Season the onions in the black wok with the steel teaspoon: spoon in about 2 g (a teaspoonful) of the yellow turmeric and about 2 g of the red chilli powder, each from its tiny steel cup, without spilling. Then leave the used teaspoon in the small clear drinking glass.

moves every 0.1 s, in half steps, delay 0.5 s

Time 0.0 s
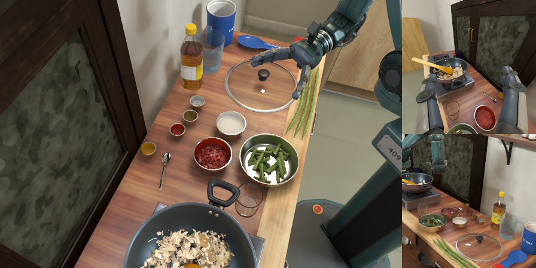C554 R546630383423515439437492577106t500437622i510562623m490562623e594566404

R500500497
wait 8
Rt500501500i500499500m500499500
R496502491506496501500t500509500i500491500m500491500
R491508482512492503500t500512500i500488500m500488500
R483518470524484505500t500511500i500489500m500489500
R474526462533478508500t500509499i500490499m500490499
R469532458539476509500t500507499i500490497m500490497
R468534459539474509500t500506499i500489494m500489494
R468536464540472508500t500506499i500487489m500487489
R467540469542474509500t500507496i500487488m500487488
R465540473542474509500t500507493i500489491m500489491
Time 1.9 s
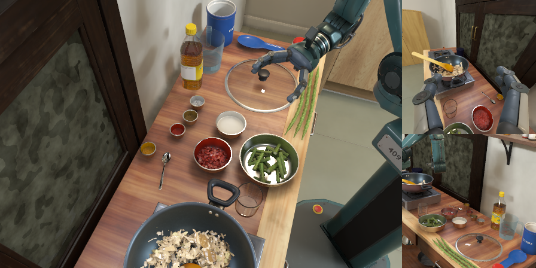C554 R543633379428521434431480570088t500448623i510550624m490550624e589566400

R463540477542474506500t500508490i500490495m500490495
R461540484543474508500t500511489i500491498m500491498
R457540489543474508500t500510492i500494499m500494499
R454540494542476506500t500508496i500495500m500495500
R450538500542476506500t500505499i500495500m500495500
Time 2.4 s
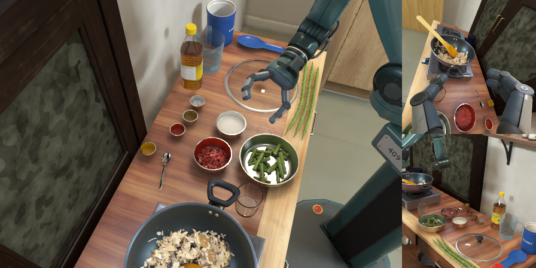C554 R533645369444543429420451534055t500460619i510530611m490530611e578567392

R446536505545478507500t500505500
R443534507545478507500t500506500i500499500m500499500
R441530511545476507500t500508498i500499499m500499499
R439526515545476507500t500503500i500499500m500499500
R439522518542476506500t500502499i500497499m500497499
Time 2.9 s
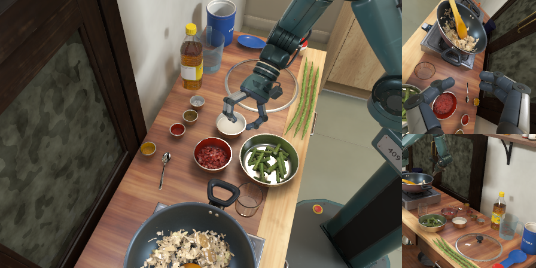C554 R522656367456564438420441496034t500472608i510521609m490521609e567569383

R440518519540474508500t500505498i500493498m500493498
R438514521542474509500t500501500i500499500m500499500
R438510523542474509500t500501501i500502501m500502501
R438504523542474509500
R436502525542474509500
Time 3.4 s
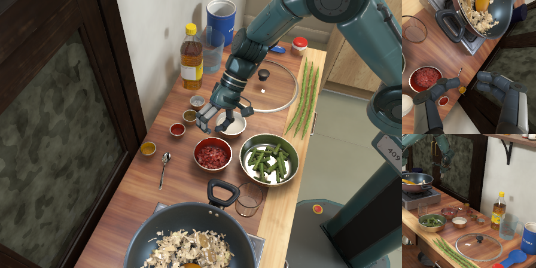C554 R504666371464585461431448450024t500480608i510518609m490518609e558574374

R435498526542472506500
R433494527542472506500
R435492526539474509500
R441490524536478508500
R455488516528484507500
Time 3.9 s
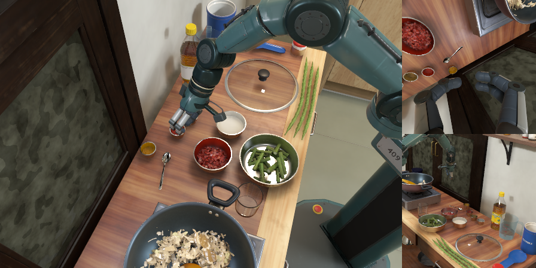C554 R486669378463592486452469418022t500481608i510517609m490517609e550582369

R472490509518490504500
R489494505510494503500
hold
R503498500
hold
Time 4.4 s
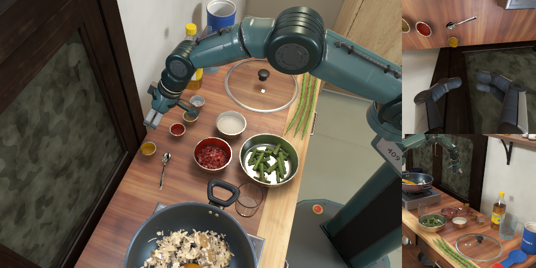C554 R469667384459591507472495404022t500481608i510518609m490518609e543594364

hold
hold
hold
R506496498
hold
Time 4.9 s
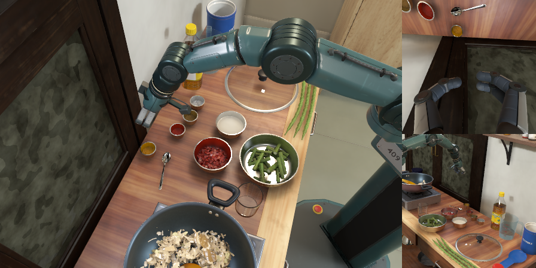C554 R466667385457590511476500403022t500481608i510518609m490518609e543595364

hold
hold
R503500498
R504506499e499510498
R504516499e500522500
R503526498e500532500
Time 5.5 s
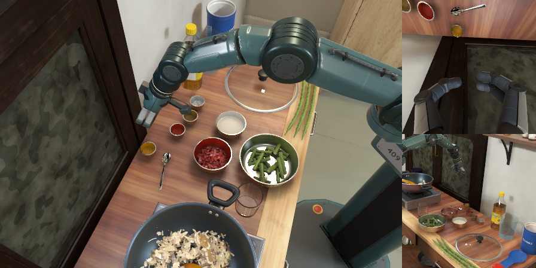C554 R467666385457590511475500403022t500481608i510518609m490518609e543595364

R503534498e499538498
R504542499e497546500
R504550499e498552501
R502554499e498554501
R502550499e497552500
R504542499e500546500
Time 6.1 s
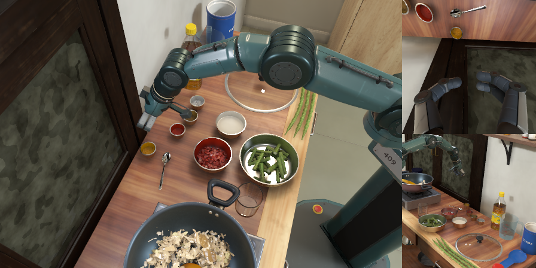C554 R467674385457590511475500403022t500481608i510518609m490518609e543601364

R504538499e500544500
R503540500e500546500
R502542499e498546501
R503538498e500542500
R504538499e499542498
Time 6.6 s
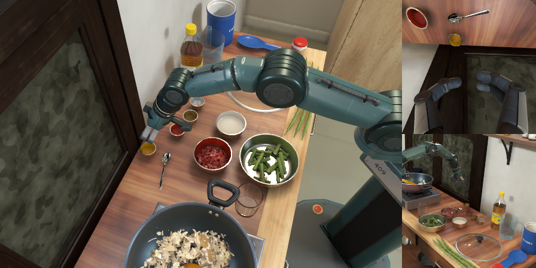C554 R467688385457590511475500403022t500481608i510518609m490518609e543614364

R503540498e499546498
R502542499e498548501
R503540500e498546501
R503542500e500546500
R503544498e499548498
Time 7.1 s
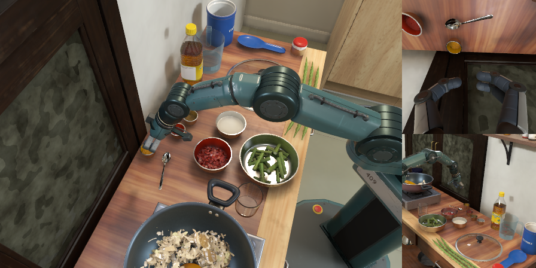C554 R467700385457590511475500403022t500481608i510518609m490518609e543626364

R503544498e499548498
R503542498e500546500
R503540500e500546500
R503542500e500546500
R502540499e500544500
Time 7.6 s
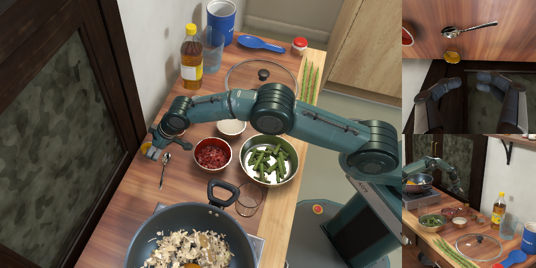C554 R467711385457590511475500403022t500481608i510518609m490518609e543638364

R502532499e500538500
R504522499e502530499
R504512499
hold
hold
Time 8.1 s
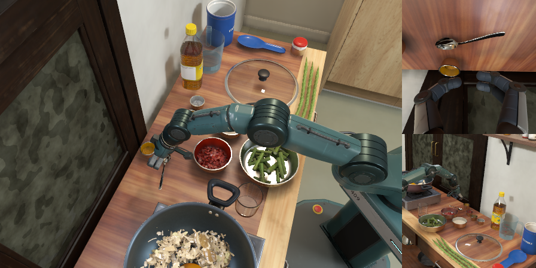C554 R467723385457590511475500403022t500481608i510518609m490518609e543650364

hold
hold
R500506500
R498514501
R495526504501502502500
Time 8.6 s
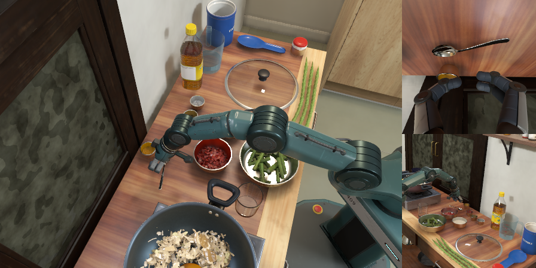C554 R467726385457590511475500403022t500481608i510518609m490518609e543654364

R492536503
R496542501
R503542500
R512532499500496497500
R519520496500488493500
R524508492505470486500
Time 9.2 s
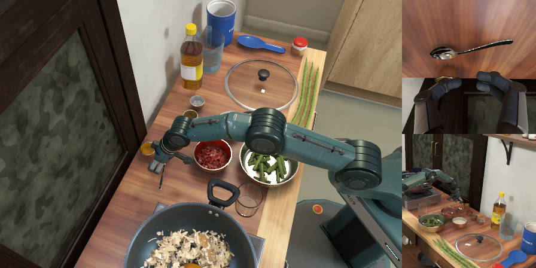C554 R466730386457589512475500403022t500481608i510518609m490518609e542660364

R528502491509454481500
R528500491511448482500
R526500495514446482500
R526500498514446482500
R527500500514446485500
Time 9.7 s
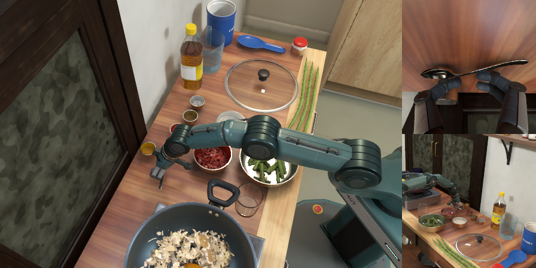C554 R468739385460591509481502402022t500481608i510517608m490518609e542664366

R522496499510454490500i500502502
R516492501504466492500
R508480497500484497500
R504472495498504501500i500500499
R505476494496530501500
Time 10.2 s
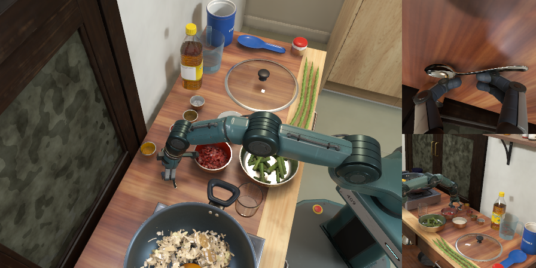C554 R474739384472596504531513406022t500481608i510517608m490518609e542664368

R505486494493550500500i500499499
R505492494493556500500
R508494494494558499500
R509496496494558499500
R510496497494558499500
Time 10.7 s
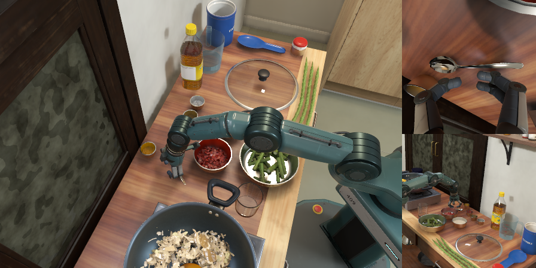C554 R477735383476597502541512410022t500481608i510518609m490518609e543660368

R510496497493558498500
R509498496493558498500
R512498496493558498500
R514498495493558498500
R513498498493558498500
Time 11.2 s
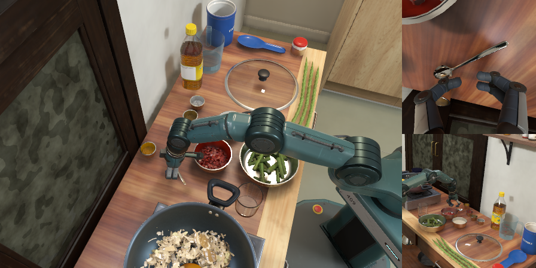C554 R478734382479597508494507400022t500481608i510518609m490518609e542657364

R514498495495558496500
R515498497495556496500
R514500495496550498500
R512498496496538498500
R509498498497526500500
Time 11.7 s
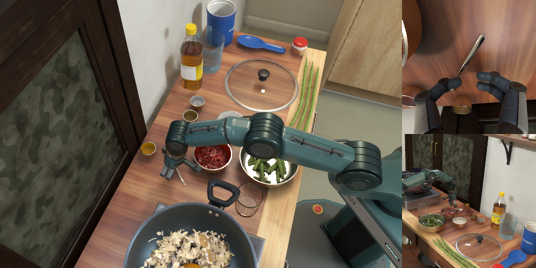C554 R481734382487598511443501418022t500481608i510518609m490518609e541659361

hold
hold
R503498498500500500500
hold
hold
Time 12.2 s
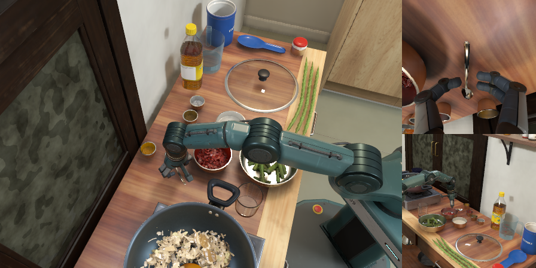C554 R484734381494599511412500453022t500481608i510518609m490518609e541662361

R504502499500498500500
R506508498500496500500
R507514500500494500500
R509520498500494500500
R507524500500494500500
R506522501
R504518499
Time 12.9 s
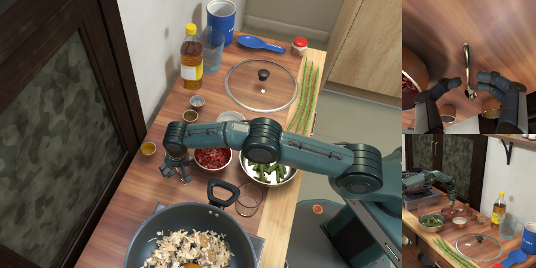C554 R485735381495599511412500453022t500481608i510518609m490518609e541661360

R504512499
R504510499
R504512499i500501502
Rt500499501i500501503
hold
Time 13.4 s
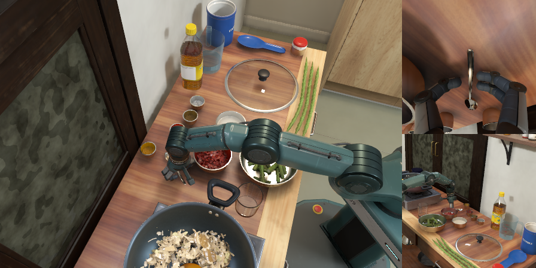C554 R485740381494599510414500449022t500481608i510518608m490518609e541663361

Rt500499502i500501504
hold
Rt500503502i500498504m500496501
Rt500504501i500497502m500495500
hold
Rt500503501i500497502m500495500
Ri500497502m500495500
Rt500502501i500497502m500495500
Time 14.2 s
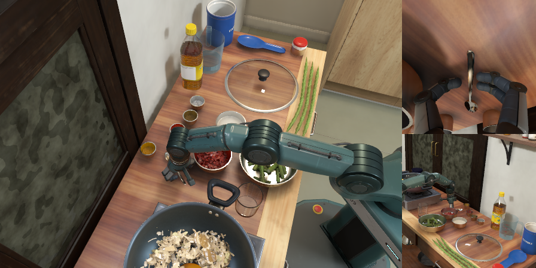C554 R485741381494599510414500449021t500482607i510517607m490517609e541664361

Rt500502501i500497502m500495500
Rt500503501i500497502m500495500
Rt500503501m500495500
Rt500503501i500497502m500495500
Rt500497501m500501500
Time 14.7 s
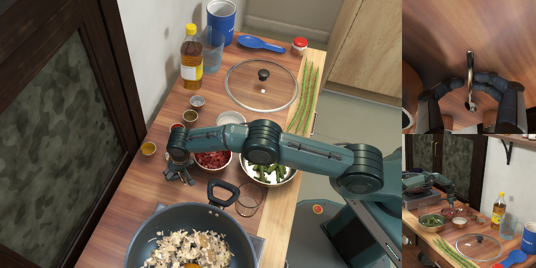C554 R486741381494599510414500449011t500486607i510514607m490510609e541664361

Ri500497502m500502500
Rt500499500i500502502m500499499
Rt500503500i500501502m500496499
Rt500503500m500496499
hold
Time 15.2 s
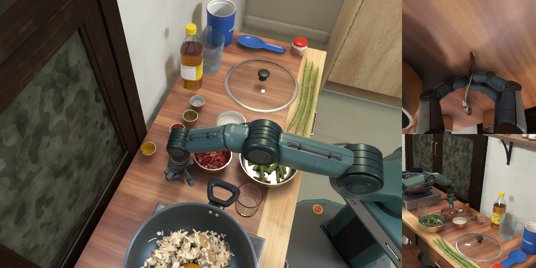C554 R485741381494599510414500449004t500489607i510511607m490505609e541664361

Ri500500502
Rt500501500m500499500
hold
Ri500499502
hold
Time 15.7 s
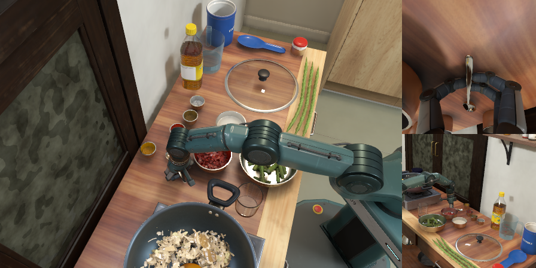C554 R485741381494599510414500449001t500491606i510511606m490503608e541664361

Rm500499500
hold
R506506501
R506502501
R504498502
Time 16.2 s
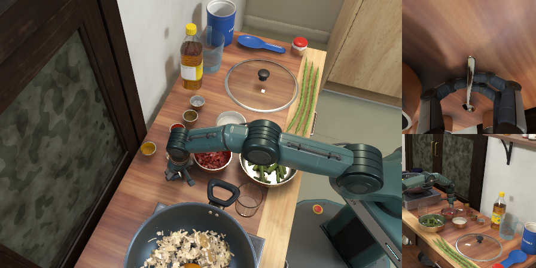C554 R485741381494599510414500449000t500492606i510510606m490502608e541664361

R504492502t500501500i500499502
R503486500
R503482498m500499499
R502480499
R503480500t500503502i500496501m500501501
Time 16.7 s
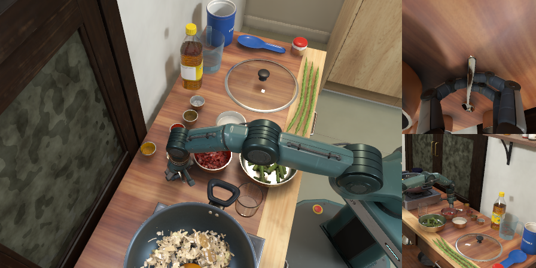C554 R485741381494599510414500449000t500492606i510510607m490501608e541664361

hold
Rt500503502
R502498499i500496500
Rt500501499i500499500m500498499
Rt500503498i500498499m500497498
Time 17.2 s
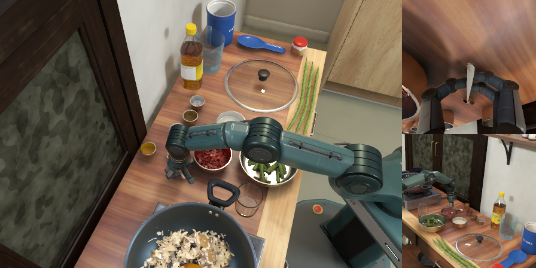C554 R486736381494599511414500449000t500493607i510508609m490502608e541660361

R504500499
R504506499
R502512499
R502516499
R503514500
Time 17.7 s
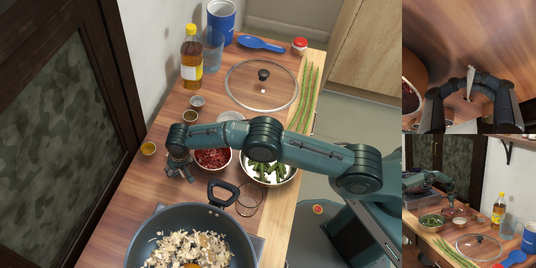C554 R485736381494599510414501449000t500496608i510505609m490502609e541660361

R503508500
hold
hold
R502498499
hold
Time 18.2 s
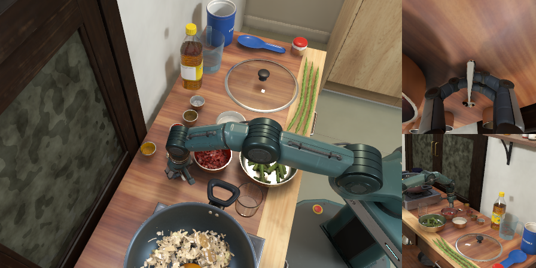C554 R486740381495599510414501449000t500496608i510504608m490502609e541662361

hold
Rt500498500i500502500m500502500
Rt500490501i500509500m500510500
Rt500486502i500513501m500512500
Rt500487502m500513500
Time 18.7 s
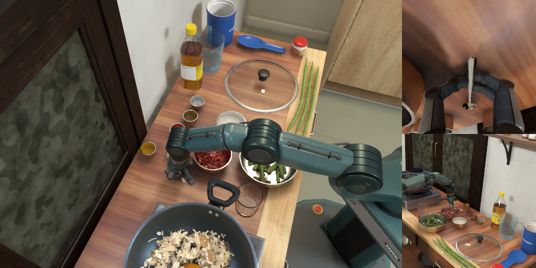C554 R486740381494599510414501449000t500496608i510504608m490502609e541663361

Rt500492500m500509500
Rt500495500
Rt500496500i500502500
Rt500499499i500502500
Ri500502500
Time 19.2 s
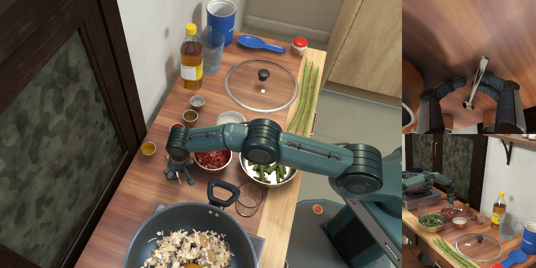C554 R486740381494599510414500449014t500485609i510514609m490512609e541663361

Ri500502500
Rt500501500
hold
Ri500501501
Ri500501501
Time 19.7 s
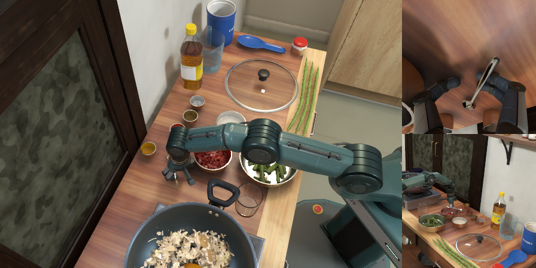C554 R486740381494599510414501449023t500480608i510517609m490518609e541663361

R503498498500498500500
R504498495
hold
hold
hold
R504492499
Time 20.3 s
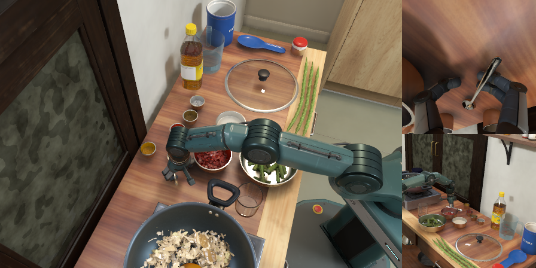C554 R486740381494599510414501449023t500481608i510518609m490518609e541663361

R504484499i500500501
R503478500i500499500
R503476500
R503484500
R502494499
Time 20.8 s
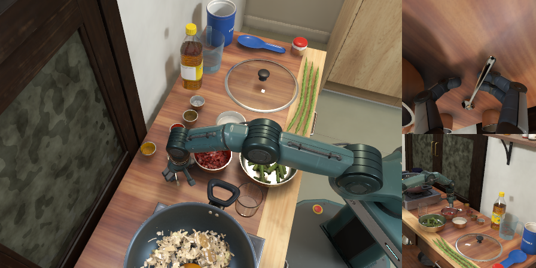C554 R486740380494599510414501448023t500481608i510519609m490518609e541662360

hold
hold
Ri500498501m500498501
hold
hold
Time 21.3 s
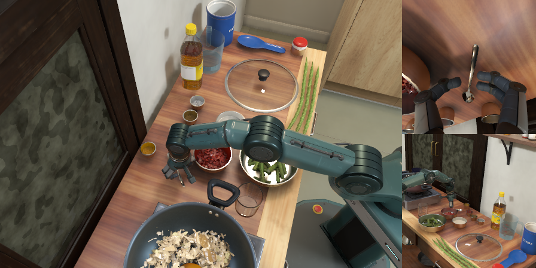C554 R486736380494599510414501448022t500481608i510518610m490518609e541659360

Ri500498501m500498501
Ri500498501m500498501
hold
Ri500498501m500498501
Ri500498501m500498501
hold
Ri500498501m500498501
hold
Ri500498501m500498501
Rt500501500i500504497m500504497
R503498498500504500500t500499500i500505496m500506497
R502500496500508500500t500499500
R504504495501514502500t500499500
R502506493501518502500i500502500
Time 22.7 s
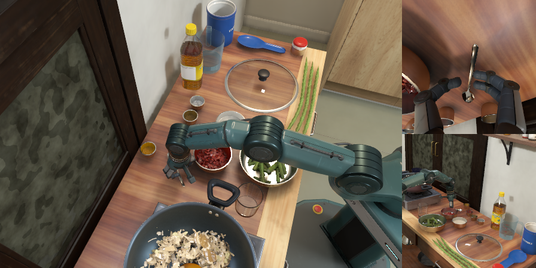C554 R486736380494599510414501448017t500481608i510513613m490512612e541659360

R504508495500512500500
R502512496t500501500
R502512499
R503512500
R503510500
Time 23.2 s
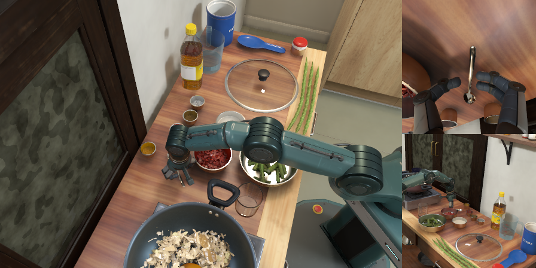C554 R486737380495599511410500457023t500481608i510517609m490518609e541660359

R502508499
hold
R503504500
hold
Ri500502502
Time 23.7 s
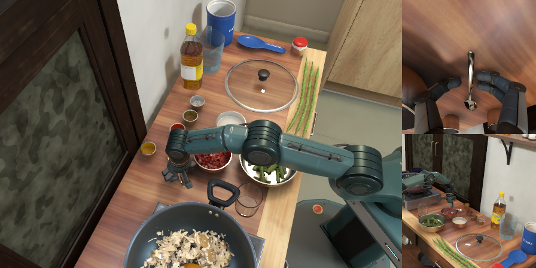C554 R486740379496599511409501458022t500481608i510517609m490518609e541663359

Rt500499500
hold
Rt500504501i500498502m500496500
Ri500497502m500495500
R504504499m500495500
Rt500503500i500496501m500495500
Rt500503500i500496501m500495500
Ri500496501m500495500
Rt500503500m500495499
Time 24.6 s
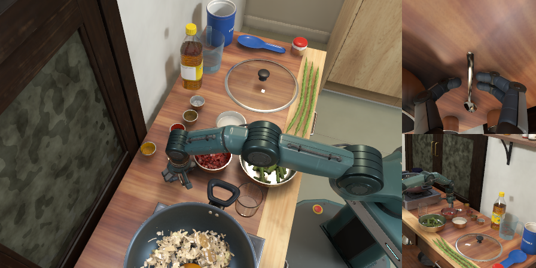C554 R486740379495599511409500458020t500483608i510516608m490517609e541663359

Rt500503501i500497502m500495500
Rt500503501i500497502m500495500
Rt500499500i500497501m500499500
Rt500498500i500496501m500501499
Rt500501499i500500501m500498498
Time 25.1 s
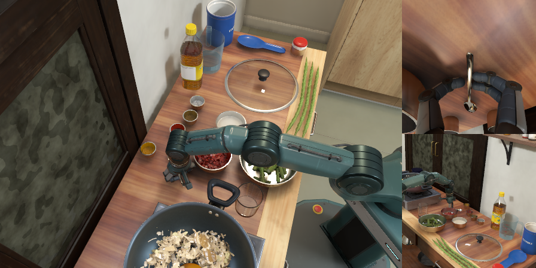C554 R486741379495599511409500458009t500488608i510511608m490510609e541663359

Rt500504498i500499500m500496498
Ri500501500
hold
Ri500500501
Rt500502499i500499501
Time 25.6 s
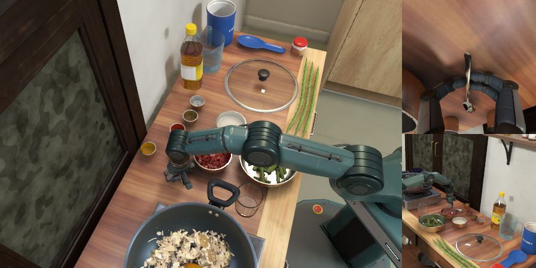C554 R486740379495599511409500458005t500488608i510508608m490508609e541663359

hold
hold
hold
hold
hold
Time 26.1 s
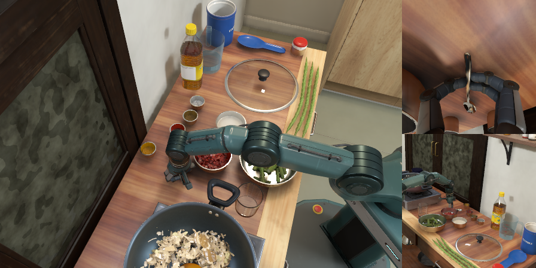C554 R486741379495599511409500458004t500490607i510509607m490506609e541663359

hold
R504500502
R504496502
R503492500
R503488500
R503484500t500502500i500498500m500498499
R502480499
R502480499
R503482498t500502500i500498499m500498499
R504488499
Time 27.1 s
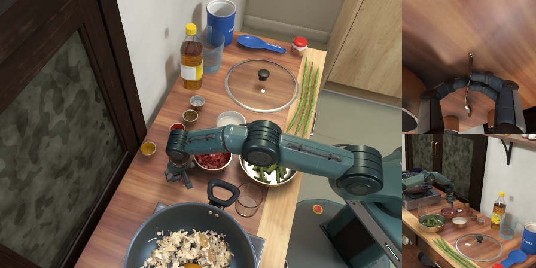C554 R486739379495599511409501458001t500491607i510509608m490505608e541662359

hold
Rt500502499m500497499
R502498499
hold
Rt500504498i500497499m500496499
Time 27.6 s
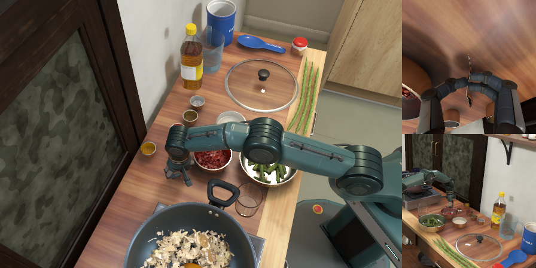C554 R486735379495599511409500458000t500491608i510507608m490504608e541659359

R503494500t500509494i500493496m500492496
R503490500t500515489i500489493m500488492
R502484499t500516488i500489493m500487491
R502478499i500490494m500485490
R502472499t500516487
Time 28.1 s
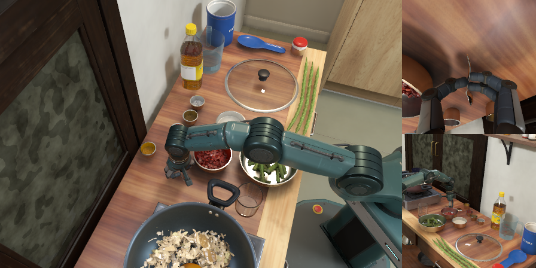C554 R486735379496599511409501458000t500491608i510507608m490504609e541659359

R504468499m500485489
R504468499
R502470499
R502482499
hold
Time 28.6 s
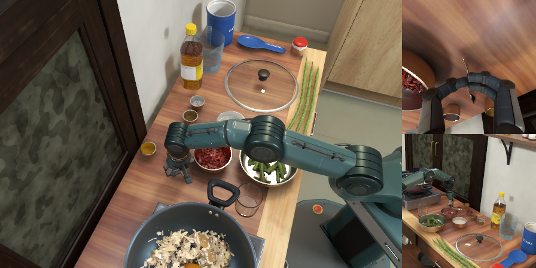C554 R486731379495599511409500458000t500492608i510505607m490504609e542656359

hold
hold
hold
R504488482492508506500
R506476464481516511500
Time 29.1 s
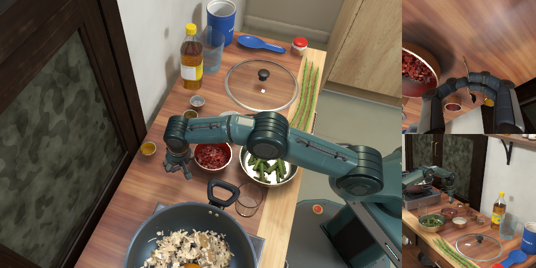C554 R486725379496599511409501458000t500492608i510505607m490504609e542653359

R502470452476522518500
R494468448474528522500
R484466447470536527500
R473464453468544531500
R459462468468552534500
R449462481466558535500
R437462502466564538500
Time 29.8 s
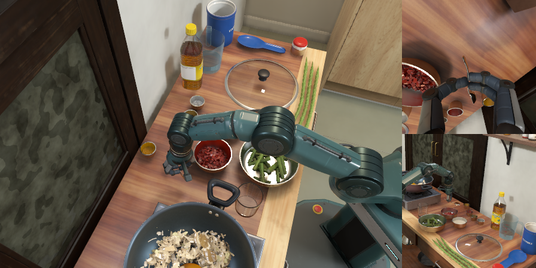C554 R485720369484599496405484475000t500492608i510505607m490504609e546643357

R428462521470570540500
R426464542471574539500
R431468558471574539500
R438478571470574537500
R448486578472574533500
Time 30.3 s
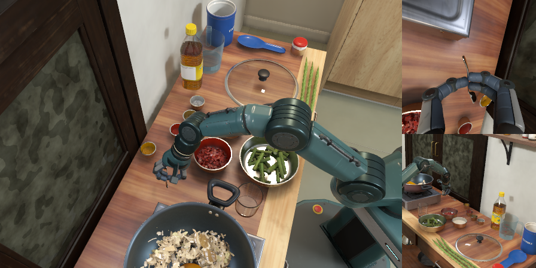C554 R472710362448584485417455532000t500492608i510505607m490504609e551637354

R463492572477562527500i500491495m500484488
R479498560481550521500
R486502552484546519500
R493508555483548517500
R499514556482548516500
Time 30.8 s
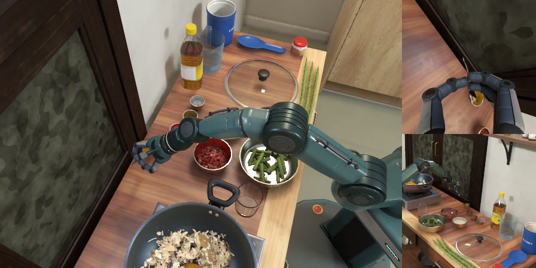C554 R453703378422561512476453585000t500492608i510505607m490504609e547643355

R506516548483544515500
R509514536485534511500
R507506517492520506500
hold
hold
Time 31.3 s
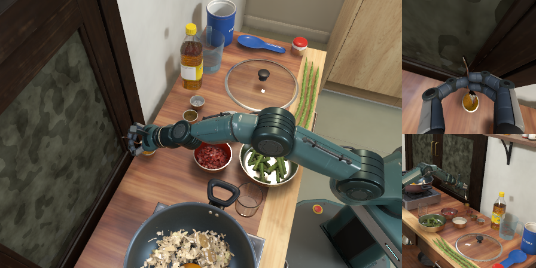C554 R450704393423552536521467592000t500492608i510505608m490504609e544650359

hold
R503498500
Re499500508
R502498499
Re503500518
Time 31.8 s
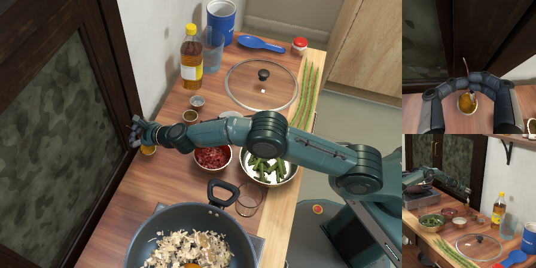C554 R451707400428551547542477588000t500492608i510505608m490504609e542654360

R505500496501498502500
R510500500e507498517
R508498497e508502514
R508496497e504502509
hold
R503498498
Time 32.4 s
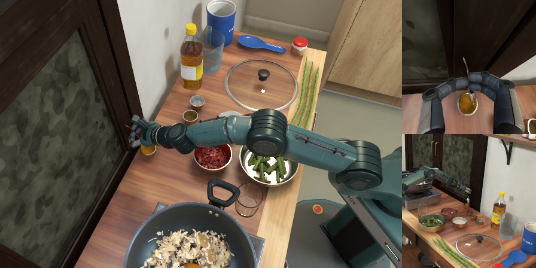C554 R451707400428551547542477588000t500492608i510505608m490504609e543653363

hold
hold
R503502500
R503508500
R502518503
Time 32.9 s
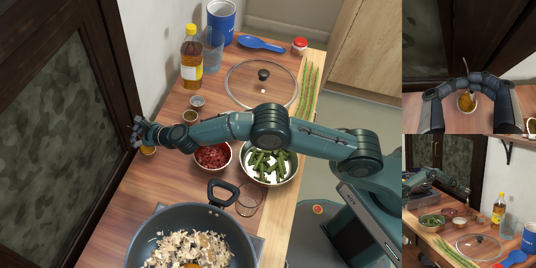C554 R452707400428551547541477588000t500492608i510505608m490504609e544653365

R502524503
R502528503
R501528502
R503524500
R505520504497502502500
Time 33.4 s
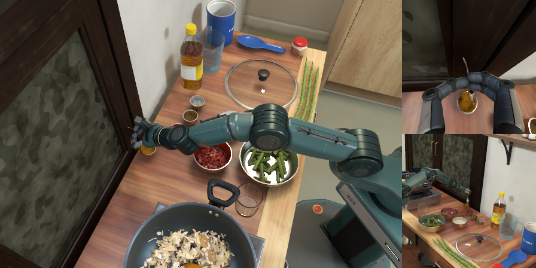C554 R452709400428551547541477588000t500492608i510505608m490504609e544655365

R509510516479506508500
R513498528462508516500
R515496531454514519500
R517500530453520517500
R516506525456526518500
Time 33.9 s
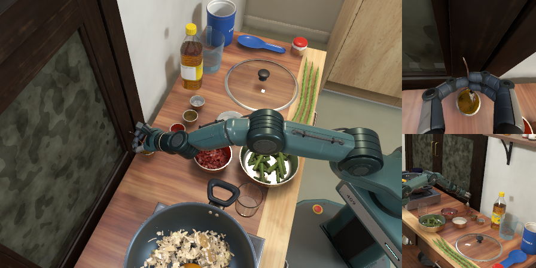C554 R452717401428551547542478588000t500492608i510505608m490504609e543661366

R518508521457530516500
R521510519460532517500t500516486i500492496m500484487
R522512516466536518500
R524512512469540518500
R524512509469542518500
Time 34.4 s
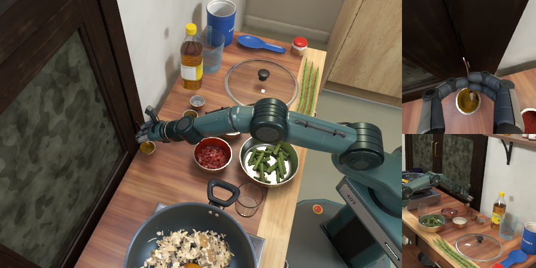C554 R455718409426556537556520580000t500492608i510505608m490504609e547660375

R525514507470542520500
R522514503473542520500
R523514498477544519500e509524488
R525514494479546518500e504528485
R527514490481546519500
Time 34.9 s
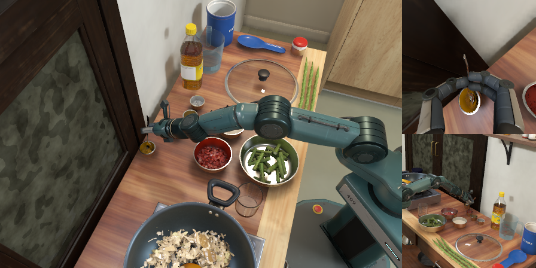C554 R461722414431558544573556540000t500492608i510505609m490504609e550662378

R526512488484544519500
R520506490486538518500
R517502493486528518500
R515498497485514523500
R511494502485504531500
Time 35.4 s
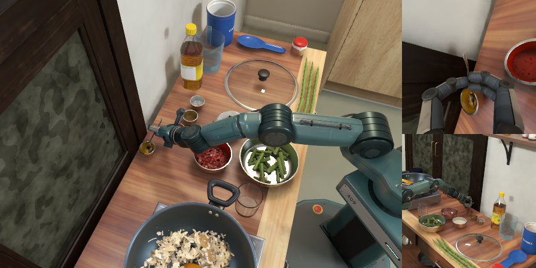C554 R467726413441557558570572500000t500492608i510505609m490504609e552669375

R510492500486500538500
R508492497491502542500
R508484494497504540500
R510472493502506536500
R509456496505506524500
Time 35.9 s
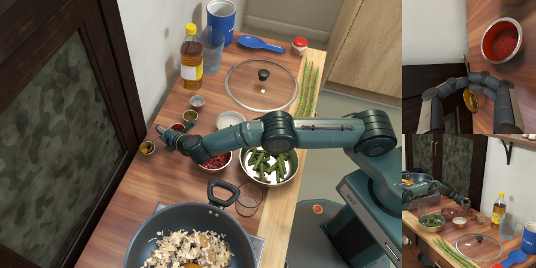C554 R471726412440552561547584474000t500492608i510505609m490504609e556672375

R507440500507504512500
R510432503509502506500
R514430505508500501500
R515430504507502500500
R515434504506502498500
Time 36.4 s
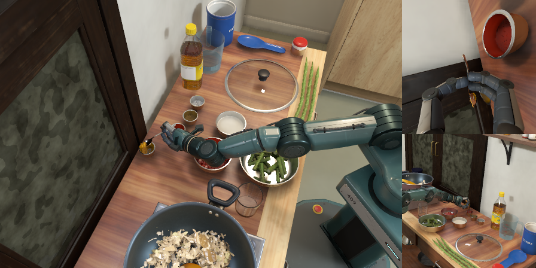C554 R473718411430533563520594472000t500492608i510505609m490504609e567681375

R511450502503502498500
R508466501502502499500
R503482500502502499500
R502494499i500491494m500484488
hold
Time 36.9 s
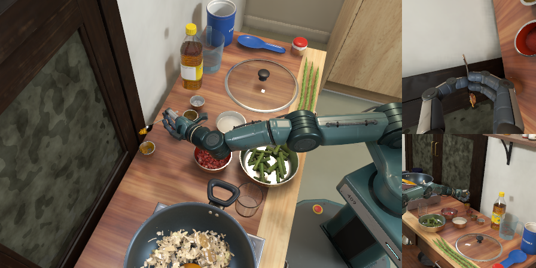C554 R476700412431529566519596478000t500492608i510505609m490504609e571671375

hold
hold
hold
R500498497
R499498498
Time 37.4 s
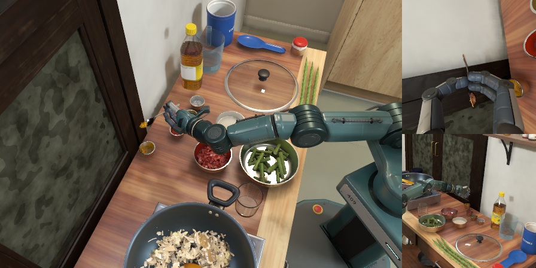C554 R477697413432529567519596478000t500492608i510504608m490504609e571668375

R499498498
hold
hold
R504492492500498500500
R507484485500496500500
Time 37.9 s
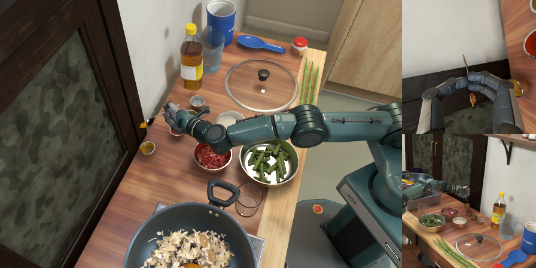C554 R476697413432529567519596478000t500492608i510504608m490504609e571668375

R513474473500494500500
R517464463500492500500
R519456449500490500500
R523454443498488501500
R525454437498486501500
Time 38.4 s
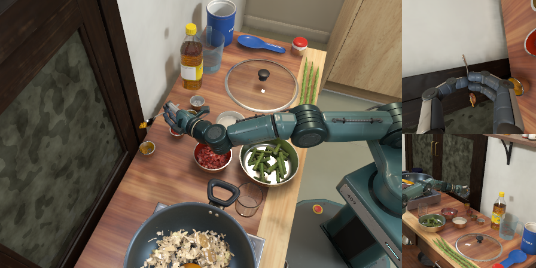C554 R477696411431529566520596479000t500492608i510504608m490504609e572667375

R527454433500484500500
R529454429500484500500
R530454423500484500500e531436477
R532454422500484500500e529432479
R530460423500484500500e525440479
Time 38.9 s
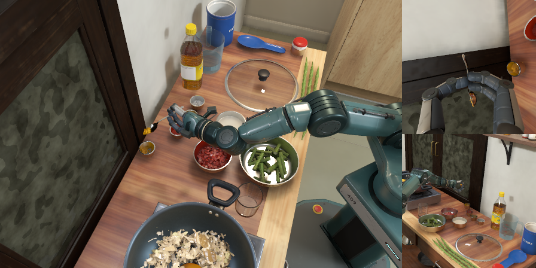C554 R483684396423529557521596481000t500492608i510504608m490504609e578646370

R530472419498482501500e522452479
R532482415498482501500e525460479
R534492415498482501500e519466479
R534498418498482501500e513476478
R532502419497484502500
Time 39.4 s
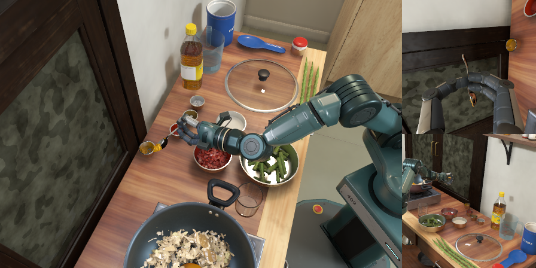C554 R490673377416528546524596484000t500492608i510504608m490504609e586628364

R532502419498484501500
R528498423502482499500
R518498427509480496500
R494500435522482489500
R471506444533484484500
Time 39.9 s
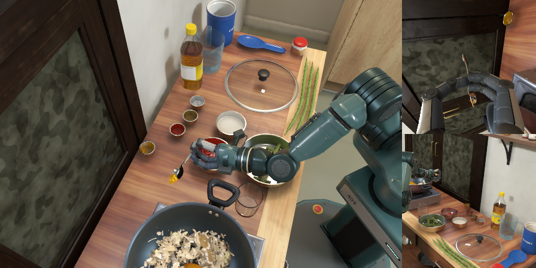C554 R499671354409528530524596486000t500492608i510504608m490504609e591620358

R460510452539486479500
R462510461543488478500
R467510469548488474500
R475508476550486470500
R477506475551486468500
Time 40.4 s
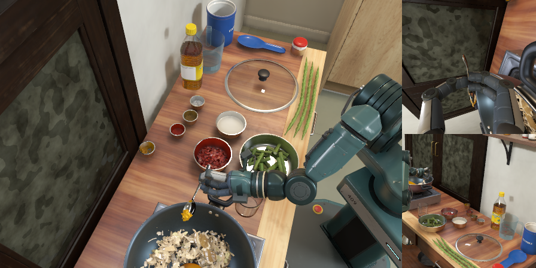C554 R499671334407532519535593509000t500492608i510504608m490504609e590620352

R474504472552486466500
R475500469555488467500
R476496468554488468500
R480494470552488469500
R484496475547488473500
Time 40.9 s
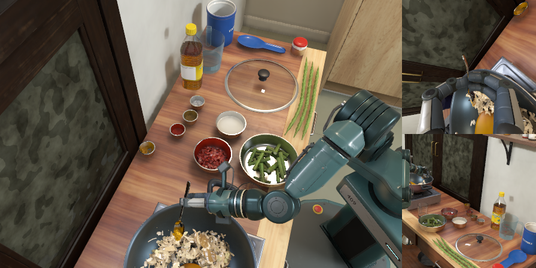C554 R491674326414545525551571548000t500492608i510504608m490504609e580621343

R490496483535492480500
R495496489523494488500
R499498496514496495500
R501498502
hold
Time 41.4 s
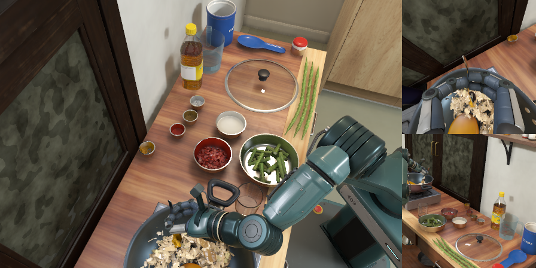C554 R485674318425553540559523578000t500492608i510504608m490504609e570624329

hold
hold
hold
R502498503
hold
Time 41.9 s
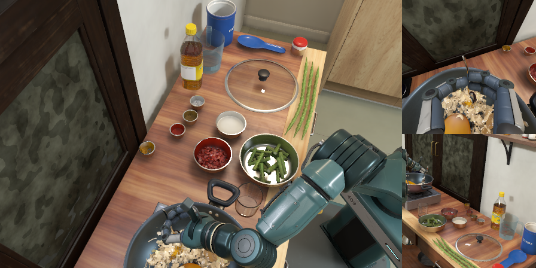C554 R484674317427552545557511581000t500492608i510504608m490504609e568625326

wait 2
R501490504
R499478508
R496462515502500499500
R492450526
R484450546504498499500
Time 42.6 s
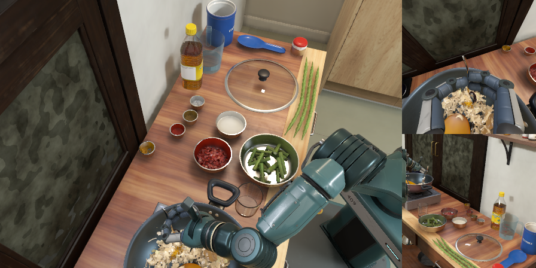C554 R484674317427552545557511581000t500492608i510504608m490504609e568625326

R476460565508496497500
R469472580508494497500e493502545
R465482590510492497500
R461490603510492497500
R459498607512492496500
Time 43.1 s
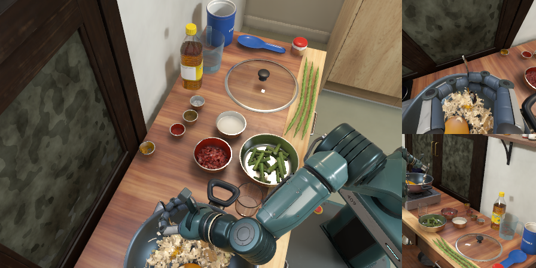C554 R483665321427552545557509582000t500492608i510504608m490504609e569622330

R458514608512494496500
R458532608512494496500
R461548606512492496500
R465556600510492497500
R466562592509492496500
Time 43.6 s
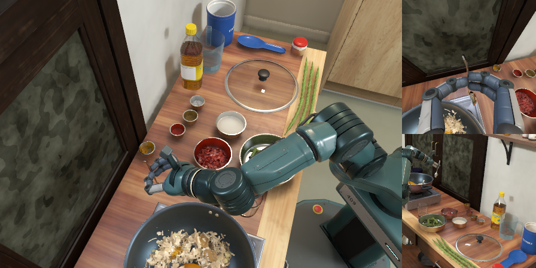C554 R471660348427551545552498586000t500492608i510504608m490504609e566623343

R467564584509492496500
R471566576510494497500
R475566568510494497500
R479564560509496498500e473560535
R481562551506496498500e476564532
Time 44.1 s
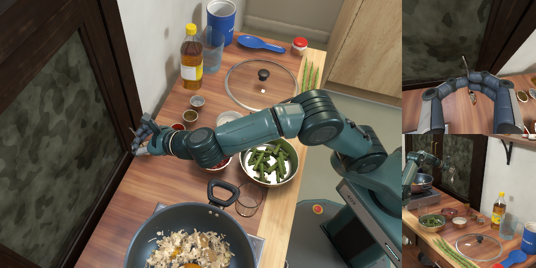C554 R461672374426549546546488588000t500492608i510504608m490504609e558631355

R485562543504496499500
R490560534
R495552526
R497544517
R500530507
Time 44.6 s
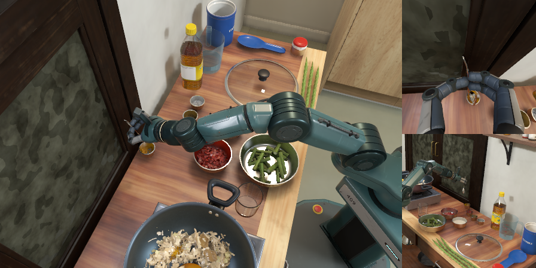C554 R453690393425547546541479589000t500492608i510504608m490504609e549646365

R502516503
R503504500
hold
hold
hold
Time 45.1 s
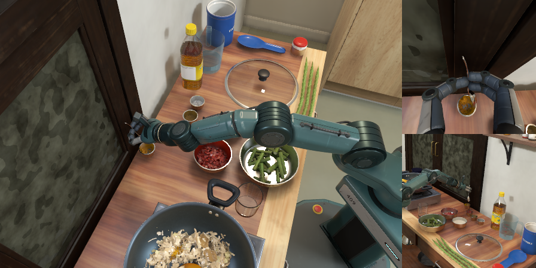C554 R450706401425547546540478589000t500492608i510504608m490504609e547658369

hold
R503496498
R504496495
R503498498502500499500
R503498498
R503498498500500500500
hold
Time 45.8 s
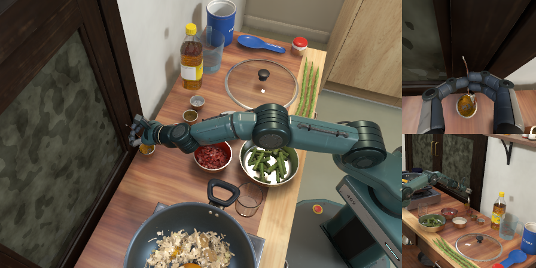C554 R450706401425547546540478589000t500492608i510504608m490504609e546659369

R503500500
R503506500
R503514500
R503520500
R503526500
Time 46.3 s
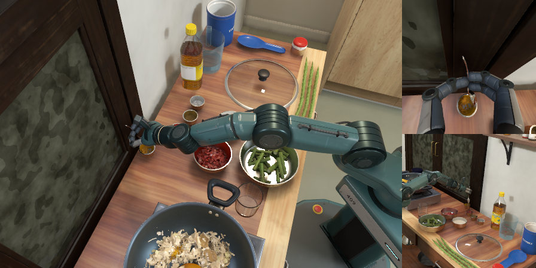C554 R450706401425547546540477589000t500492608i510504608m490504609e546658369

R504528502i500490493
R504526502
R504524502
R506514508489502505500
R511504522468506511500
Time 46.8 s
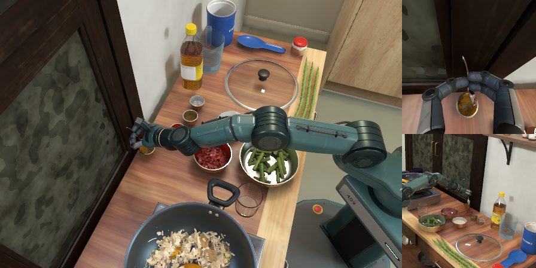C554 R450712401425547546540477589000t500492608i510504608m490504609e546662369

R515496531455512516500
R516498533451518518500
R517504527455524516500
R518506524457528516500
R518508521460532517500
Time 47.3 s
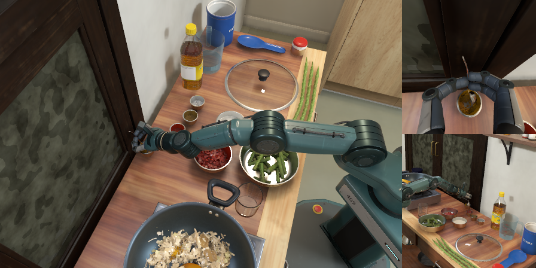C554 R451717404424549542542488590000t500492608i510504608m490504609e547666372

R520510517463536517500
R522512513466538518500
R523512511467540516500e511524502
R523514508470542517500
R524514505471542519500
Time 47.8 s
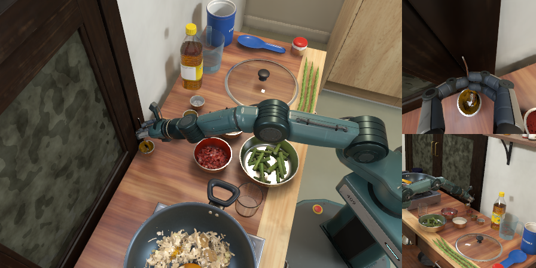C554 R456719412425554539562536570000t500492608i510504608m490504609e550666379

R524514502474544519500
R525514497479546518500
R526514491483548520500
R526514488484548519500
R523510488484542519500
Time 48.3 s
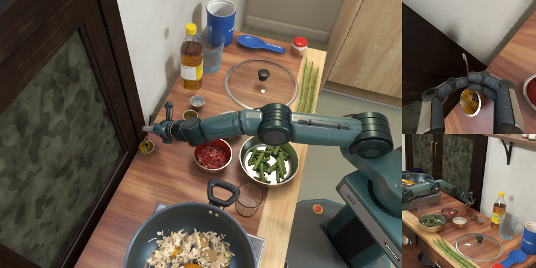C554 R462723415434555550573563528000t500492608i510504608m490504609e553672378

R518504491486534518500
R516500495485522521500
R512496499485508526500
R511492502486502532500e545530517
R508492497488500538500e547540513
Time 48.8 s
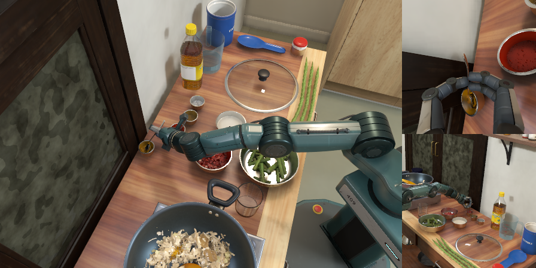C554 R468726413447555565565575489000t500492608i510504608m490504609e553679373

R506488495494502542500e538530507
R510482493500506540500e532524499
R511466495503506530500e523506498
R512448499506504518500e514478499
R512436503509502508500e511460502
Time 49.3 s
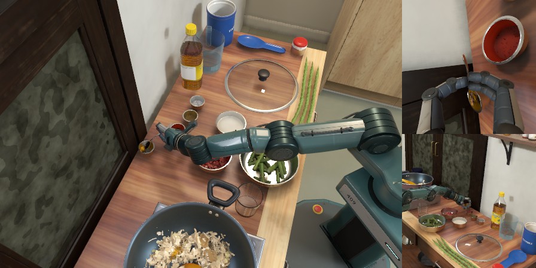C554 R470726412440548563541587472000t500492608i510504608m490504609e561685375

R512430503508502504500e516462501
R514428505508502501500
R512430503507502500500
R511442502505502496500
R508456501503502498500
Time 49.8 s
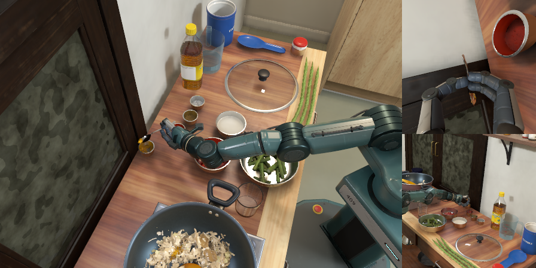C554 R473715412432531567518595474000t500492608i510504608m490504609e567683375

R506474501502502499500
hold
hold
hold
hold
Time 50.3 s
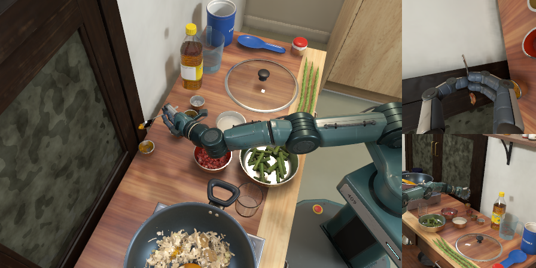C554 R475698413434528570519596479000t500492608i510504608m490504609e570674375

hold
hold
hold
R502492493
R507484485500496500500
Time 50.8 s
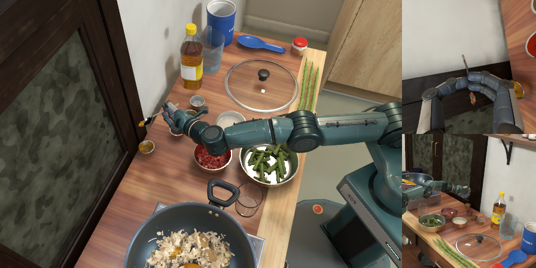C554 R476697413434528570519596479000t500492608i510504608m490504609e570673375

R509476476500494500500
R514470468500494500500
R518466460498492501500
R520460450498488501500
R525456439500484500500
R529454434500484500500
R531454430500484500500
R530454426500484500500e532426479
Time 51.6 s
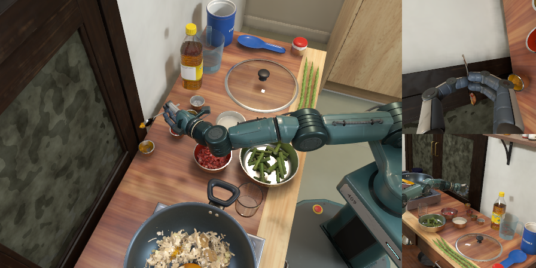C554 R478691407431528567519596480000t500492608i510504608m490504609e573660372

R530456423497482500500e533428481
R532458422497482500500e533438481
R534464421500482500500e530444480
R534476418500480500500e522454479
R533488416498480501500e523462481
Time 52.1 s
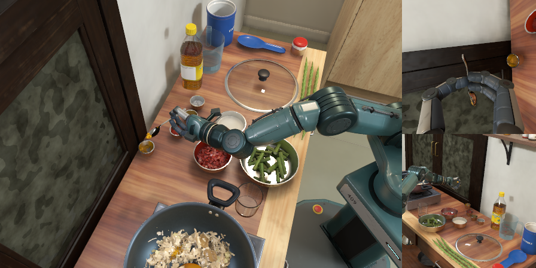C554 R485678388421528555521596483000t500492608i510504608m490504609e581638367

R534496415497482502500e519470479
R536500417497484502500e512476476
R535502420496484501500e517484480
R530502423500482500500
R527498425504480499500
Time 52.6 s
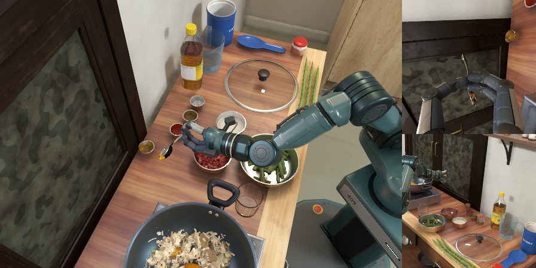C554 R493670369413528541524596485000t500492608i510504608m490504609e589624361

R509498428512478493500
R483502436527480485500
R464508447537486480500
R458510454542488479500
R464510464545488477500
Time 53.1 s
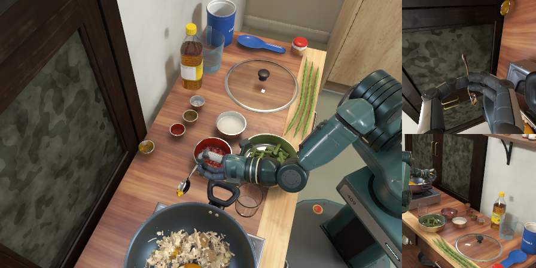C554 R503671344407527524525596489000t500492608i510504608m490504609e593620356

R473510473549486472500
R477508475552486469500
R475506473552486466500
R473502470554488465500
R475498469555488467500
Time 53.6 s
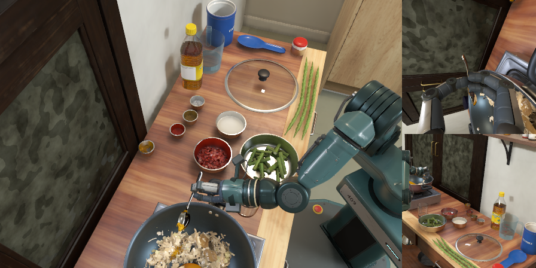C554 R496672331409535521540589521000t500492608i510504608m490504609e585621348

R479496468554486468500
R481494471550488470500
R486494478542490476500
R491498484530492483500
R497498492517496490500
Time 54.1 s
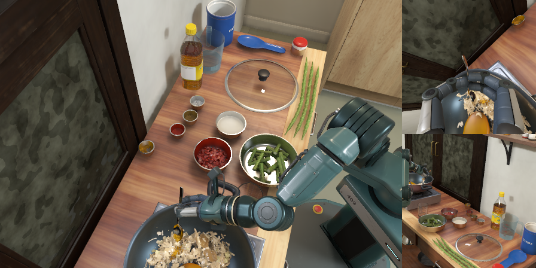C554 R489675323419550531557553563000t500492608i510504608m490504609e574622337

hold
hold
hold
hold
hold
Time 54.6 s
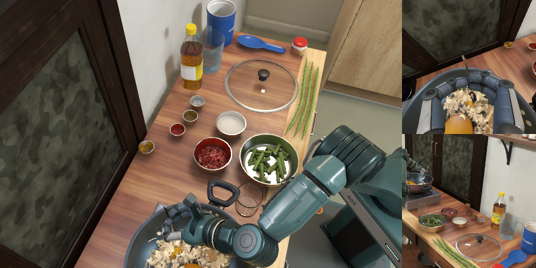C554 R484674317428553544558511581000t500492608i510504608m490504609e568626326

hold
R502498503
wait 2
R501500502
R501498502
R501490504501500502500
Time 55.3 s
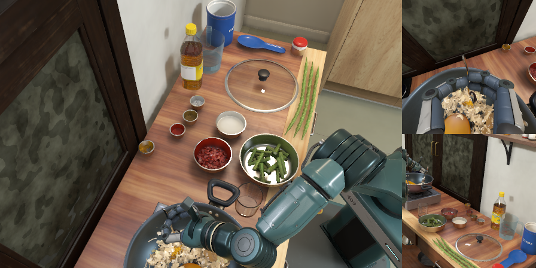C554 R484674317428553545558511581000t500492608i510504608m490504609e568626326

R500478507
R496460515501500502500
R493448525504498502500
R487450547507498502500
R481460566508496504500
R475470581510496507500
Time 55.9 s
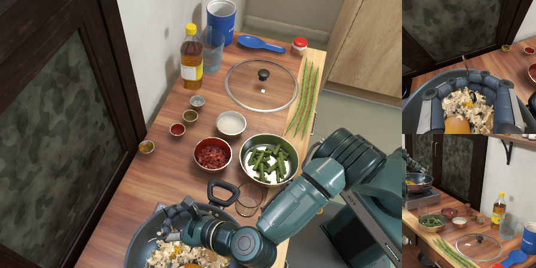C554 R484671318427552545558511581000t500492608i510504608m490504609e568625327

R472480590512496509500
R469490600513496508500e496506555
R467496606514494509500
R467514611514494509500
R469534607513496508500
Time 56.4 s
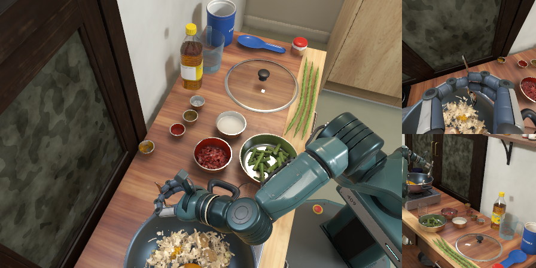C554 R479660332424546546555508583000t500492608i510504608m490504609e570621335

R469546603514496509500
R471556599514494509500
R474562593512494509500
R477564584512494509500
R478564575513496508500
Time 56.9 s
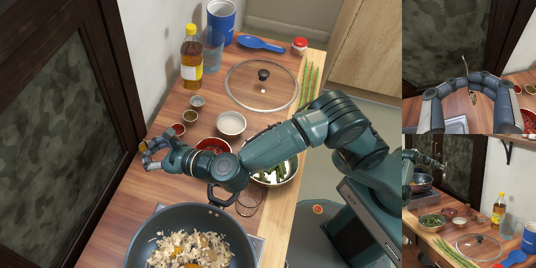C554 R469664363419533548551500586000t500492608i510504608m490504609e567624350

R480566567512496506500e475570541
R484566559509496506500e481572539
R486564552508496507500
R490562544
R492562536504498502500
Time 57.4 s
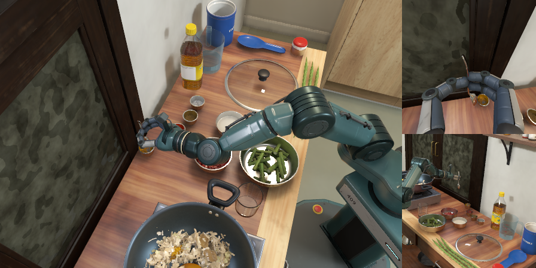C554 R461682387415521548548493588000t500492608i510504608m490504609e559638363

R493554525
R497544517
R502528509
R502514503
R502506499
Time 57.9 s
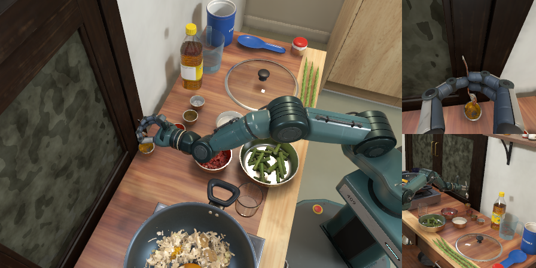C554 R457700399413516547546490588000t500492608i510504608m490504609e554656371

R502500499
hold
hold
hold
hold
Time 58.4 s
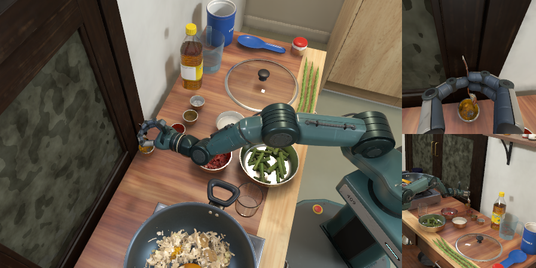C554 R456706401413516547546490588000t500492608i510504608m490504609e553663372

R503496498
hold
R503496498
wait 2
R502504499
R503510500
R503516500500502503500
R503522500
R501528502
R502530503501502502500
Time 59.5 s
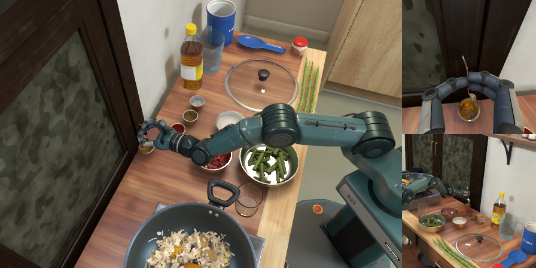C554 R457706401413516547546490588000t500492608i510504608m490504609e553663372

R502526503
R502520503498500504500
R509514508485502511500
R513506515473504520500
R516502518465508526500
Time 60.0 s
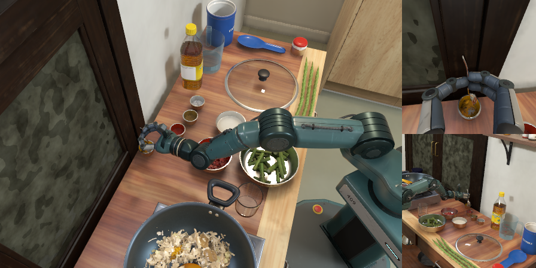C554 R457713402413514548547491588000t500492608i510504608m490504609e551669372

R517506520459514528500
R515510517457518526500
R513514515456520525500
R514516512457524522500
R514518509457526519500e496508488
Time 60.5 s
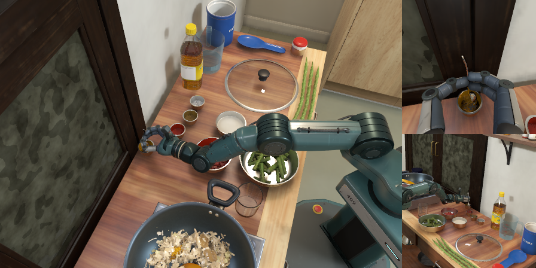C554 R459716405413511549550513586000t500492608i510504608m490504609e553674374

R513520508457526516500e497508490
R513520508456526515500e493498490
R512520506454524512500
R512518506454522512500
R512514506458520511500
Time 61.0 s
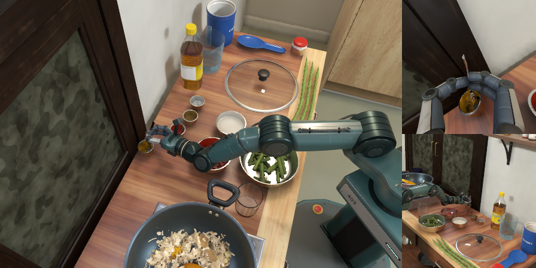C554 R462719410422514561557556561000t500492608i510505608m490504609e553676373

R512506503465518510500
R512498503471514511500
R513492508473510515500
R517488510472508523500
R524488509470508530500
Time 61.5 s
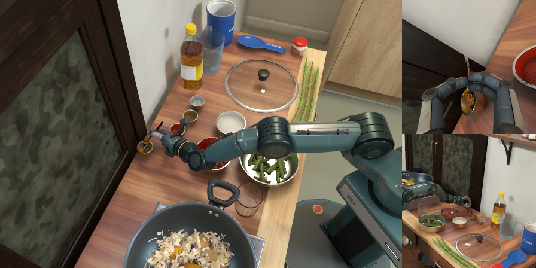C554 R465724412432530567558578523000t500492608i510505608m490504609e551674372

R526484508475508533500
R524480505480508534500
R516464501489508525500
R510446500496506515500
R506436501500504507500
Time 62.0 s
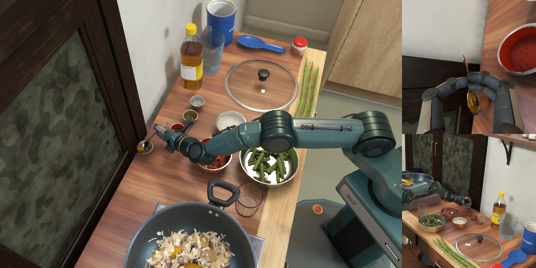C554 R469724414433539564545589493000t500492608i510504608m490504610e556670375

R506432501501504504500
R502430499
R503436500501502502500
R503452500
R500466500
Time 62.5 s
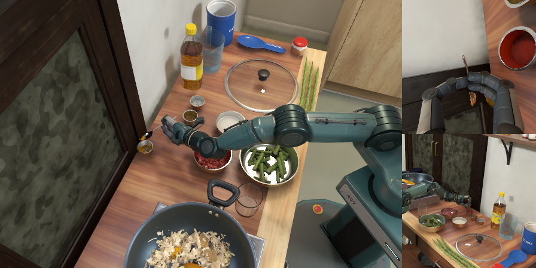C554 R473714415430531564523595479000t500492608i510504608m490504610e563666377

R500482500
R502494499
hold
hold
hold
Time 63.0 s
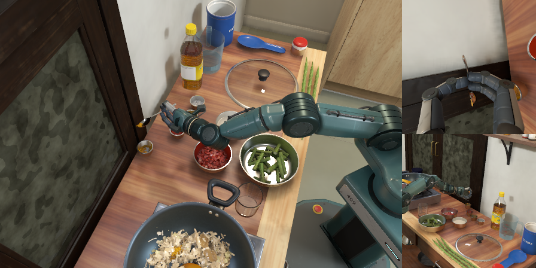C554 R473698416430529565521596479000t500492608i510504608m490504610e565656377

hold
hold
hold
hold
hold
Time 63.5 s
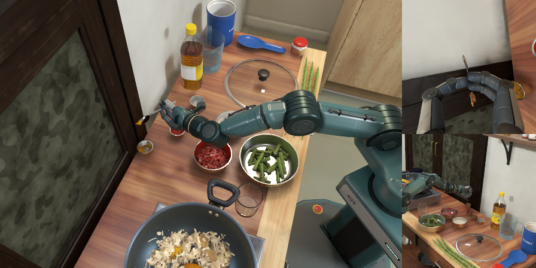C554 R473697416430530565521596479000t500492608i510504608m490504610e565656377

R504492492
R508484484498498501500
R513472473498494501500
R519462461500492500500e518456487
R522456449500490500500e521442482
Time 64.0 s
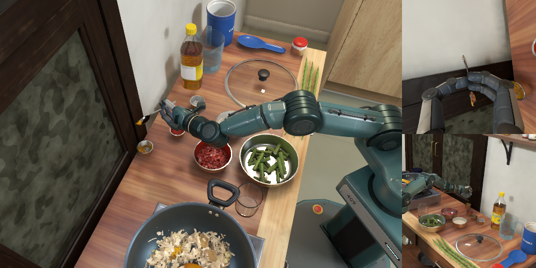C554 R473697416430529565521596479000t500492608i510504608m490504610e565656377

R525456439500488500500e526438478
R529456434500488500500e529436476
R529454429498486501500e528434474
R530452426498486501500e534436475
R533452424500486500500e535444474
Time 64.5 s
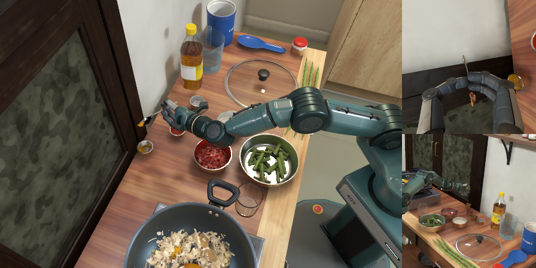C554 R477690407427530561522596480000t500492608i510504608m490504610e570646374

R535454420500484500500
R534460418498484501500
R536470417498484501500
R536480414498484501500
R536490414498484501500
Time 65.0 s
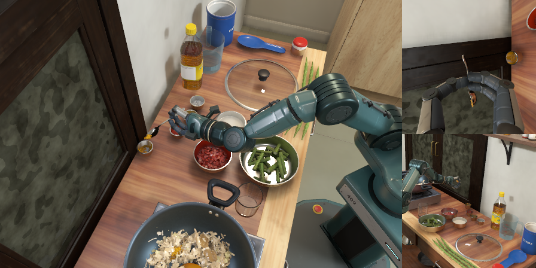C554 R484678390420529552523596482000t500492608i510504608m490504610e579629367

R536498414497484502500
R536502414497484502500
R536502417497486500500
R532498422500484500500
R524496425506482498500
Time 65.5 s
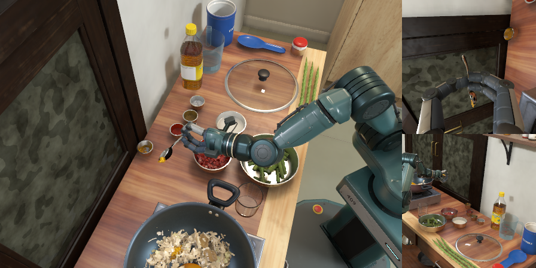C554 R494670367412529539525596485000t500492608i510504608m490504610e589622361

R499500431518482491500
R472506439533484484500
R460512450539486479500
R460512460542488476500
R467510469547486473500
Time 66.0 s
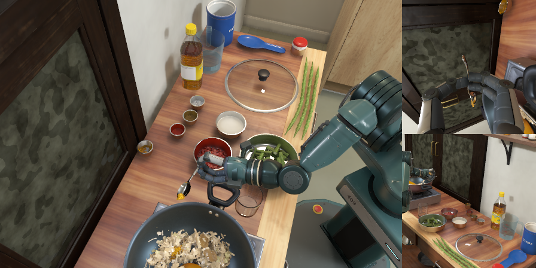C554 R503670344407529525526596488000t500492608i510504608m490504610e594619355

R474508475550486470500
R477506475552486469500
R477506472554486468500
R476502471555486467500
R476496468555488467500
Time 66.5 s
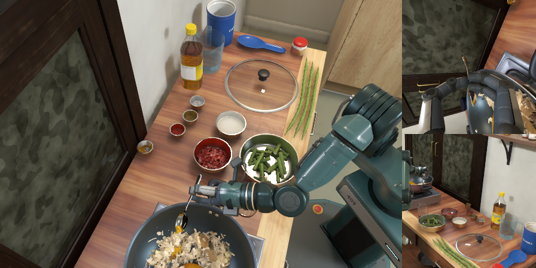C554 R495673330410538523543587523000t500492608i510504608m490504610e584621347

R480496470554488468500
R484496475549488472500e467524455
R490496483536492478500
R496498491523494488500
R498498494511496495500
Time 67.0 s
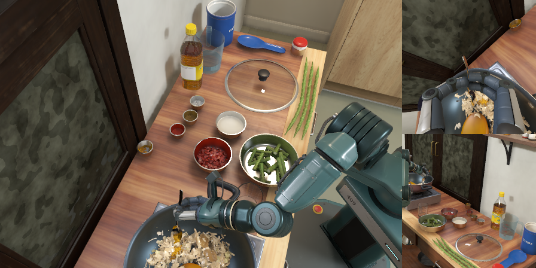C554 R488675321421550536559544568000t500492608i510504608m490504610e573623335

R500498500
hold
hold
R501498502
hold
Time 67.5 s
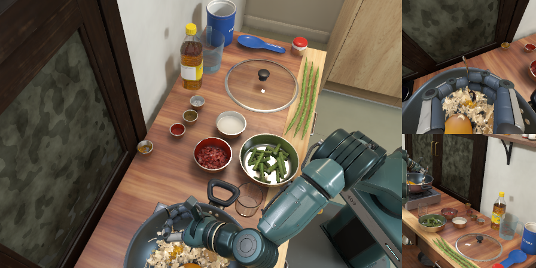C554 R485674317427551546559512580000t500492608i510504608m490504610e568627326

hold
R501500504
R501500504502500499500
hold
hold
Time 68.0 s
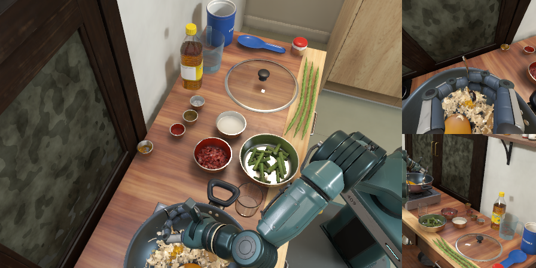C554 R485674317427551546559512580000t500492608i510504608m490504610e568627326

hold
R501488504
R502478509
R501462519500502500500
R500450530503502500500
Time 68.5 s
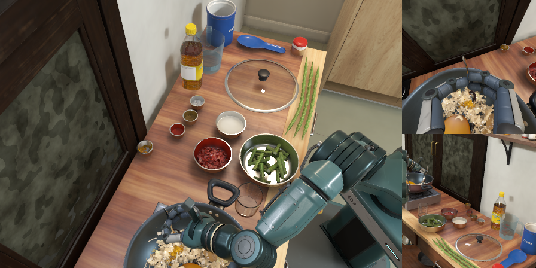C554 R485674317428551546559511580000t500492608i510504608m490504610e568627326

R498452548504502499500
R497462570505504496500
R494472586506504495500
R493482599509504496500
R494488606509506496500
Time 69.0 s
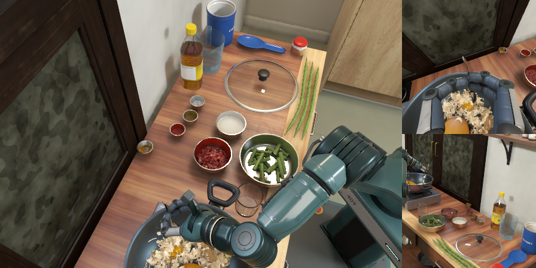C554 R484667321428551547559510580000t500492608i510504608m490504610e569625329

R493492612508506494500
R492502618508506494500
R493516622511506495500
R493530622511506495500
R492540618508506494500e485520551
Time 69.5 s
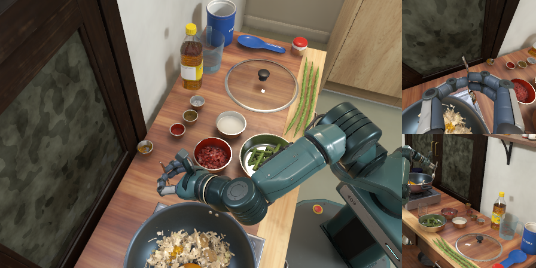C554 R482660348433551554563501577000t500492608i510504608m490504610e571621341

R493550612508506494500e480528550
R495554608509506496500
R497556601509506496500
R499558593509504496500
R497558584508504494500
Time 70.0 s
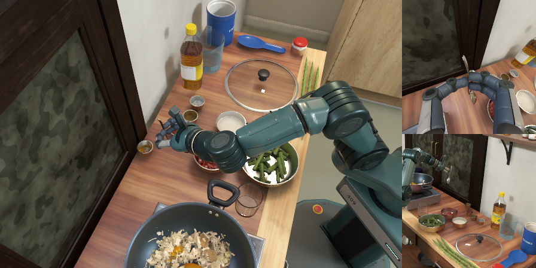C554 R479668381439549562568491573000t500492608i510504608m490504610e569623354

R498558578506504495500
R498558568506504498500
R499558560506504498500
R498560548
R497558540502500499500
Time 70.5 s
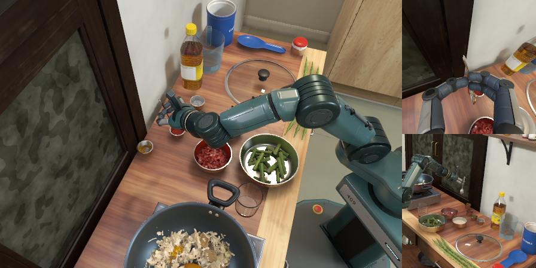C554 R478682405444547568570482569000t500492608i510504608m490504610e562632366

R499552528502500499500
R497542517
R499528508
R501516502
R503506500
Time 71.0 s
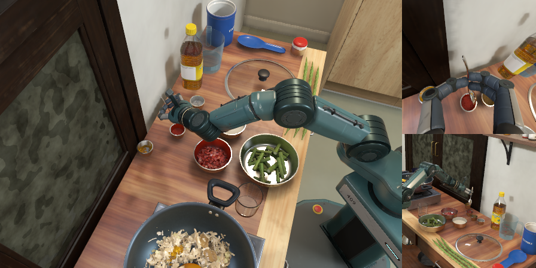C554 R476701422447546572571478566000t500492608i510504608m490504610e555644373

hold
hold
hold
hold
hold
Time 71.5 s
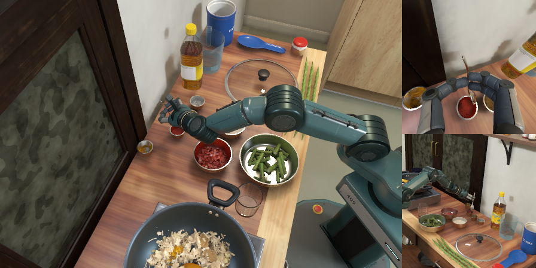C554 R476707423447545572571477566000t500492608i510504608m490504610e553649375

R505496496
hold
R503498498
hold
R502498499
hold
R502502499
R504508499497498500500
R504518499496496498500
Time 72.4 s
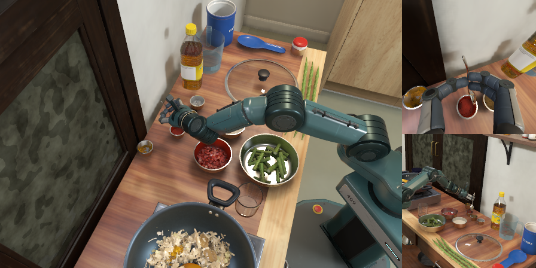C554 R476707423447545572571477566000t500492608i510504608m490504610e553649375

R506524501496496498500e504514509
R506528501496498498500e502522509
R506528501t500516488m500483487
R506526501497500500500
R505520504495500504500
R514508512483502517500
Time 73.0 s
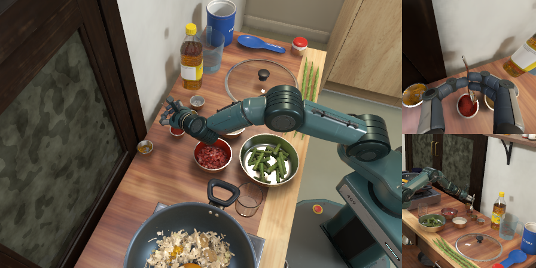C554 R476711423447548570570478568000t500492608i510504608m490504610e554651376

R523500521470504530500
R526498525462508536500
R525500524459510535500
R523506521460512534500
R522510516460518534500
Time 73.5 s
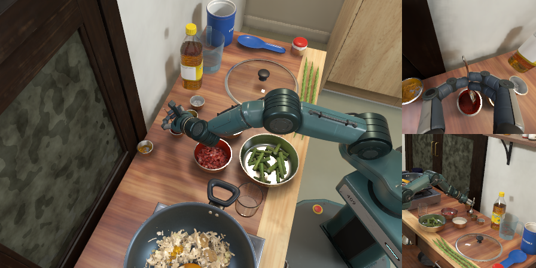C554 R477717424444550566571486569000t500493609i510505608m490504610e555655379

R522514513463524530500
R522516509466530528500
R522518506469534528500e508510501
R521518505470536530500e502508499
R520518500473538527500e492504493
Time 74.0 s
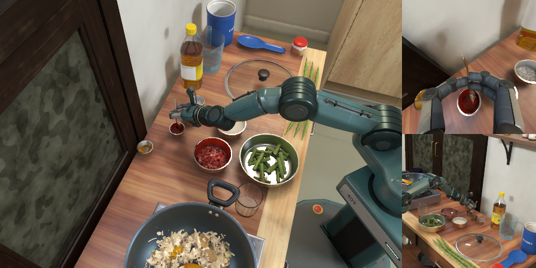C554 R484719431434553554575539554000t500493609i510505609m490504610e567656388

R521518495477542527500e484502485
R522518489482544526500e479500478
R522516489485544523500e478502477
R519510489485538521500
R516502491485528521500
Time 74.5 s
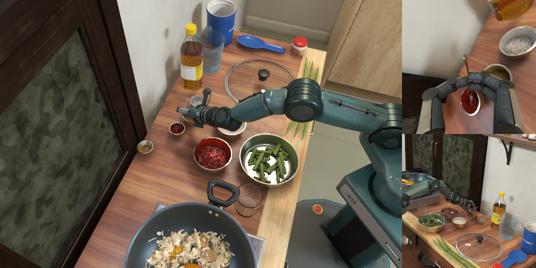C554 R490724433439552560572568513000t500493609i510505609m490504610e569659389

R512498496486514525500e510498500
R510496500487506529500e518496507
R509494498490502537500e520502507
R508490494494500542500e521508505
R507484492498504541500e509510498
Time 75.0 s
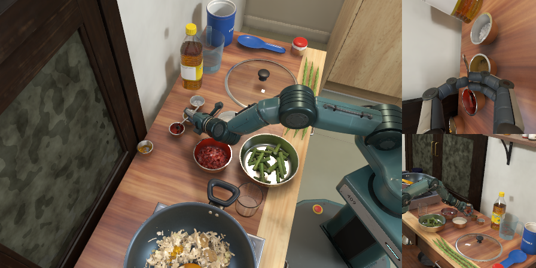C554 R495726431450550571554582480000t500493609i510505609m490504610e565659384

R508474494502508536500e502502493
R508458497506506525500e495482494
R507440500509502513500e495460496
R511430502510502503500e498444497
R514430502508502501500e508442497
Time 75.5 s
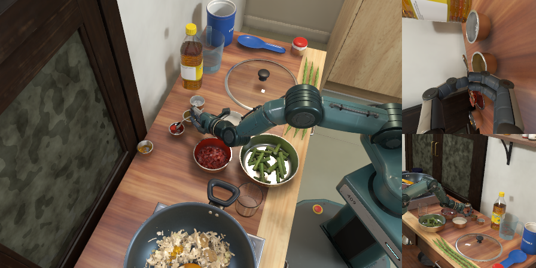C554 R497723430437534570522594474000t500493609i510505609m490504610e570660385

R515430504507502500500e516448498
R512434503506502498500e518448497
R511450502503502498500e510458497
R507468500503502498500e508474497
R504482499502502499500
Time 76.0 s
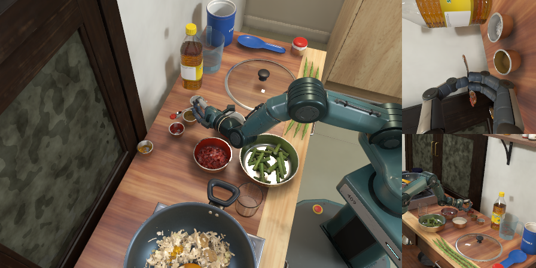C554 R500707430436524573513597480000t500493609i510505609m490504610e570649384

hold
hold
hold
hold
hold
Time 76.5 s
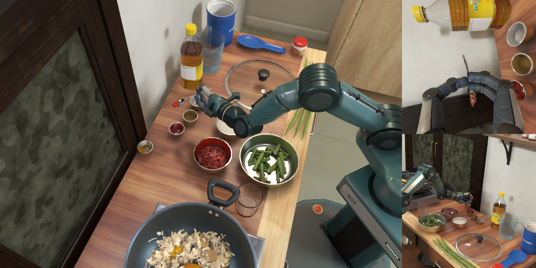C554 R502697431437523575515597482000t500493609i510505609m490504610e573640383

R499500498
hold
hold
hold
R501492492
R503484483500498500500
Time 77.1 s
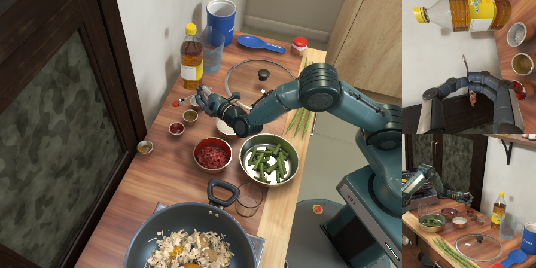C554 R501697431438523575515597482000t500493609i510505609m490504610e573640383

R505476469500494500500
R506466458500490500500
R506460448500488500500
R506458441500488500500
R507458432498486501500
R507458425498484501500
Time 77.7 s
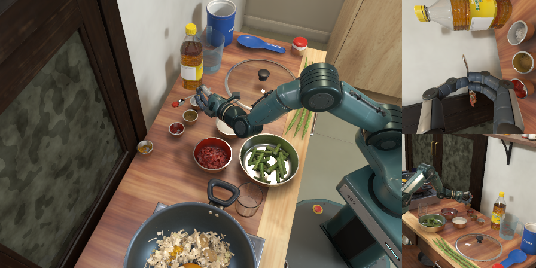C554 R502695429437523574515597482000t500493609i510505609m490504610e575637381

R508458422500484500500
R507458418500482500500
R507458415500482503500
R509460414500482503500
R509464414500482500500
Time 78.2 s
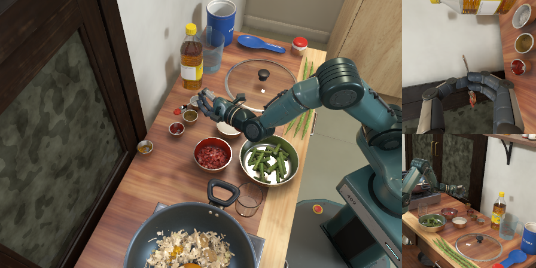C554 R503683411427523564517597484000t500493609i510505609m490504610e583627375

R509470411500480500500
R510480408498480501500
R510492408498482501500
R512498409497482502500
R514500411495482504500
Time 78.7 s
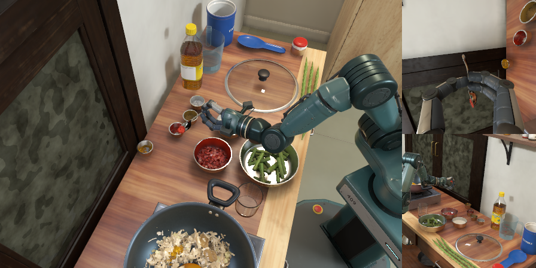C554 R505674390418523552518597486000t500493609i510505609m490504610e592619368

R513502413497482502500
R512502415498482501500
R504498418502480499500
R491496420508478497500
R475500429520480490500
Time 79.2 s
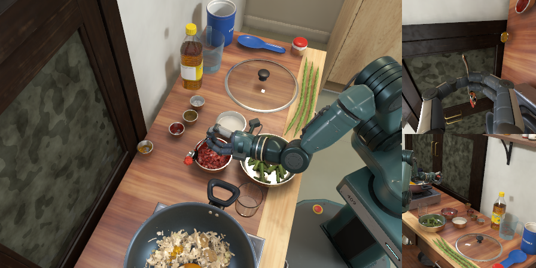C554 R509670362409522535519597488000t500493609i510505609m490504610e596616361

R463506440533484484500
R460510452541488478500
R464512462544488475500
R471510471547486473500
R476508478550486470500
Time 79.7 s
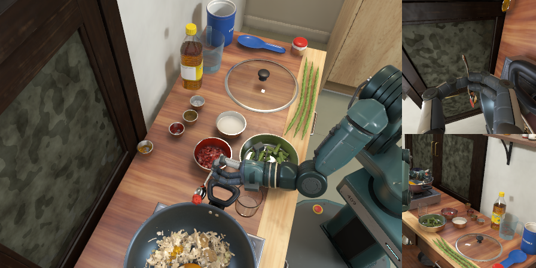C554 R508670340405524519524597498000t500493609i510505609m490504610e594617355

R477506475552486469500
R476504471552486466500
R475500469554488465500
R475496469555488467500
R479496471552488469500
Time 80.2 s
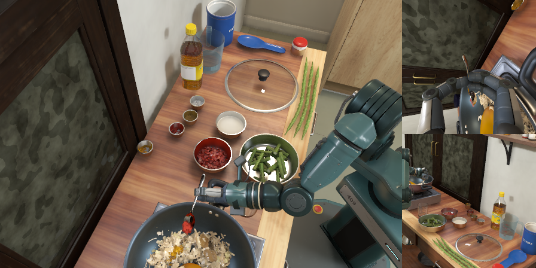C554 R498674330410538521544580541000t500493609i510505609m490504610e585618347

R484496475546488471500
R490496483536492478500
R496498491523494488500
R499498496511496495500
hold
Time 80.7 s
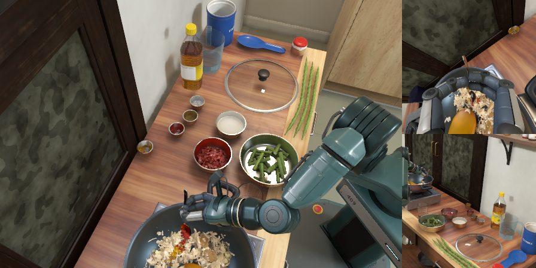C554 R491674322421551534555535576000t500493609i510505609m490504610e576619335

hold
Rm500483485
hold
hold
R502498503
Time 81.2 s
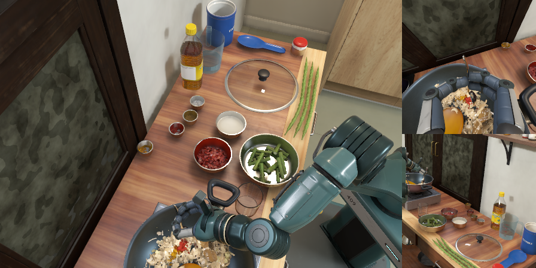C554 R490674319425553540554513583000t500493609i510505609m490504610e573621330

R502498506
hold
hold
hold
R502490503
R500480507502502499500
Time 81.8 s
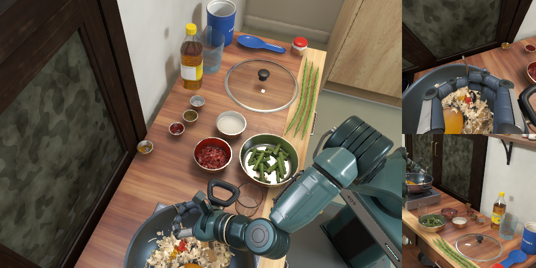C554 R490674319425553540554513583000t500493609i510505609m490504610e573621330

R500464517
R499452528502502499500
R497452550503504498500
R494460566505506496500
R492470583506508495500
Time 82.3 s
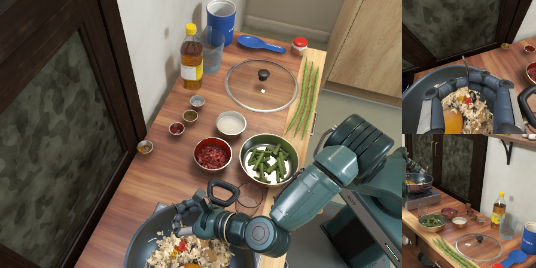C554 R490672320426553541554513583000t500493609i510505609m490504610e574620331

R488480595509508496500
R488488605509510496500
R489494613508510494500
R486504617508510494500
R486516619510510493500e482512546
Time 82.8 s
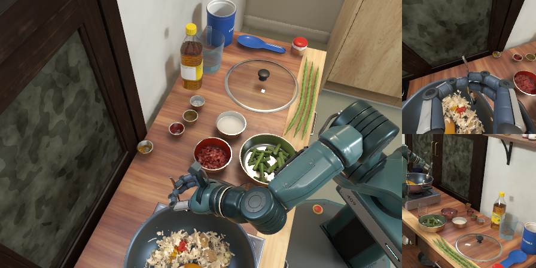C554 R488661335429554546558508581000t500493609i510505609m490504610e576617338

R488530618510510493500
R488542615508510494500
R487550611509510496500
R489554607511510495500
R493556599508510494500
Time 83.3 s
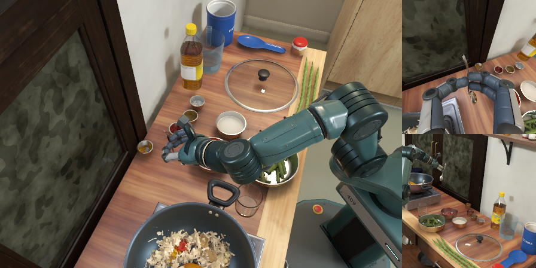C554 R484662366437553557566497575000t500493609i510505609m490504610e573618349

R495556591508508494500
R493558582508508494500
R494560576506508495500
R495560568506506498500
R497558560506504498500
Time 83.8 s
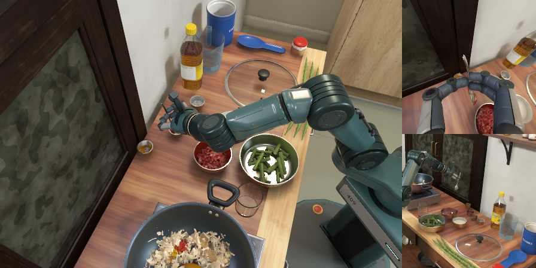C554 R480676396446552567572487568000t500493609i510505609m490504610e564625360

R496558548503504498500
R494558536
R497550522e488546521
R499540516e492538516
R502528509
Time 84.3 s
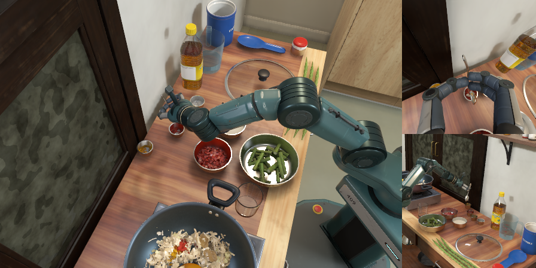C554 R478694418453549573576479562000t500493609i510505609m490504610e555637369

R501516502
hold
hold
hold
R502498499
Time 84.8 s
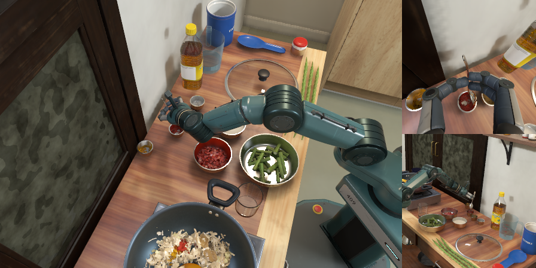C554 R477706423454550574576479561000t500493609i510505609m490504610e551648373

R502500499
R503504498
R504508499503500500500
R504516499
R504524499501502502500
R506528498
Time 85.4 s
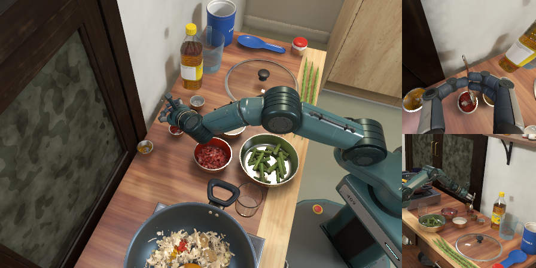C554 R476707423454550574576479561000t500493609i510505609m490504610e551648373

R506530498
R507526500
R508520501498500501500
R515508507486496515500
R522500513473494530500
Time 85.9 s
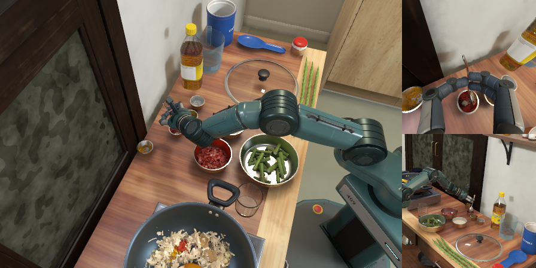C554 R477713423454548575577479560000t500493609i510505609m490504610e550652373

R529498519466498538500
R529502519463504537500
R523506518460512534500
R522510516460520534500
R521514515462526533500
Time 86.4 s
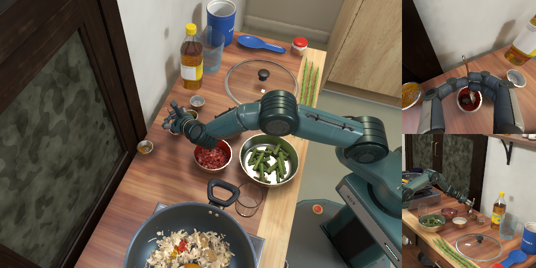C554 R480717425447550569577494564000t500493609i510505609m490504610e554652378

R518516511465528530500e525522514
R516518508469530528500
R516518505471530529500
R515518504474534529500
R517518503477538529500e495518494
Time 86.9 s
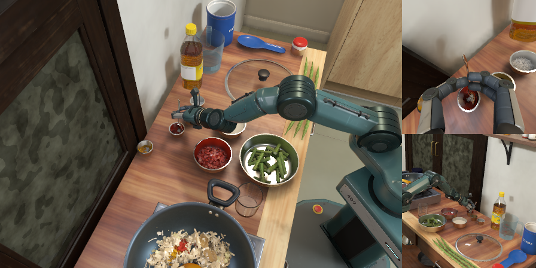C554 R486719430439553558579540546000t500493609i510505609m490504610e564653387

R520518500480540530500e487508489
R522518499484540529500e488508487
R518510497487536522500
R512502496487530519500
R512496499487520522500
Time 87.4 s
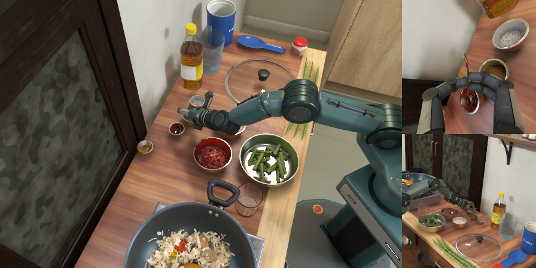C554 R490724432443553562572569508000t500493609i510505609m490504610e567658387

R510494500487508529500e522500506
R509492498490500537500e524506509
R506490495494500542500e524510505
R507484492498504541500e516510498
R510476493503508538500e500502493
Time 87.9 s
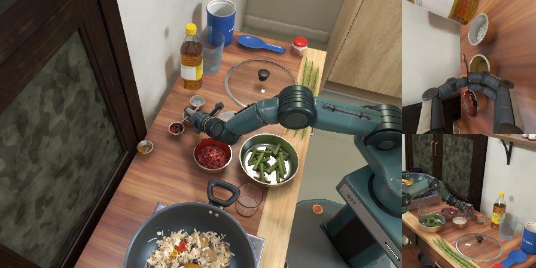C554 R495727432451551571552582478000t500493609i510505609m490504610e565660385

R509456496508506524500
R507440500508502511500e498458497
R510432503509502506500e493442498
R511430502508502501500e498440497
R514432502506502498500
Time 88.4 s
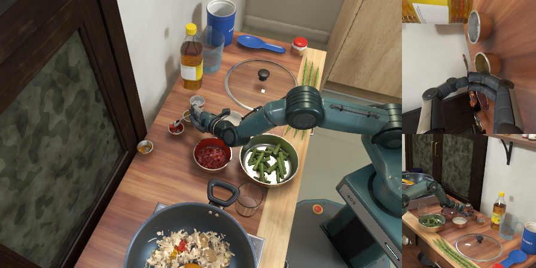C554 R497723431437533571519594473000t500493609i510505609m490504610e570661385

R515434504506504498500
R511450502
R507466500503502498500e502470496
R504482499
hold
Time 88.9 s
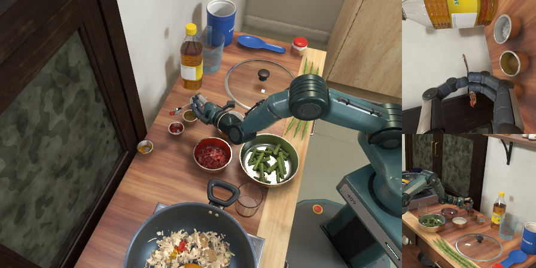C554 R499703432437524574514597480000t500493609i510505609m490504610e571646384

hold
hold
hold
hold
R500498497
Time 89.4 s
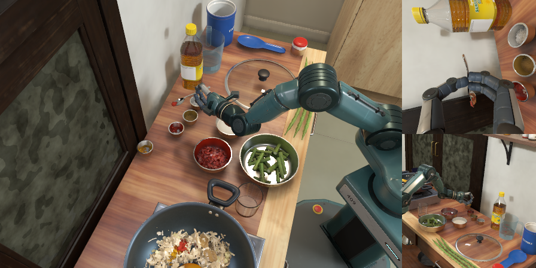C554 R501697432439524575515597482000t500493609i510505609m490504610e573640383

R499498496
hold
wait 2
R504494492
R504486482500496500500
R505474469500494500500
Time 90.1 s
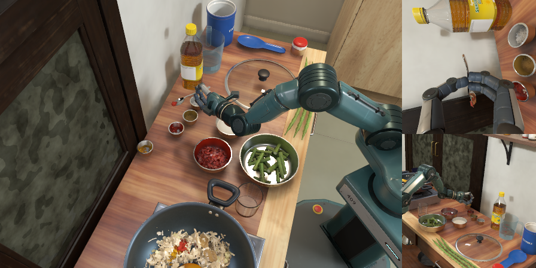C554 R501697432439524575515597482000t500493609i510505609m490504610e573640383

R506466458498492501500
R508462447498488501500
R509460438500486500500
R510458433500486500500e527456473
R511458427500486500500
R509458421500484500500
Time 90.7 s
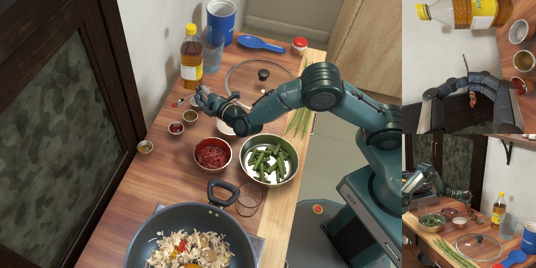C554 R501693427436524573516597482000t500493609i510505609m490504610e576635380

R511458417498482501500
R512458415498482501500
R512458415500482503500
R510462413501480502500
R512470412500480500500
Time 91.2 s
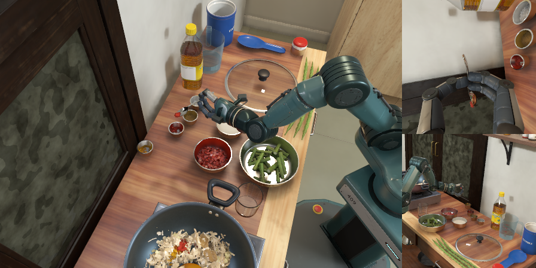C554 R504682409427524564518597484000t500493609i510505609m490504610e584624373

R512482409498482501500
R512492409498482501500
R515498409498482501500
R516500411497482502500
R516502411495482504500
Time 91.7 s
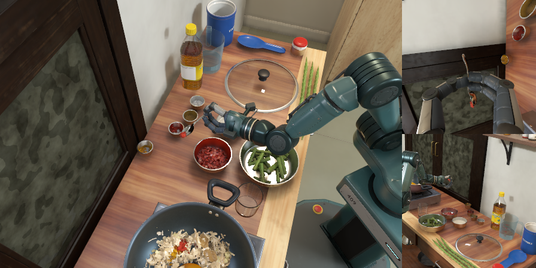C554 R507672386417524550519597486000t500493609i510505609m490504610e594617367

R515502412496482501500
R507498415502480499500
R496496421508478497500
R478500429520480490500
R465504439533484484500
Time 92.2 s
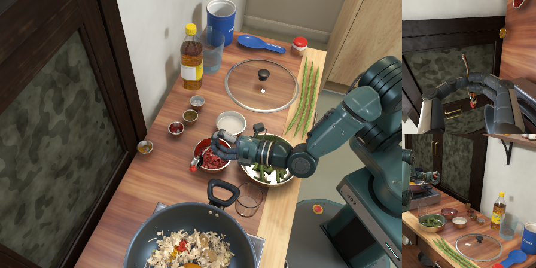C554 R511670361409523534520597488000t500493609i510505609m490504610e597615360

R460510450539486479500
R463512460542488476500
R470510470548486474500
R475510476552486469500
R477506475552486466500
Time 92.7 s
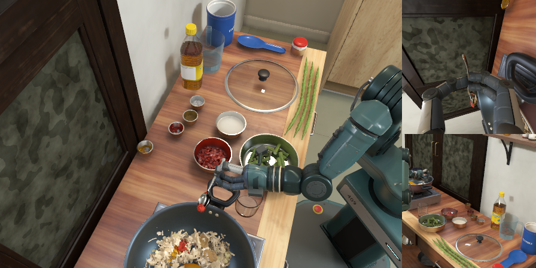C554 R508671337406527520528596505000t500493609i510505609m490504610e593616353

R477504472552486466500
R475502469552486466500
R476498468554488468500
R479496471552488469500
R484496475549488472500
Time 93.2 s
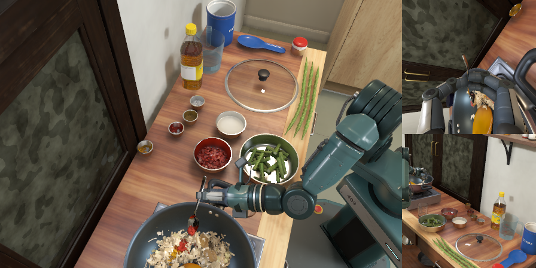C554 R500674329412542524548573549000t500493609i510505609m490504610e585617346

R490496483536492478500
R495496489525494487500e485514479
R498498497
hold
R501498502500500500500
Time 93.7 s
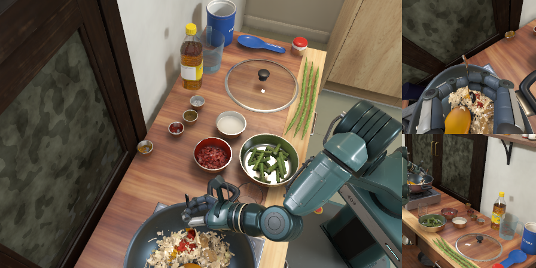C554 R494674321422551536556530577000t500493609i510505609m490504610e576619333

hold
hold
hold
hold
R502498503
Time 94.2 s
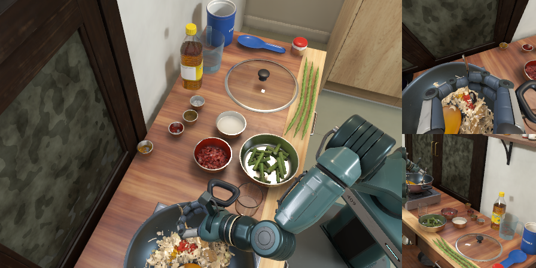C554 R492674319425552541555513583000t500493609i510505609m490504610e574621331

R504498505
hold
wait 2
R502490503
R506476505
R514458512502498499500
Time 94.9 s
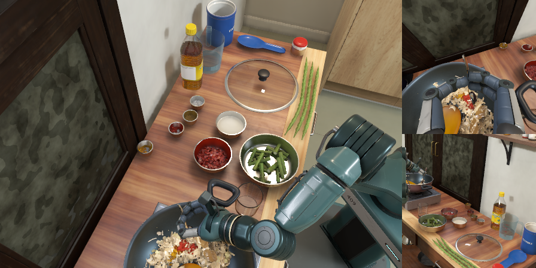C554 R493674319425552541555513583000t500493609i510505609m490504610e574621331

R524444519
R542444534504496499500
R559454546506492498500
R569468553506490498500
R573482555508490497500
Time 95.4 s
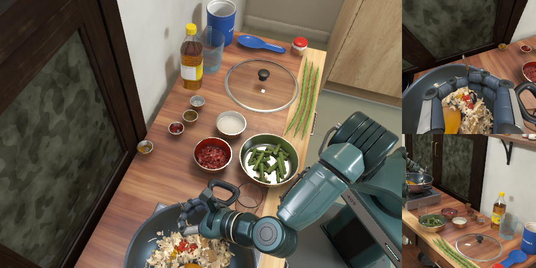C554 R494668321425552541554512583000t500493609i510505609m490504610e577619333

R574494557508490497500
R573504558508490497500
R573512558508490497500
R573520555506492498500
R567538550505494496500i500490492m500483487
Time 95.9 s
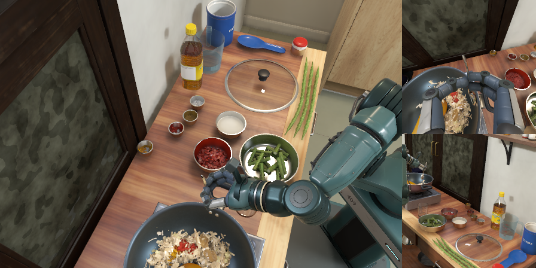C554 R509659332423551538548507588000t500493609i510505609m490504610e593611348

R554556543505494496500
R540570530503496498500e512496506
R527576520502498499500e496498481
R515574511500498497500e490506465
R515578507500498497500e485516459
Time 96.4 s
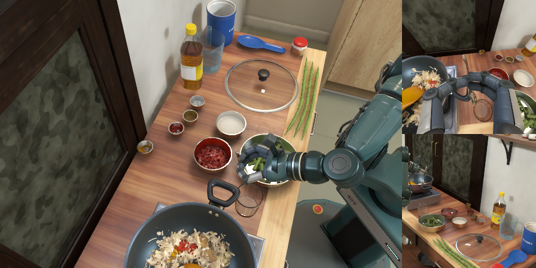C554 R530665349420550534539500592000t500493609i510505609m490504610e609611366

R508554501e484516472
R502532499e489510485
hold
R500504500
hold
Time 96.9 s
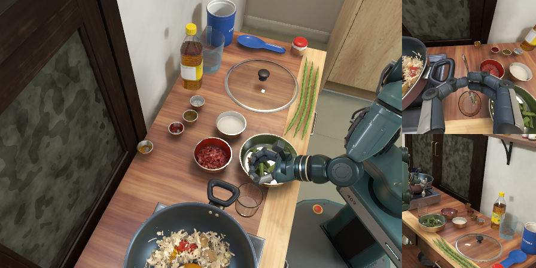C554 R535684353420550533537498593000t500493609i510505608m490504610e607612362

hold
hold
hold
R499500498
R496500498
hold
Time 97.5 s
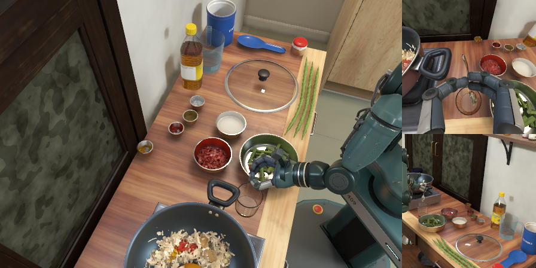C554 R535687353420551533537498593000t500493609i510505608m490504610e606613360

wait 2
R502506499
R500514497
R500524497
R499534498
R499542498
R499546498
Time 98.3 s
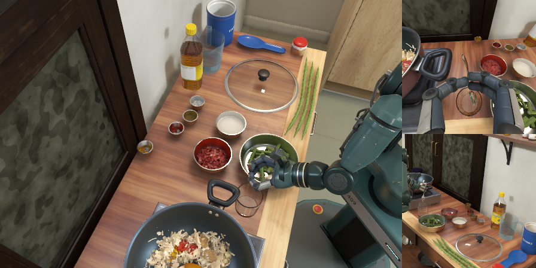C554 R535687353420551533537498593000t500493609i510505608m490504610e605614359

R499548496
R500548497
R500546497
R502544499
R502540499
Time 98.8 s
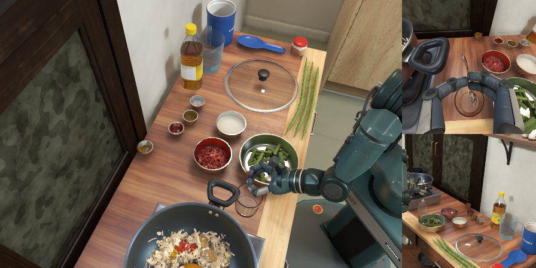C554 R535697352420550533537498593000t500493609i510505608m490504610e599618353

R500534500
R501526502
R503518500
R502512499
R500506500
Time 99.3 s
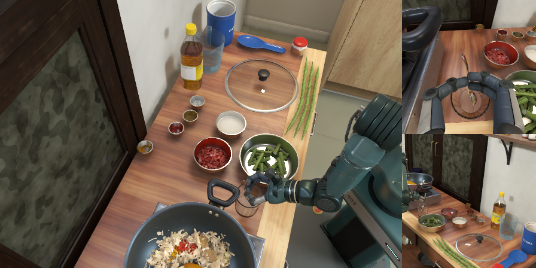C554 R535710352420550533537498593000t500493609i510505608m490504610e591626344

hold
hold
hold
Rt500508495i500495497m500491494
Rt500500501i500499500m500499500
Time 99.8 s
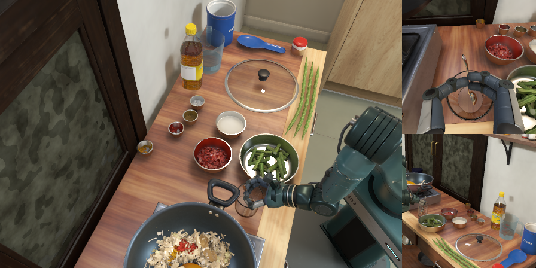C554 R535714352420551533537498593000t500493609i510505608m490504610e588629342

Rt500498500i500501500m500501500
Rt500497500i500503500m500503500
Rt500496499i500504500m500505500
Rt500492499i500508500m500510500
Rt500489499i500513500m500514499
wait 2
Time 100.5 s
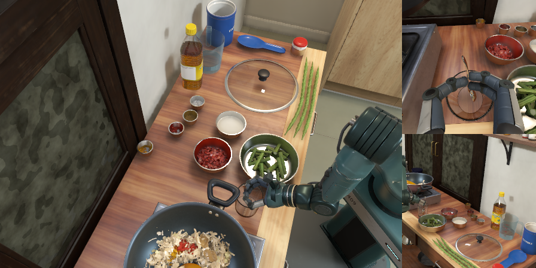C554 R535714352420551533537498593000t500491609i510506609m490505610e588629342

Rt500498500
hold
hold
hold
hold
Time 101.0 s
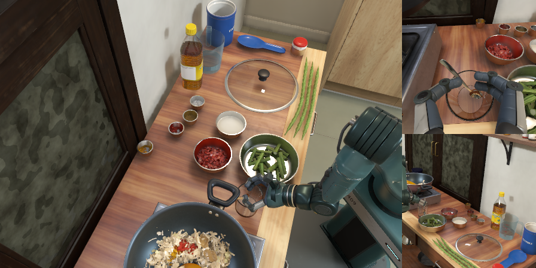C554 R535714352420551533537498593025t500480608i510518609m490519609e588629342

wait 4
R503500498
R508500497
R512496493
R520490490
R527480490
R530468493499500498500e539472516
R526458498498500494500
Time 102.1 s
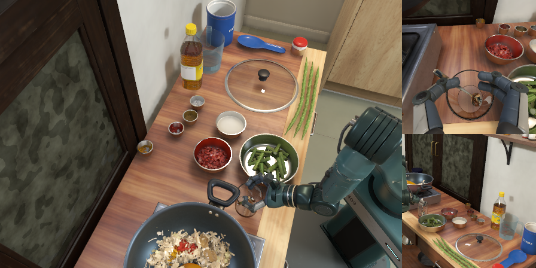C554 R536714351420551533537498593027t500479608i510520609m490520609e589629341

R522448503495500486500
R515442504491500482500
R512440506493502480500
R508448504494500482500
R506464501495500486500
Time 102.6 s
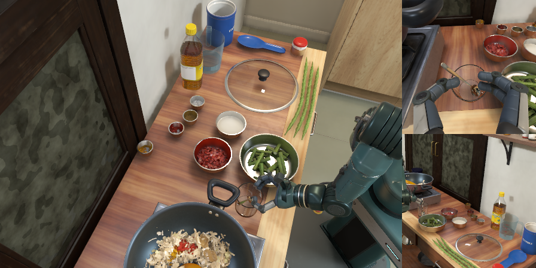C554 R543706350422554532537498593027t500479608i510520609m490520609e597623344

R502480499497500492500
R500492500
hold
hold
hold
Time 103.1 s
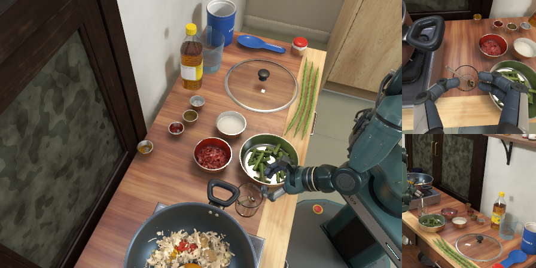C554 R546693350431567528537499593027t500479608i510520609m490520609e609612362

hold
hold
hold
hold
hold
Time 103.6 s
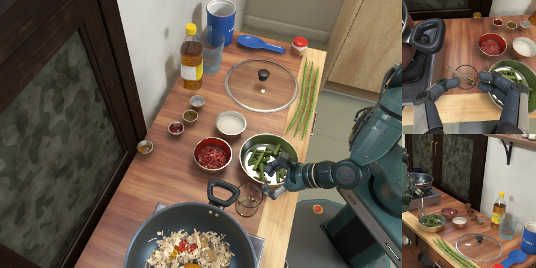C554 R546693351432567528537498593027t500479608i510520609m490520609e609612363

hold
hold
hold
hold
hold
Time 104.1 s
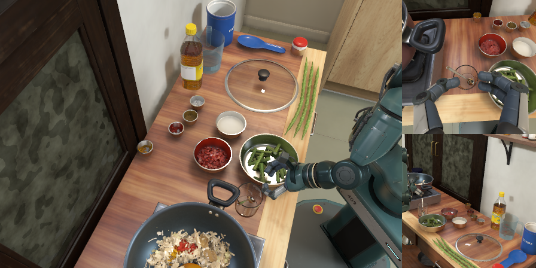C554 R546693351432567528537498593027t500479608i510520609m490520609e609612363

done
